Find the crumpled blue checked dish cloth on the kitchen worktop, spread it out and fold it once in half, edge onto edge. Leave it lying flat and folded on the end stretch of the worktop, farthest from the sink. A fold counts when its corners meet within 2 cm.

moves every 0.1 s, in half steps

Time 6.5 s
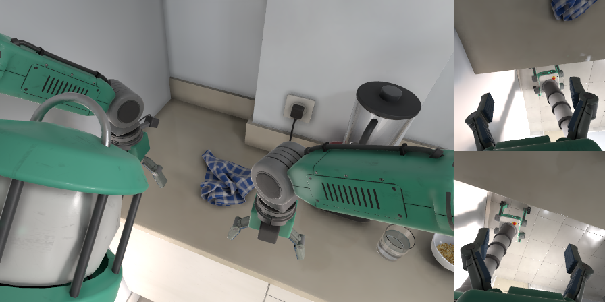C544 R525640328500600500596500472116e574545272 L452644372500600500596500472116e407537322

R497498499500500500493 L497498499500500500494
R498504515502500499500 L506502510502500499500
R497512544503502498483 L518510529503500498485
R497522575505502497500 L529520550508502497500
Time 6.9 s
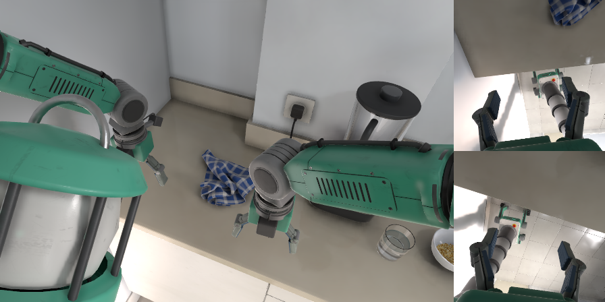C544 R525642334501600502596500471099e572545275 L455645375501600501596500472101e408539324

R495528595508502497490e473526571 L536526565508502497491
R495532602508502497500e473534574 L541528569510502496500
R495532602511502498490e470538573 L542528568510500496491
R495530602511502498500e466540571 L541528566512500497500
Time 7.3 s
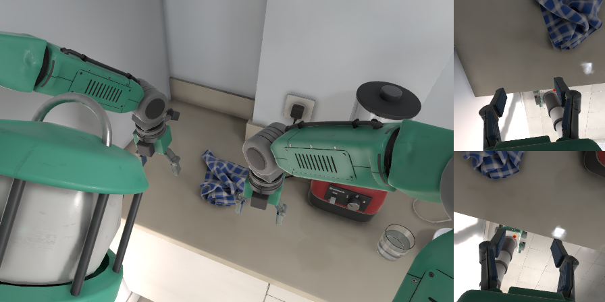C544 R524649355502600507595500470079e566551290 L464652390502600507596500471083e416547332

R494528603510502496490e466542571 L542526568512502497492
R495530602510502496500e465548569 L542526568511502495500
R495532605511502495491e466554566 L542528568511502495491
R496532604512504497500 L542528568510502496500
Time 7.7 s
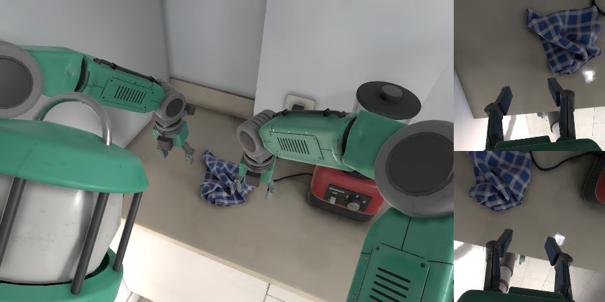C544 R524656377505599512595499468060e559560303 L473658404505599515595500469065e423557340

R495532602511504498490 L542526568510502496492
R495530602510502496500 L541526569511500495500
R496532604510502496491 L542528568511500495491
R496530604512502497500e461586558 L542526568511502495500
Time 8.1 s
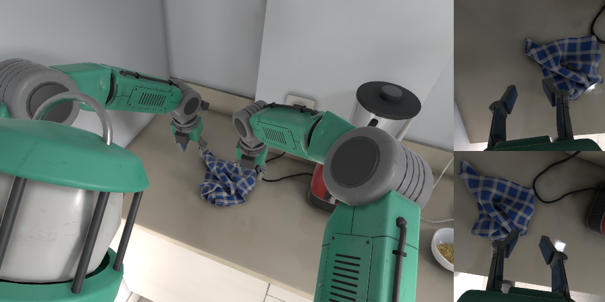C544 R523664398507598518594499466040e551573315 L482664419507598521595500469048e430570347

R495530602512502497493 L542526568512502497494
R497528594510502496500 L539524563511502498500
R497524582508502497500 L533520553510500496500
R498514553506502499500 L521512534
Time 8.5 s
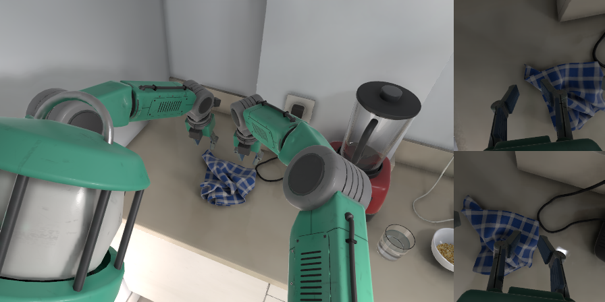C544 R523670417509597523594500465032e542591325 L490670432509596526595500468041e436587352

R498504523 L508504514
hold
hold
hold
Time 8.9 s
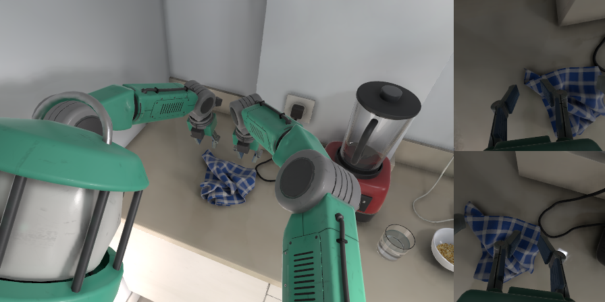C544 R523670419509597524593500464032e539594326 L490670433509596527595500468041e437590353

hold
R500496496 L498496497
R500494493 L497494495
hold
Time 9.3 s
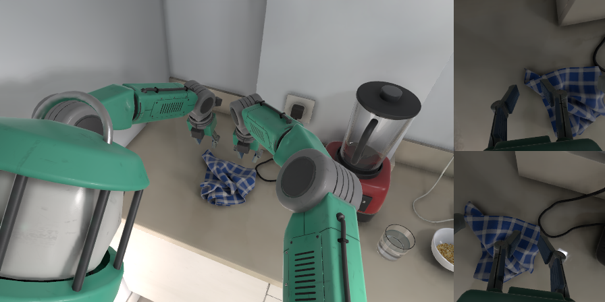C544 R523670418509597524593500464032e539594326 L490670433509596527595500468041e436590353

hold
hold
R500514500 L498514501502502499500
R501532506502500499500 L498532504
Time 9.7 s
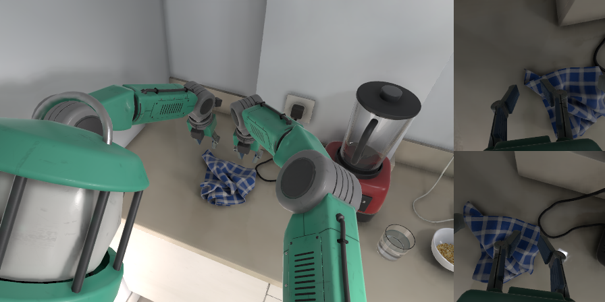C544 R523672419509597524593500464032e539594326 L490672433510596528595500468041e436590353

R501552509 L497552507
R501556509 L498556508501500502500
R499552503 L498552504
R499540498 L499540498
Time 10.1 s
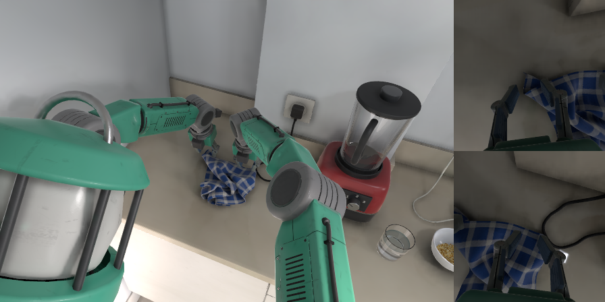C544 R523683421509597524593500464032e537604328 L490683435509596528595500467041e438600355

R500532496 L498532497502500499500
R500526496500500500492 L499528494502500499489
R500516496 L500516496
R498504497500500500483 L500506496500500500478
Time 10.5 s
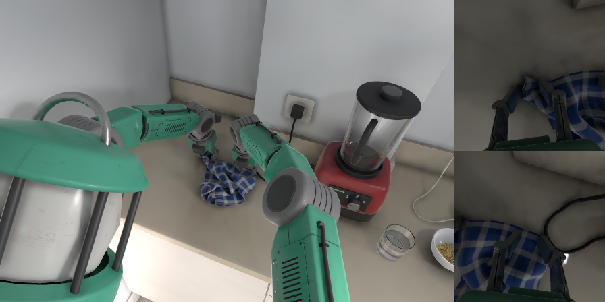C544 R523687421510597524593500464030e536608328 L491687435510595529595500467026e438603355

R496504498 L500506496
R494504499500500500490 L500504496498500501490
R493504497500500500492 L500504496500500500490
R493504497500500500493 L500504496501500502495
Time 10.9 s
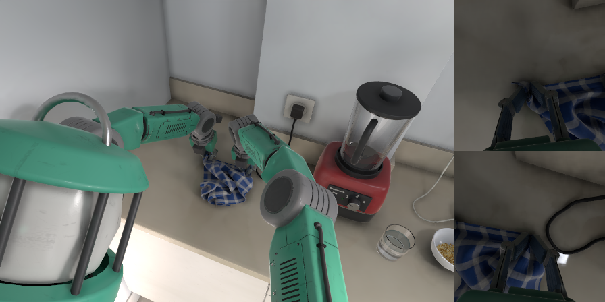C544 R523688421510596524593499464005e535609329 L491687435510595528595500468008e438604355

R495502496 L500504496501500502495
R495502496500500500495 L501504494498500501495
hold
hold
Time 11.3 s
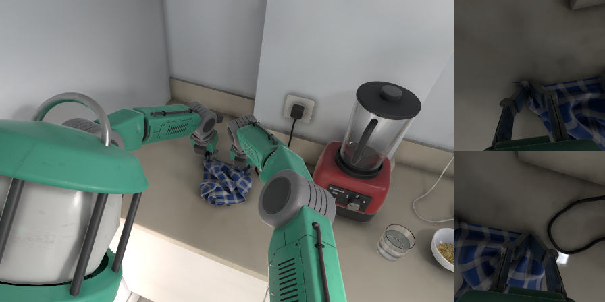C544 R522688421510596524593499464002e534609329 L492687435510595528595500467004e439605355

hold
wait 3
R497478488497500502500 L494482487497500502500
R496452479493500504500 L492456476493500504500
R492420465489500505500e522450491 L489422464489500505490
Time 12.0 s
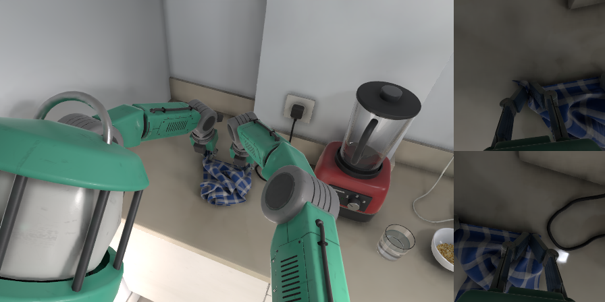C544 R522684420509597522593500464002e536605328 L491684433509596526595500467004e439600354

R488404451485500507500 L485402450484502505500
R487398437483500506500 L482396438481502507500
R484402430481500507500 L480402430479502508500
R483408423481500507500 L478408424479502508500
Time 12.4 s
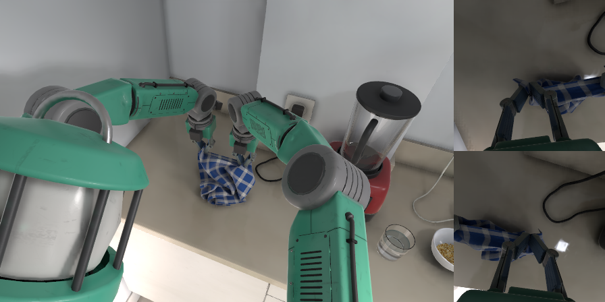C544 R519665409504599512594500465002e542588324 L488665422505599515594501466004e436582350

R482414419479502508500 L477412418479502508500e476434480
R479418414478502507500e525448472 L477418413479502508500
R477420411478500507500e529454470 L476420412479502508500
R479422409481500507500e525450468 L474422410479502508500
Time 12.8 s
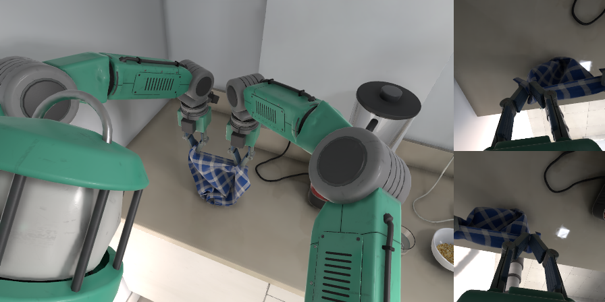C544 R515649393499600499593500464002e548574317 L484649405500600501594501465004e430566344

R481424408481502507500e523452465 L475424407479502508500
R479424409483502506500e520454464 L476424409481502507500
R479424409483500506500e520458464 L476424409483500506500
R479426409484500505500e519458462 L474424410483500506500
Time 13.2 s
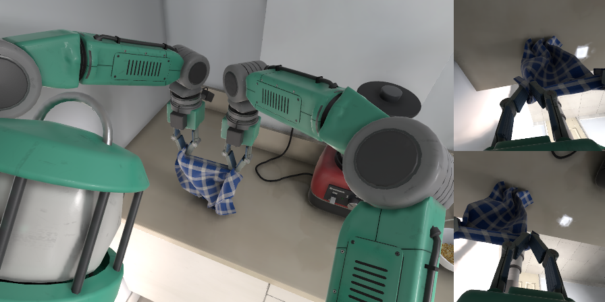C544 R510634375495599488593500463002e553563308 L480634387495599489593501464004e425553335

R478426408484500505500e519462462 L475424407483502506500
R478428408484500505500 L474426405483502506500
R477430406484500505500 L474430405484502505500
R475436403484500505500 L473434404485502507500
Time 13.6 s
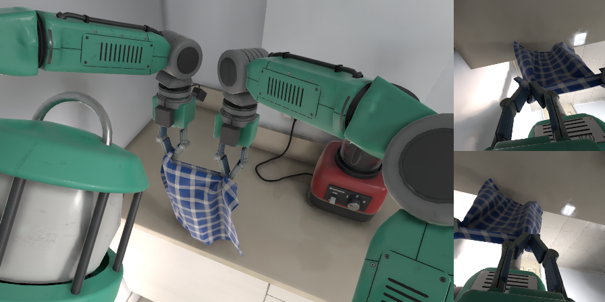C544 R506620356491597478593500464002e557553298 L475620369491597479593500463004e419543325

R475446400486502504500e518470458 L471444400487502506500
R473478404e522480463 L470476403490500504500
R474514413494500501500 L471516412494500501500
R478560434 L476560435
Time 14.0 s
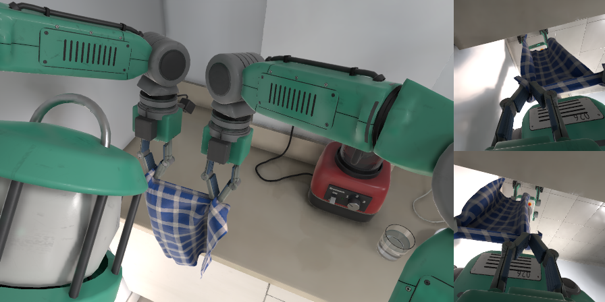C544 R501615337489596473593500463002e561548289 L470615349489596473593500463004e412535314

R487590464498500501500 L482588464
R499602506503500498500e501526535 L497600507503500498500
R512594542510500496500e494532544 L510594543510500496500
R523580571517500494500e487532543 L521580572517502494500
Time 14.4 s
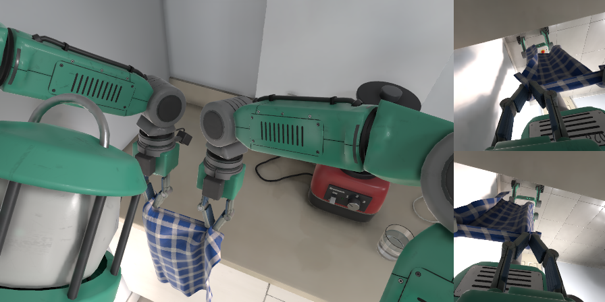C544 R500634336490596474593500463002e561551294 L469634349490596475593500463004e416538318

R531566587521500492500e485530540 L526566587521502492500
R533554595522500491500e480528540 L530554594524500490500
R533552598524500490500e478530540 L530550597524500490500
R531554596522500491500e479536542 L530552597522500491500
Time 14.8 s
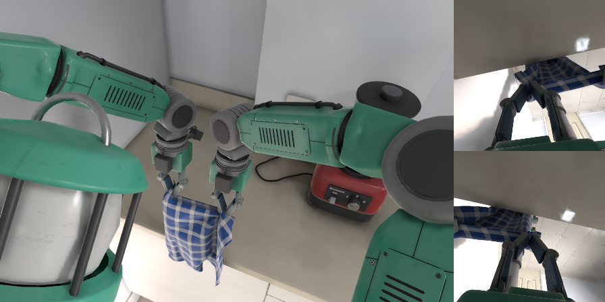C544 R506646355495599488593500463002e557557301 L475647367495599489593500463004e424546327

R529556592521500492500e479540542 L529554592521500492500
R530554590521500492500e482542542 L528552591521500492500
R530552590519500493500 L527550589519502493500
R532550589519500493500 L529548588519500493500
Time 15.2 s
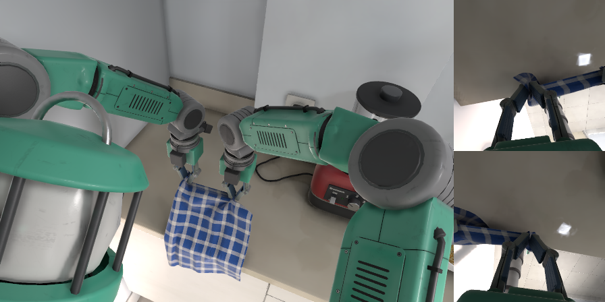C544 R512658374500600501593500463002e554565309 L482658386501600501593500463004e430556335

R532550589519500493500 L530548590519500493500
R530548590518500491500 L530548590519500493500
R531546587516500492500e482568542 L529546588517500494500
R529546584516500492500 L527546585517500494500
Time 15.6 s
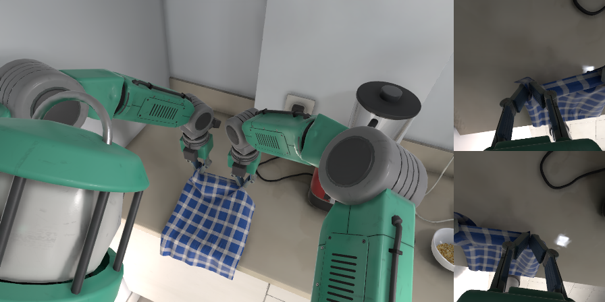C544 R519668392505599512593500463002e549575317 L488668404505599513593500463004e436570343

R529544576516500495500 L527542577516502492500
R526540569516500495500 L523538568515502493500
R526536564515500493500 L521536564516500495500
R525536562515500493500 L523536563514500496500
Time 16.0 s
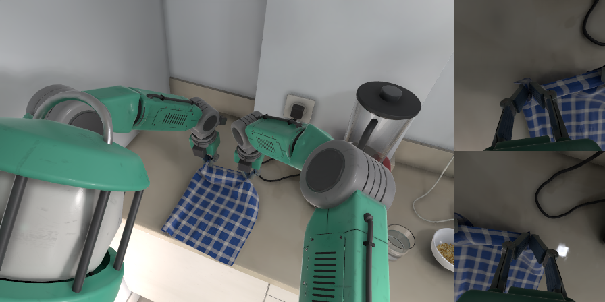C544 R524676407509597522593500463002e546586322 L493677419509597522593500463004e440584349

R525536560513500494500 L524534561513500494500
R525534555511500495500 L521532556513500494500
R521530548511500495500 L518528548511500495500
R512516528 L510516527508500497500
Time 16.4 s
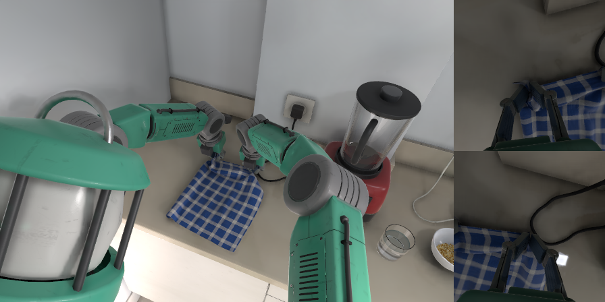C544 R529684419511595529593500463002e542598326 L498684431512595529593500463004e442601352

L503504508
R501496497
hold
hold
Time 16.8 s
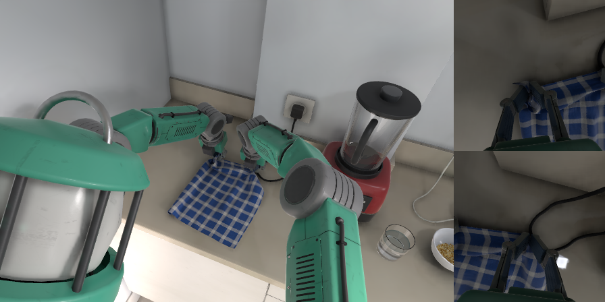C544 R530685420512595530593500463002e542600327 L499685432512594531593500463004e443603352

hold
R500494500500500500540 L497494499500500500540
R500492500502500499540 L497492499500500500540
R502488499502500499540 L496488500500500500540
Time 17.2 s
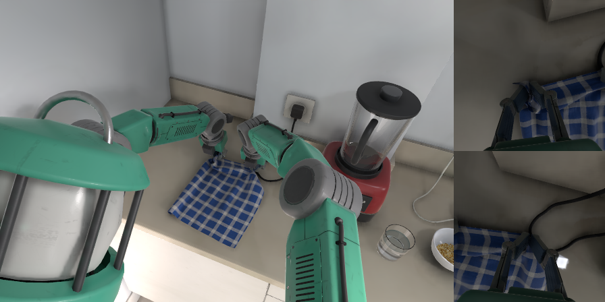C544 R530684421512594531593500463002e542600327 L499684433512594530593500463004e443604352

R503484498500500500540 L493484500500500500540
R508470495498500501540 L488470500498500501540
R510458486494500501532e516496495 L483458496497500502533
R515446474492500503500 L470446493494500501500
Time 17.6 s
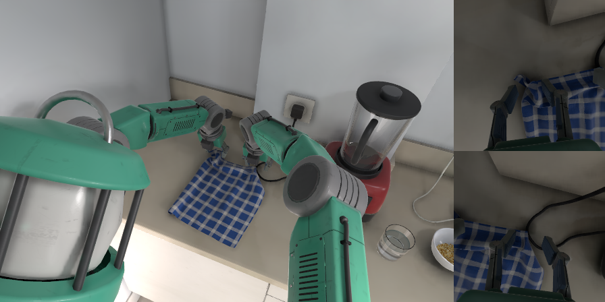C544 R532680420512595529593500463048e544597326 L498680434511595529593501463044e442601353

R518444458490500504500 L456444483490500504500
R517448433490500504500 L440448464489500505500
R510456411489500505500 L431456442489500505500
R505464398490500504500 L426462426490500504500
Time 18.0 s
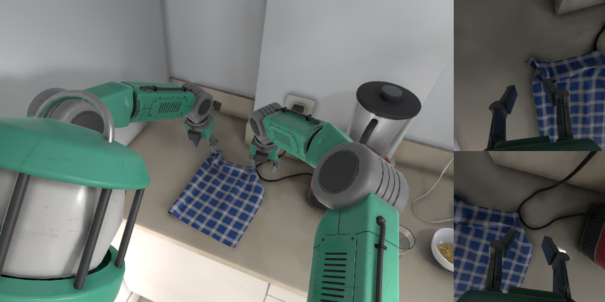C544 R535670408509597523593500463048e553583320 L487670428509597523593500463048e435583351

R497472393490500504500e543440459 L429472420490500504500
R488482394489500505500e537450461 L434482416490500504500
R482490396488500503500e527458464 L436490413489500505500e461440479
R473496397486500504500e519464469 L443496408487500506500
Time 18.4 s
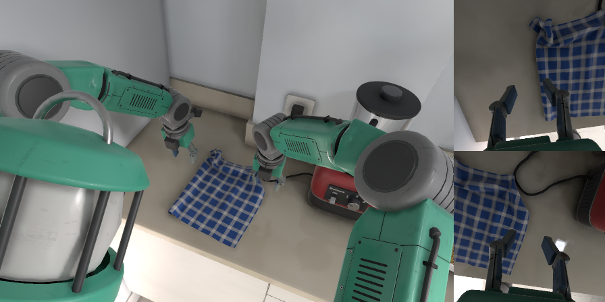C544 R534666387506598516593500463048e560570310 L473666411507598517593500463048e427565345

R468498395486500504495e514468473 L446500406487500506495
R466502396487500506500e510472475 L451502406487500506500
R466508396487500506500e508478479 L451508403487500506500
R465512399487500506500e504482483 L456512403486500504500
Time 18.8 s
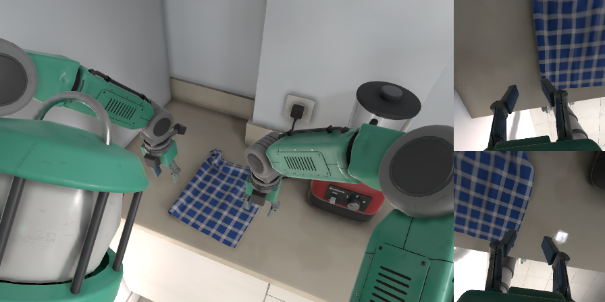C544 R527667366503600508593500463044e562562303 L463667391503600509593501462043e422554338

R465514406488500503495e500486488 L461516407489500505496
R467516421489500502500e497494495 L469516420490500504500
R474516439492500503500 L477514437492500503500
R485510465 L488508465494500501500
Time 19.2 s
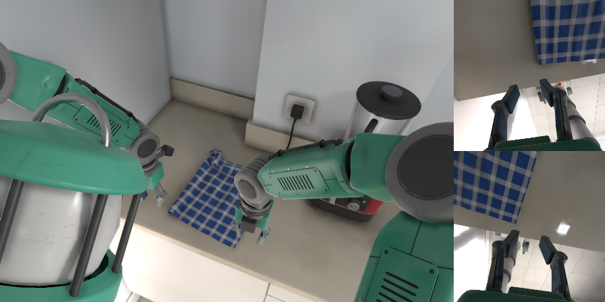C544 R521670349501600501593500463039e561559301 L456670375501600502593500462040e420550334

L494502487
hold
hold
hold
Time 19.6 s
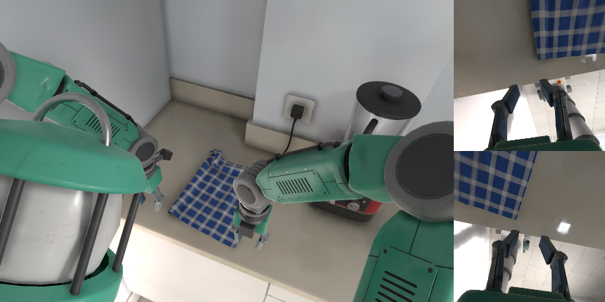C544 R520671348500600501593500463039e561559301 L456671373500600501593500462040e420550334

hold
R497496499
R496496500
hold
hold
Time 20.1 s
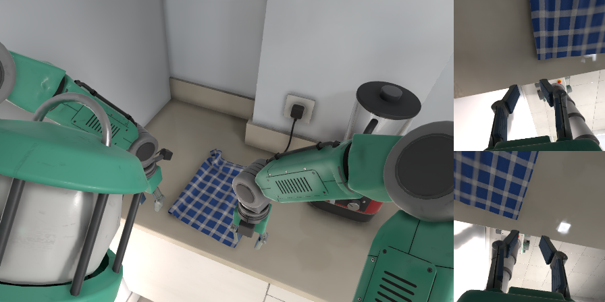C544 R520671348500600500593500463039e561559301 L456671374500600501593500462040e420550334

hold
R482506513500506500500 L515506509500504500500
R466518528498510501493 L534516521500508500495
R451536542498514501500 L547536530498512501500
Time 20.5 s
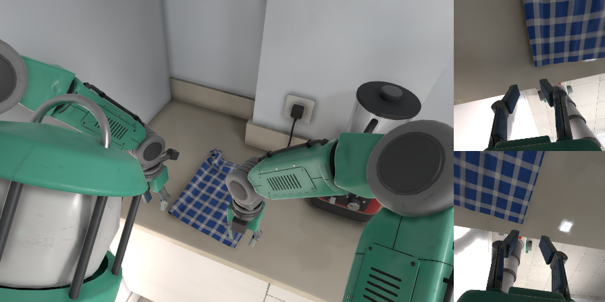C544 R516674352500600500591500459039e558561304 L461673376500600500591500459040e422553336

R449550546500514500500 L548550531498512501500
R461554532500510500500e461550548 L534556521500510500500
R478550514e482544535 L515552509
R494542501503502501500 L504542500
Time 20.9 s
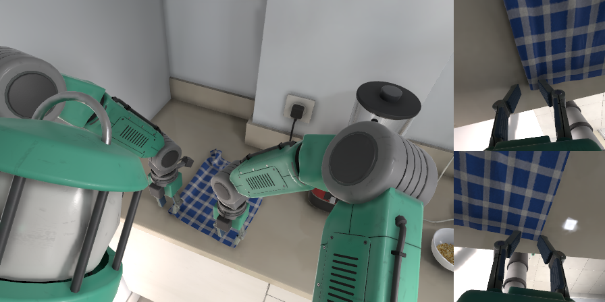C544 R509685358500600499589499454032e549569313 L467685381499600499589500454035e428563343

R498536497503500501489 L502534496502500499490
R497522499 L502520496
R494506501500500500493 L503506498502500499492
R494504501 L504504495500500500500
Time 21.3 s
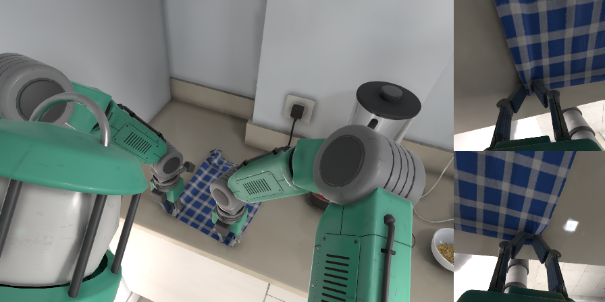C544 R508688358500600500589500453014e548572316 L468688380500600500589500454015e430566344

R494502501500500500493 L504504495500500500492
R492502503500500500493 L506502494500500500492
R491502501500500500495 L504502495
R489502502 L507502493499500503495
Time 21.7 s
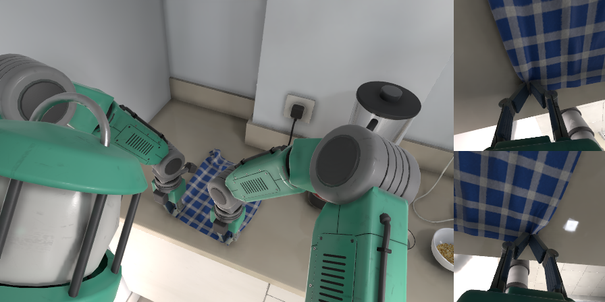C544 R507688359500600500588500453002e546572316 L469688380500600500589500454007e431566343

R491502501 L507502493
R494502501 L506502494500500500500
hold
hold
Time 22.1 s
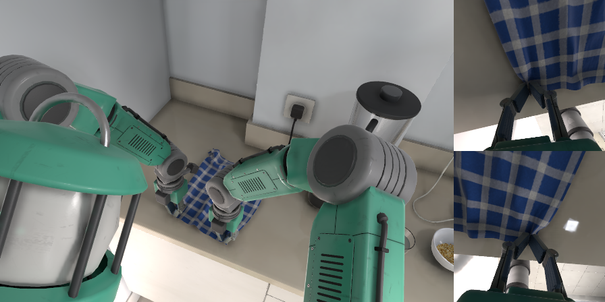C544 R506688360500600500588500453002e546573316 L470688379500600501589500454003e432567343

L498504497
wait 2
R500478496498500501500 L499480494498500501500
R500450493497498502500 L498452489495498503500
R501418490495498503500e538472474 L499418487495498503500
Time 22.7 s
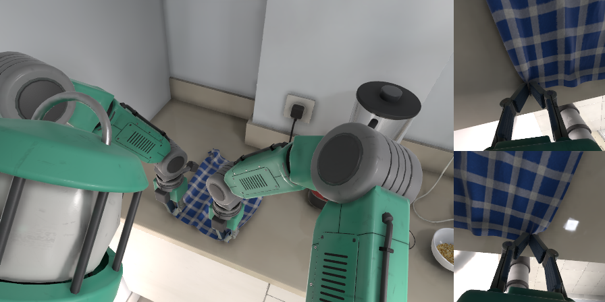C544 R506685359499600499589500454002e547570315 L470685379499600499589500454003e431564341

R502398485492496503500 L499398479493496504500
R503388479489496505500 L500388474489496505500
R504388476487496506500 L500388469487496506500
R504390472487496506500e541472463 L500390469487496506500
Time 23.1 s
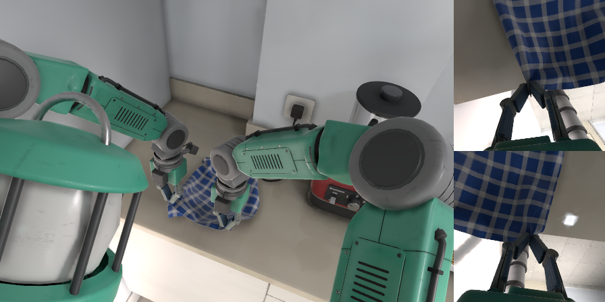C544 R507663356496600492590500456002e555562306 L470663374497600493590500456003e425553334

R504390469487496506500e536476463 L501390464487496506500
R505390466487496506500e532476464 L501392460485496507500
R507392465487496506500e524476464 L501392460485496507500
R507392465487496506500e521476466 L503390460487494506500
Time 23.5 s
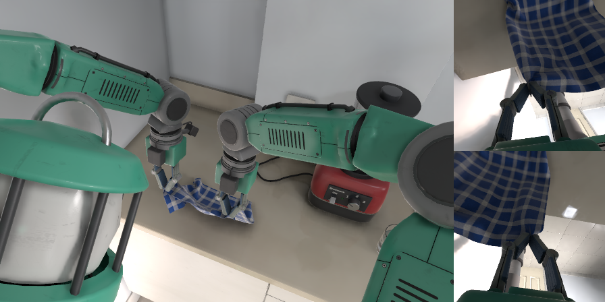C544 R508641350493598484591500459002e562555297 L471641367493598483591500459003e420544326

R507394465487496506500e517480466 L503392460487494506500
R506392464487496506500e513480468 L504392457489496505500
R506394461489496505500e511480469 L501396457489496505500
R501402452490496504500e510478468 L500402448489496505500
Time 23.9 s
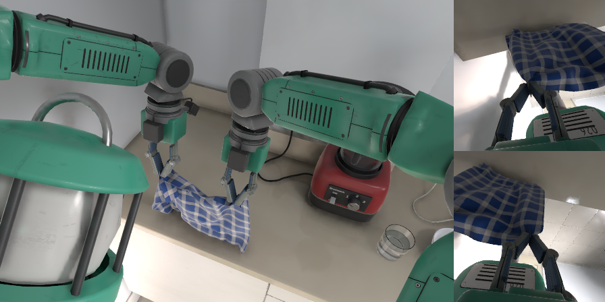C544 R510620342489596476592500461002e566550289 L472619358490597476593500462003e416538319

R496424444490496504500e510482468 L495424439492498505500
R490488443e512494481 L489488441495498503500
R485550450e512506497 L483552450
R486578466e509514511 L483578466
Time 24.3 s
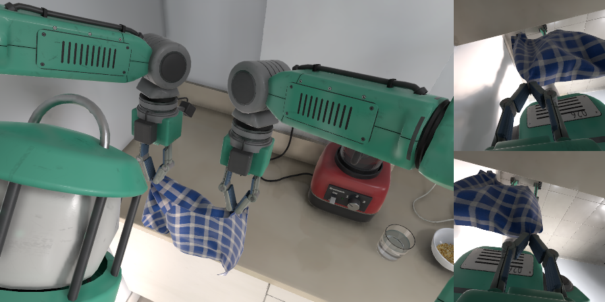C544 R509616331488595472593500463002e568547283 L470616346489595472593500463003e414534312

R488564481e505514516 L488564481
R491534489 L492536491
R494510494
hold
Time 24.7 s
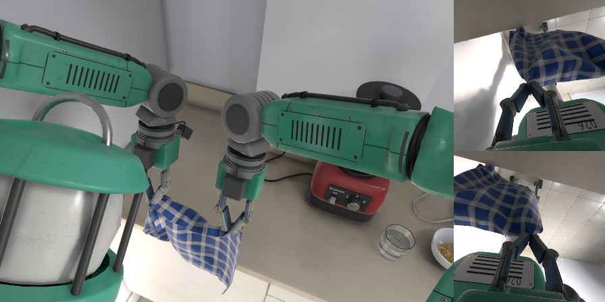C544 R507625329488595471593500463002e569549285 L469625344489595471593500464003e415535313

hold
hold
hold
hold
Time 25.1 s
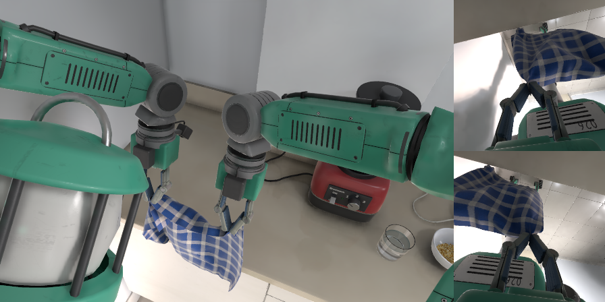C544 R507625329488595471593500463002e569549285 L469625344489595471593500463003e414535313

hold
L497498499
hold
hold
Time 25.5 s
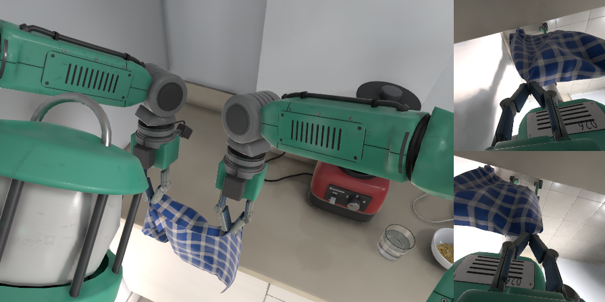C544 R507625329488595471593500463002e569549285 L469625344489595471593500464003e415535313

hold
hold
hold
hold
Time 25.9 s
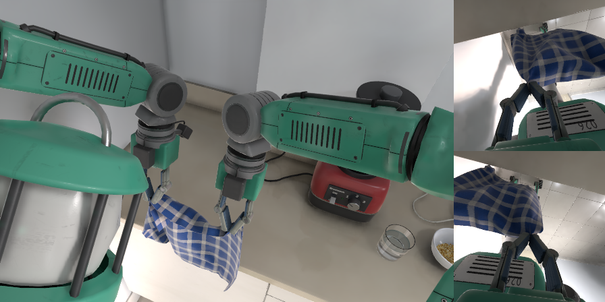C544 R507625329488595471593500463002e569549285 L469625344489595471593500464003e415535313

hold
hold
hold
hold
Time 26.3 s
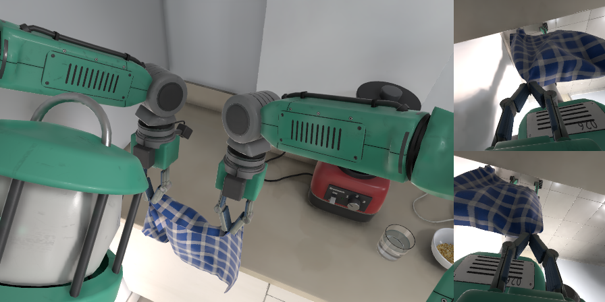C544 R507625329488595471593500463002e569549285 L469625344489595471593500464003e415535313

hold
hold
hold
hold
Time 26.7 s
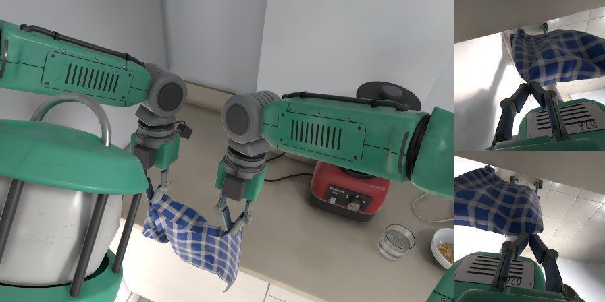C544 R507625329488595471593500463002e569549285 L469625344489595471593500464003e415535313

hold
hold
hold
hold
hold
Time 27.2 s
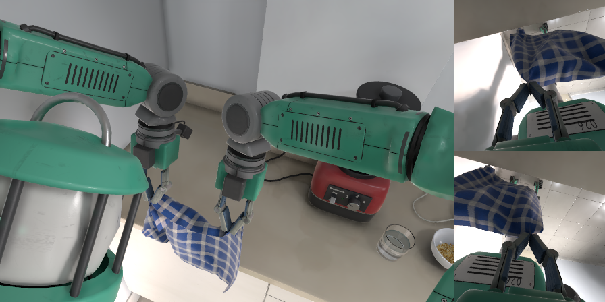C544 R507625329488595471593500463002e569549285 L469625344489595471593500464003e415535313

R504514514503500498500 L502514515504500500500
R510534534508500495500 L511534536508500497500
R519554557513500494500 L517554558513500494500
R523562571517500494500 L523564571516500492500
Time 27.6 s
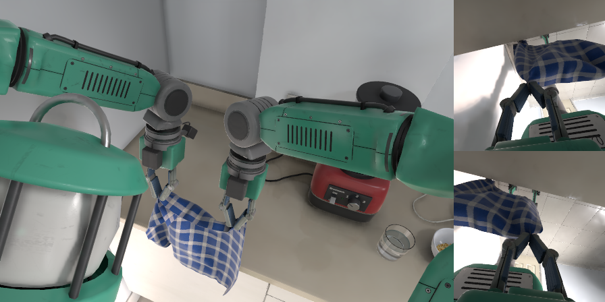C544 R510633337491597477593500463002e568551288 L472633353491597477593500463003e418538317

R524566577519500493500e490530541 L523566575519500493500
R524566577519500493500e490532544 L524566577519500493500
R526564580519500493500e487534543 L526564580521500492500
R527560582519500493500e486534542 L527562582521500492500
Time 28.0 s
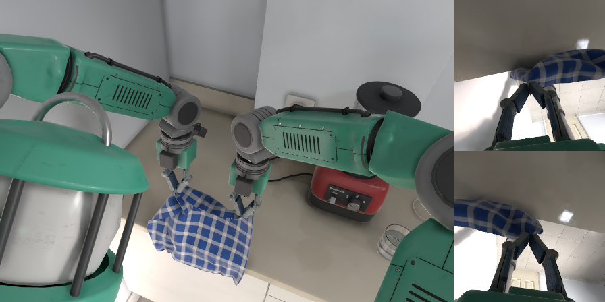C544 R516647354496599489593500463002e565557297 L478647369496599490593500464003e426546325

R526558580519500493500e486536542 L526558580519500493500
R526552580519500493500e485536540 L525552578517500494500
R526548580519500493500e483540541 L525548578517500494500
R526546580517500494500 L526546580516500492500
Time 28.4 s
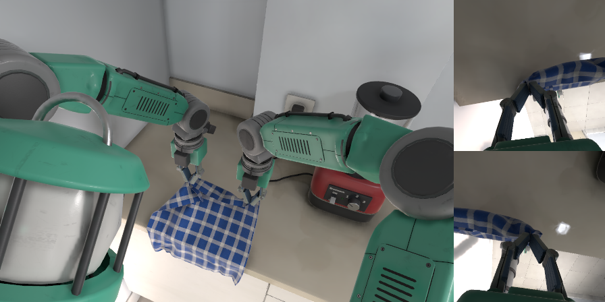C544 R522658370500600500593500463002e562564305 L483658386500600501593501463003e432556333

R526546580517500494500 L527544582516500492500e520564547
R527544582517500494500 L527544582517500494500e511570555
R527544582517500494500 L527544582517500494500
R527542582516500495500 L526544580516500492500
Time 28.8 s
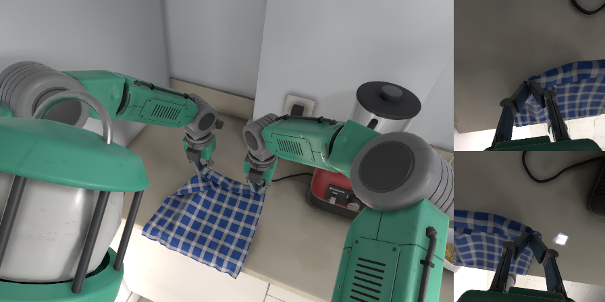C544 R528668387504599511593500463002e559573312 L490668403504599511593501463003e435569343

R525540574515500493500 L525542574515500493500
R522536566515500493500 L522536566515500493500
R521534560514500496500e489558528 L521532560514500496500
R522532557512500497500e491562527 L520530558514500496500
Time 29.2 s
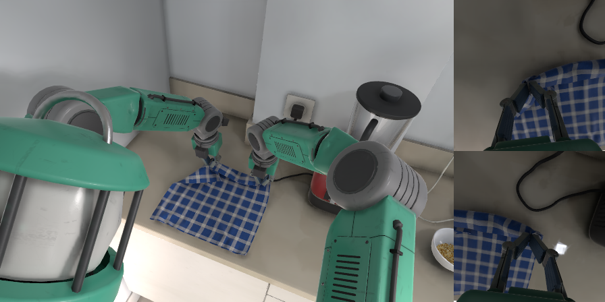C544 R533677401508598519593500463002e555582318 L495676417507598520593501463003e439583348

R522532557511500495500e490566525 L523534556513500494500
R522530557513500494500e483562525 L522532557513500494500
R518528552511500495500 L518530552511500495500
R516524542510500496500 L515524543510500496500
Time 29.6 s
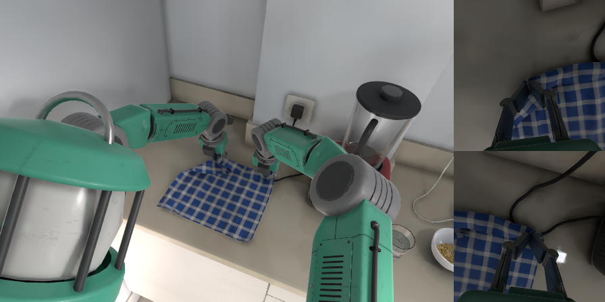C544 R538684413511596526593500463002e553594323 L499684429510596527593500463003e442599352

R510512524508500497500 L508512524
R503502508 L501502506
hold
hold
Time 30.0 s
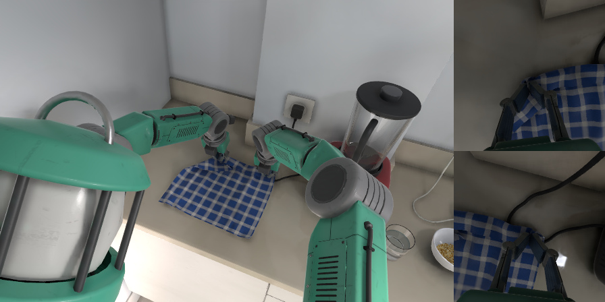C544 R539685415511595529593500463002e552597324 L501685431511595529593500463003e443606353

hold
hold
L494496494
L493496493
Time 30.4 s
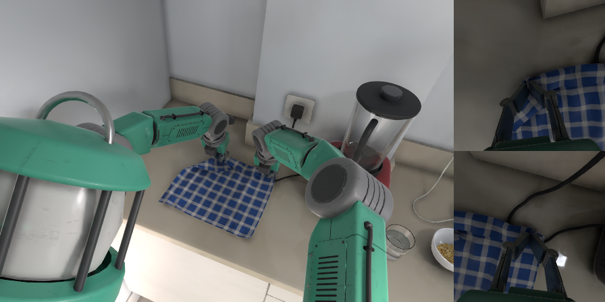C544 R539685415511595529593500463002e552597324 L500685431511595528593500463003e443606353

hold
L496496493
hold
hold
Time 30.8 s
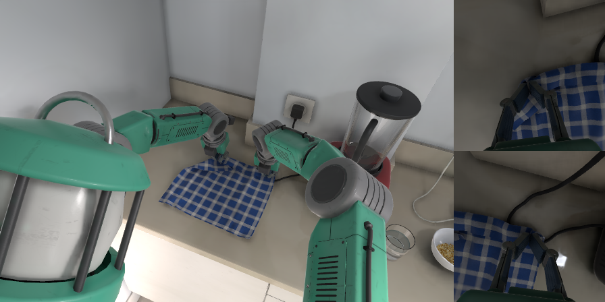C544 R539685415511595529593500463002e551597324 L500685431511595528593500463003e443605352

R497494499500500500540 L496494498502500499540
R498492501500500500540 L497492499502500499540
R500488500500500500540 L496488500500500500540
R503484498500500500540 L493484500500500500540
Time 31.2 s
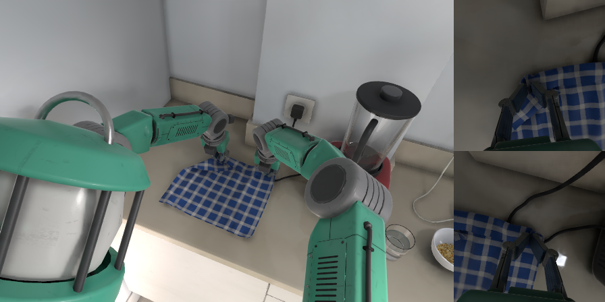C544 R540684416511595528593500463002e551597324 L500684431511595529593500463019e443605352

R508470495498500501540 L488470500498500501539
R510458489497500502540 L482456497496500500500
R505446478492500503540 L473448491492500503500
R498444466490500504540 L462444481490500504500
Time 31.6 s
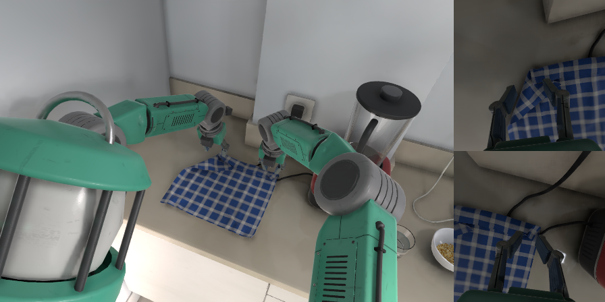C544 R541676413510596525593500463038e554592322 L497676431510596525593500463049e441599353

R486448443490500504524 L452448457490500504500
R476454420490500504500e529444470 L443454432490500504500
R471462405490500504500e531444467 L440462415490500504500
R470470403490500504500 L442470411489500505500
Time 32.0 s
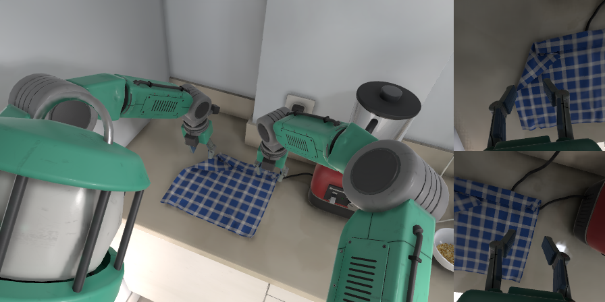C544 R537668397507598519593500463049e559579315 L486667418508598519593500463049e434578349

R467482402489500505500 L444482410489500505500
R467490402488500503500 L446490409489500505500
R465496399488500503500e514466473 L445496407489500505500e469446477
R464498400489500505494e515472474 L445498407489500505495e469454481
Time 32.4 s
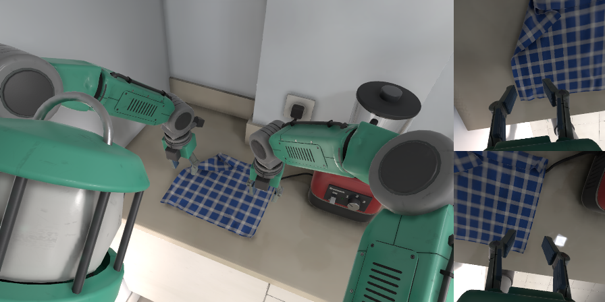C544 R531666377505599512593500463049e562568308 L475666399505599512593500463049e428562342

R460502402487500506500e511476479 L446502409489500505500
R460506402487500506500e504480483 L447506408487500506500
R460512405488500503500e500484486 L450512409487500506500
R459514408489500505500e496488490 L452516412489500505496
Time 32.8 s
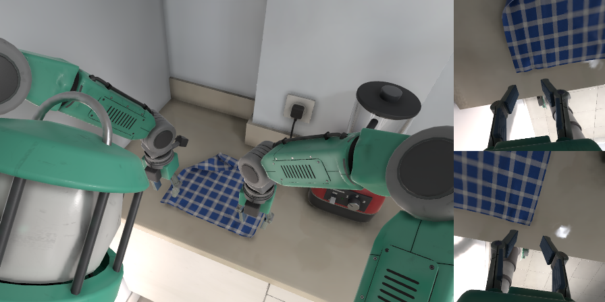C544 R523668358502600504593500463043e563562303 L465668381501600504593500463040e423553336

R465516421490500504496e495492496 L461516426490500504500
R472514440492500503500e496498500 L470514441492500503500
R485510465 L483508466
hold
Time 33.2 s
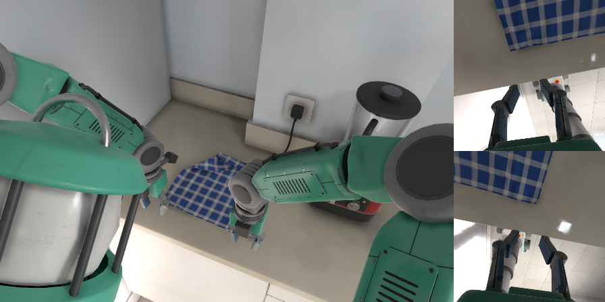C544 R518671347500600500593500463039e562560302 L459671370500600500593500463040e421550334

hold
L500498500
hold
hold
L500498500
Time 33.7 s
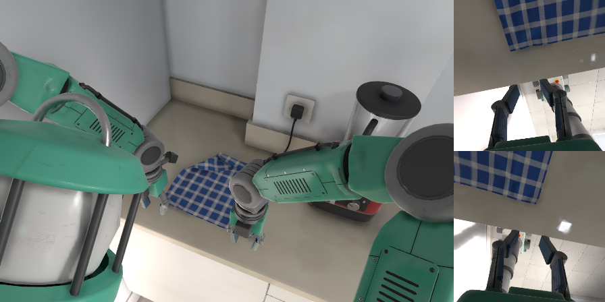C544 R518671348500600500593500463039e562560302 L460671371500600500593500463040e421550334

L501498502
hold
hold
hold
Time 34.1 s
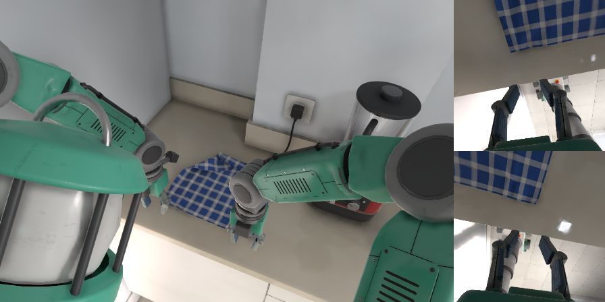C544 R518671348500600500593500463039e562560302 L460671371500600500593500463040e421550334

R494502518500502500500 L505502516
R494508539500502500495 L512510535500502500495
R494522563500504500500 L519522557500504500500
R497534570502504499492 L521532567500506500491
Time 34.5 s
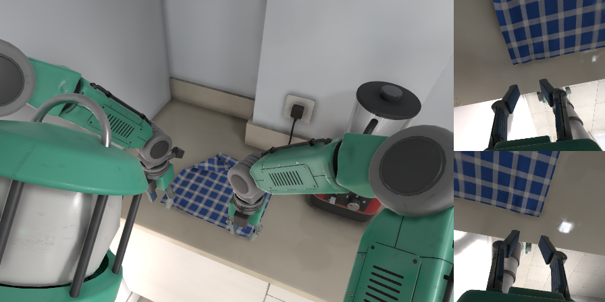C544 R518674357500600499592500461031e560564306 L463674380500600500592500461033e422555338

R499546559502504499500e488558545 L519544561
R503550543502504499500 L512550546
R505546520 L506546525502502499500
R506536506 L501536509
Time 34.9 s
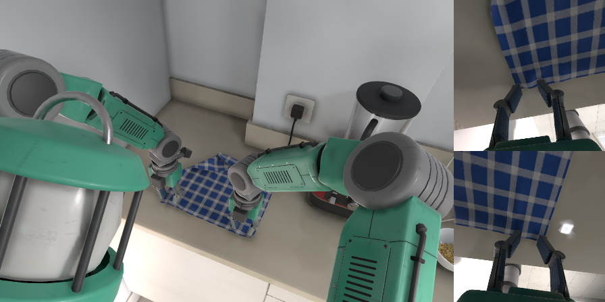C544 R518685365500600500591500459031e558574313 L466684388500600500591500459031e426566346

R507530493 L496530500
R508526490501500502491 L494526499502500499492
R506516494 L497516499
R499506498500500500490 L502504496500500500490
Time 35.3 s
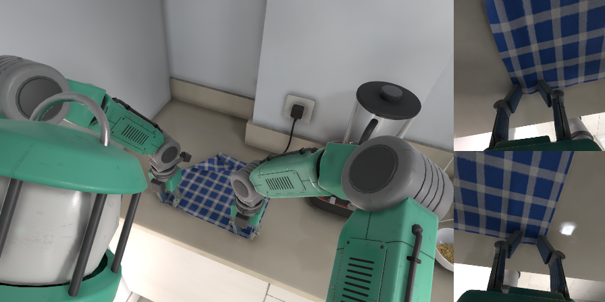C544 R520688364499600501591501459030e558576315 L465688389500600501591500459031e427569348

R496506500 L504506495
R492506503499500498490 L506506494
R494506501499500498490 L506504494498500501490
R492506503500500500490 L507506493500500500490
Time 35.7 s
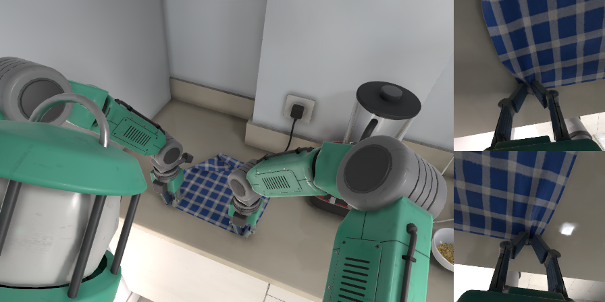C544 R518688365500600500591500459010e556576315 L467688388500600500591500459011e427570348

R491504501500500500494 L507504496500500500494
R491504501500500500495 L506504494500500500494
L502504496
hold
hold
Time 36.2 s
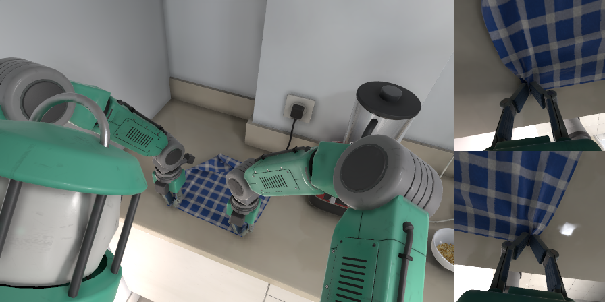C544 R517688365500600501591500459004e555577316 L468688387500600501591500459004e428570347

R497480495498500501490 L499480494497500502500
R497452492494500501500e518486487 L498452489494500501500
R496416486492498503500e526472474 L498416485494498501500
R493396478490498504500e529464468 L494394475492498503500
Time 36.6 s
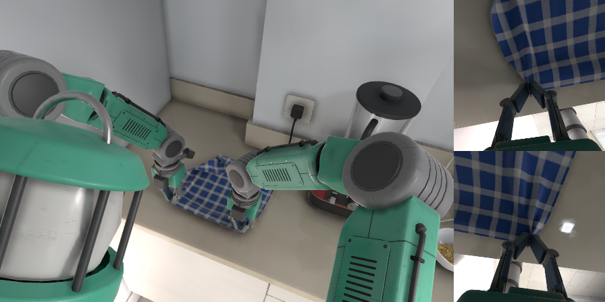C544 R517680365499600497591500459003e558573312 L468680386499600497592500460004e426564345

R492386472490498504500e526458463 L490386469490498506500
R492386468489500505500e524462464 L489388464487498506500
R491390463487498506500 L490390461487498506500
R489392460485498507500 L488390458485498507500
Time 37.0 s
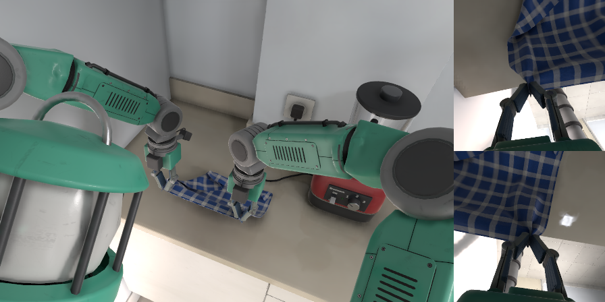C544 R515657358496599490592500460003e563563304 L466658380496599490592500461004e419552337

R490392457485498507500 L488392454485498507500
R489392455487498506500e512472467 L486392452486498504500
R489394455486498504500e511474469 L486392452486498504500
R487394456486498504500e507476470 L485392453487498506500
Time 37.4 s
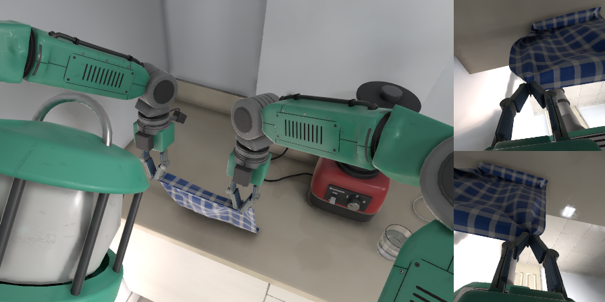C544 R513636350492598481592500462003e566556295 L464636370493598481593499462004e413543328

R486392455487498506500e504474469 L486392452487498506500
R485398450489498505500e503476467 L486400447489500505500
R484418440490500504500 L482418438490500504500
R480452430492500503500 L477450429492500505500
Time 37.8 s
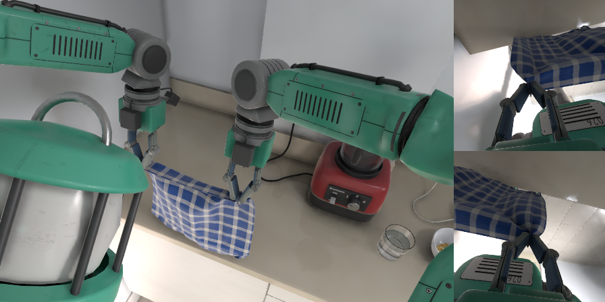C544 R511616339489596474593500462003e567549287 L461616360490596474593500463004e407536319

R480514437 L477512437
R481570455 L482570452498500501500e494500506
R492602486500500500500e507526531 L492602484502500499500
R504600518506500499500e502532541 L503602520505500497500
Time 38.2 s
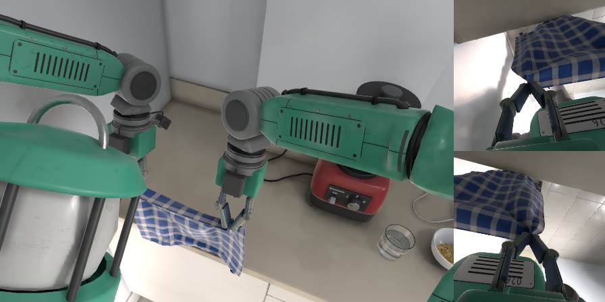C544 R507626330489595472593500463003e569549286 L458626350489595472593500463004e405535317

R517588550513500494500e493530542 L516588552511500495500
R525570574519500493500e488526541 L525570574519500493500
R529558588524500492500e485526540 L529558588522500491500
R532552593525500491500e482526539 L530552594524500490500
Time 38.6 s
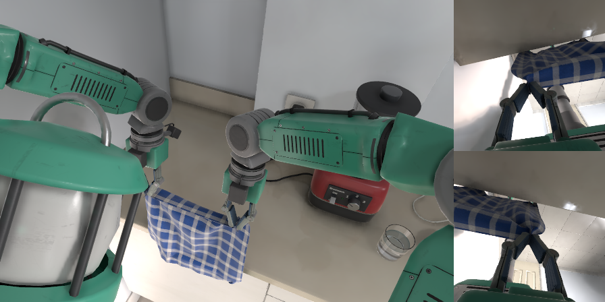C544 R512642344493598482593500463003e567555294 L462642364493598482593500463004e413541326

R533552595524500490500e480530540 L531552596522500491500
R532552593522500491500 L531554591522500491500
R532552589521500492500 L530554590521500492500
R530550585519500493500 L531550587521500492500
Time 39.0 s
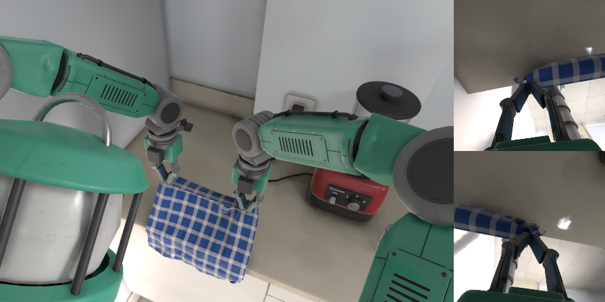C544 R519654363499600496593500463003e563561302 L469654383498600496593500463004e420551335

R530550585519500493500e484544543 L530550585519500493500
R531550587519500493500e487550543 L530550585519500493500
R531548587519500493500 L529548588519500493500
R531548587517500494500 L531546587518500491500
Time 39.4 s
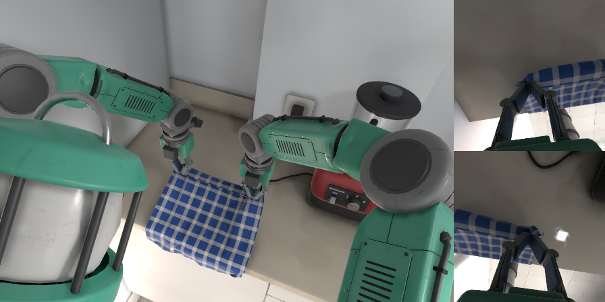C544 R526665381504600508593500463003e560570310 L475665401503600508593500463004e427563343

R528544579517500494500 L527544582516500492500
R528542575517500494500 L526542576517500494500
R525536570516500495500e487558532 L523536568516500495500
R526534564513500494500e490562530 L523534563513500494500
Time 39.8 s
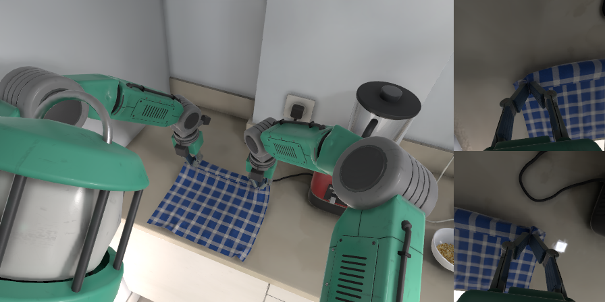C544 R531675397507598518593500463003e556580317 L481675416507598518593500463004e432576350

R524532561513500494500 L523532563513500494500
R524532561514500496500 L524532561513500494500
R523530556512500497500 L521530556513500494500
R520524547511500495500 L518524548511500495500
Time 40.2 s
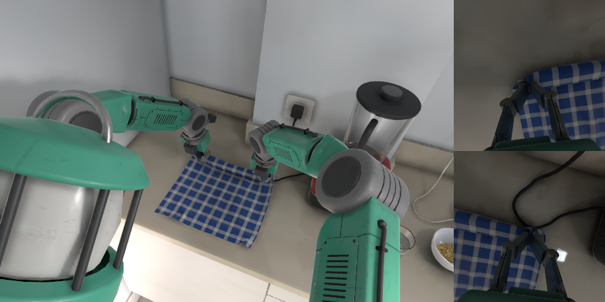C544 R536683409510596526593500463003e553591322 L486683429511596525593500463004e435590354

R512512528 L511514529508500497500
R504500510
hold
hold
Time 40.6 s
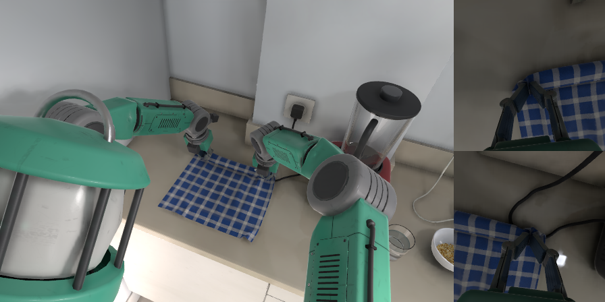C544 R538685413512595528593500463003e552594323 L488685433511595528593500463004e436596355

hold
hold
R494476487498500501500 L493476488
R490452476497500502500 L490452476497500502500
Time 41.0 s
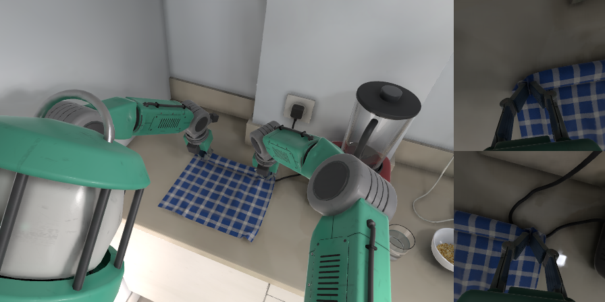C544 R538684413511595528593500463003e552593323 L488684432511595528593500463004e435594355

R484426458495500503500 L482424459495500503500
R477418444492500503500e516444476 L477418444490500504500
R472416433489500505500e520440468 L470414434489500505500
R468422426487500506500e518444468 L468422426487500506500
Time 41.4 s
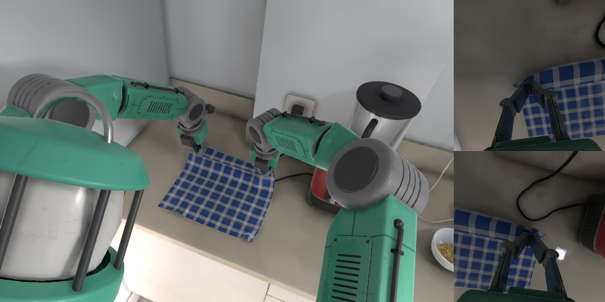C544 R534668403509597524593500463003e555579317 L484669423509597523593500463004e432576350

R465434418485500507500e517448466 L464434419487500506500
R461452411484500505500e514458470 L461452411484500505500
R461490411484500505500 L461490411483500506500
R463528417484500505500 L463528417484500508500
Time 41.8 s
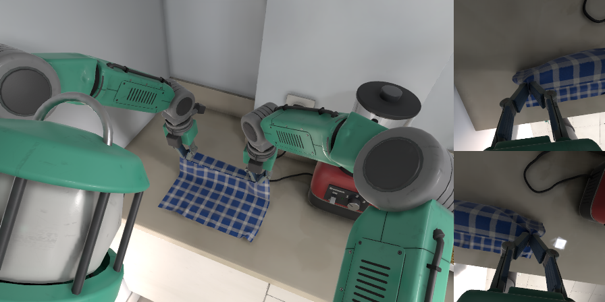C544 R526659386506599515593500463003e558568310 L476659406506599514593500463004e426561342

R469556427485500507500 L467556429485500507500
R473562437487500506500 L473560437489500505500
R478558445490500504500e504522514 L476558447490500504500
R479550452492500503500 L479550452492500503500
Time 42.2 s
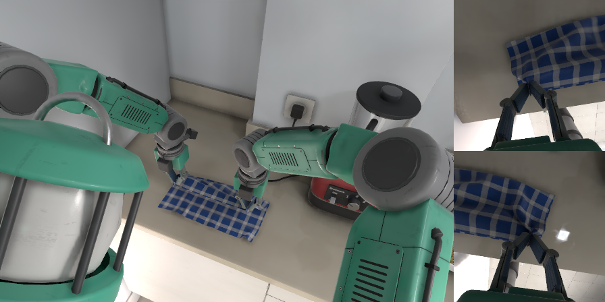C544 R521672372503600506593500463003e558569310 L471672392502600506593500463004e427561341

R482546459493500504500 L482546459492500503500
R484546463493500504500 L484548463492500503500e502524518
R485544469495500503500 L484546467e503526520
R488540472496500500500 L488540472497500502500
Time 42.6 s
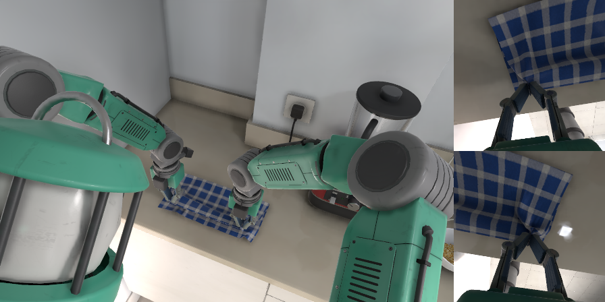C544 R518682365500600501593500463003e558573313 L468682385501600501593500463004e428564344

R493524481 L491524482
R496506490 L496506490498500501500
L498496497
L499496498
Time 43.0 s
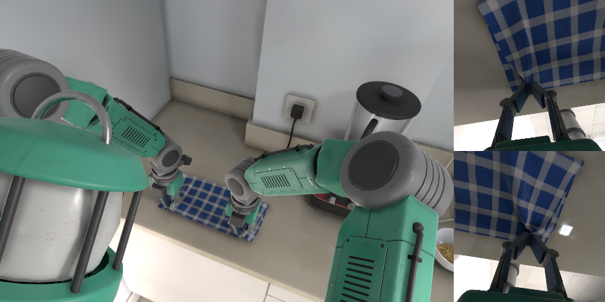C544 R517685363500600500593500463003e557574314 L467685383500600500593500463004e428565344

hold
hold
R499508498 L499508498
R499518498500500500510 L499516498500500500508
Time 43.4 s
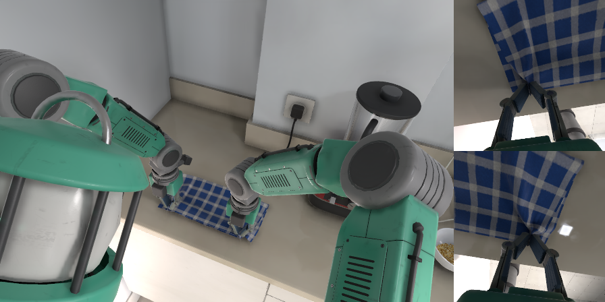C544 R517686363500600500593500463003e557574314 L467686383500600500593500463004e429566345

R501514497500500500508 L497514499
R503504498500500500519 L496504500500500500519
R504496495 L491498501
R506498494500500500520 L488498500502500499519
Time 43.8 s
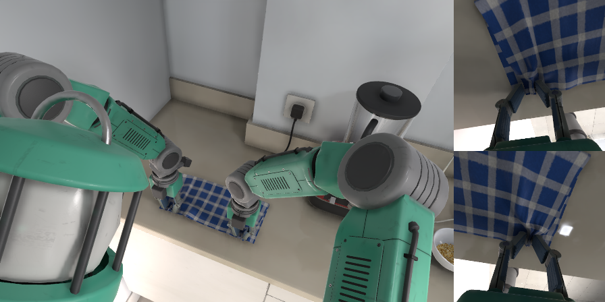C544 R517688363500600500593500463012e556575315 L466688383500600500593500463023e429567345

R508498495 L488500503
R510498494 L488500503500500500500
R510498494 L489500502
R508498495 L489500502
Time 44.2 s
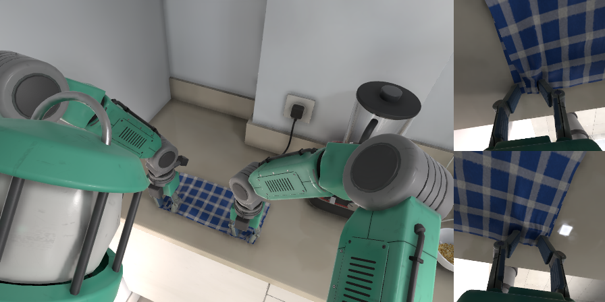C544 R520688362500600500593500463033e558575314 L464688384500600500593500463034e427566346

R505498497 L491500501
R502496496 L493496500
R501478497e513500494 L494480499
R501458497500500500504 L496458498500500500504
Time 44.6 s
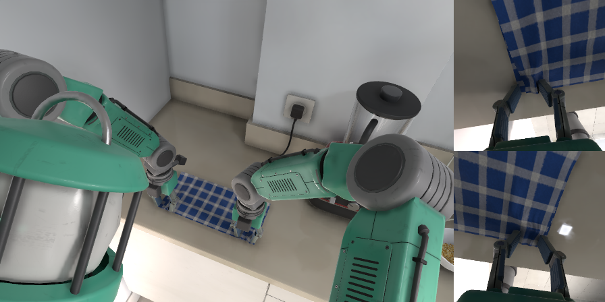C544 R521687361500600500593500463033e559574313 L463687385500600500593500463034e426566346

R499438498 L500438496
R497428492500500500518 L497428492500500500518
R492418479 L490418480
R487414464500500500530e512452459 L483412466500500500524
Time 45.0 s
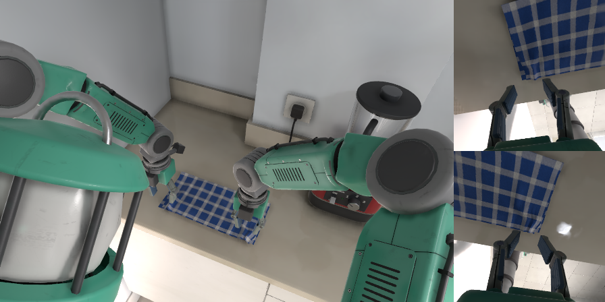C544 R520673360500600500593500463042e561566307 L462673383500600500593500463052e422557340

R482416445e513450452 L475414449
R478424434500500500505e510450451 L471424438500500500506
R480442437e505460459 L470444441
R483460450e503472470 L475460452
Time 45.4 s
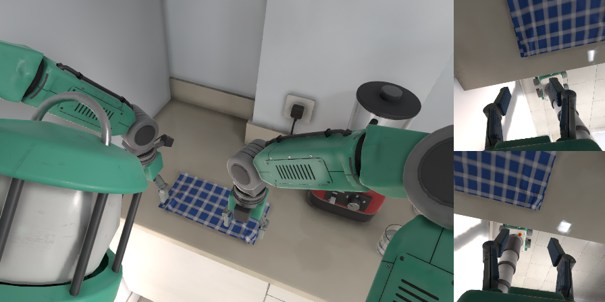C544 R516658348500600501593500463069e563555296 L457658372500600501593500463069e415543329

R491480470 L485480472
R495492489
hold
hold
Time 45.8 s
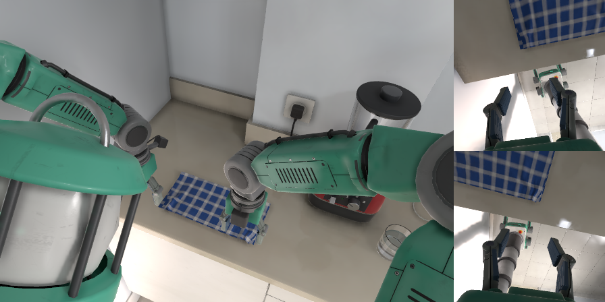C544 R515656345500600500593500463069e563553294 L455656369500600500593500463069e413541326

hold
hold
L498496497
hold
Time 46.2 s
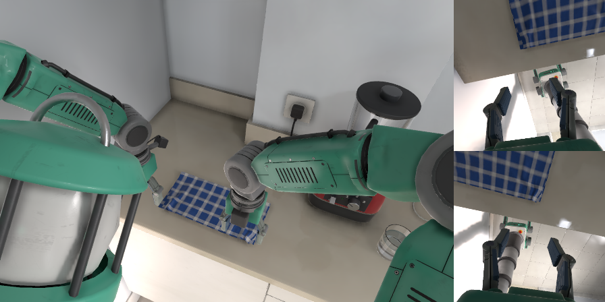C544 R515656345500600500593500463069e563553294 L455656369500600500593500463069e413541326

hold
hold
hold
hold
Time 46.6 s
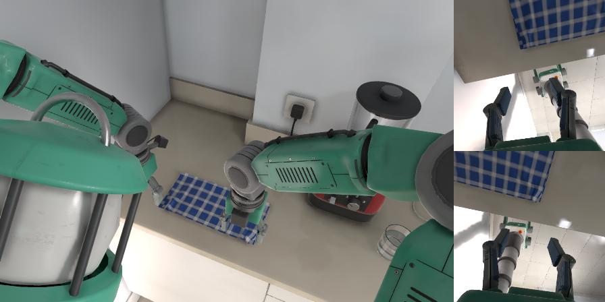C544 R515656345500600500593500463069e563553294 L455656369500600500593500463069e413541326

hold
hold
hold
hold
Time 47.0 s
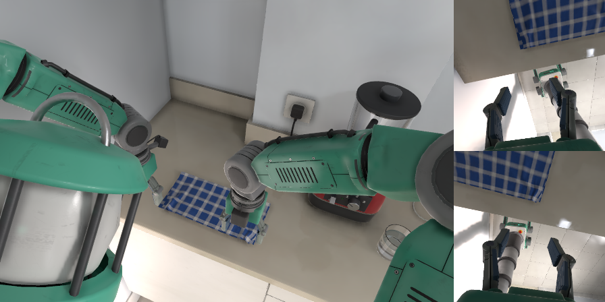C544 R515656345500600500593500463069e563553294 L455656369500600500593500463069e413541326

done
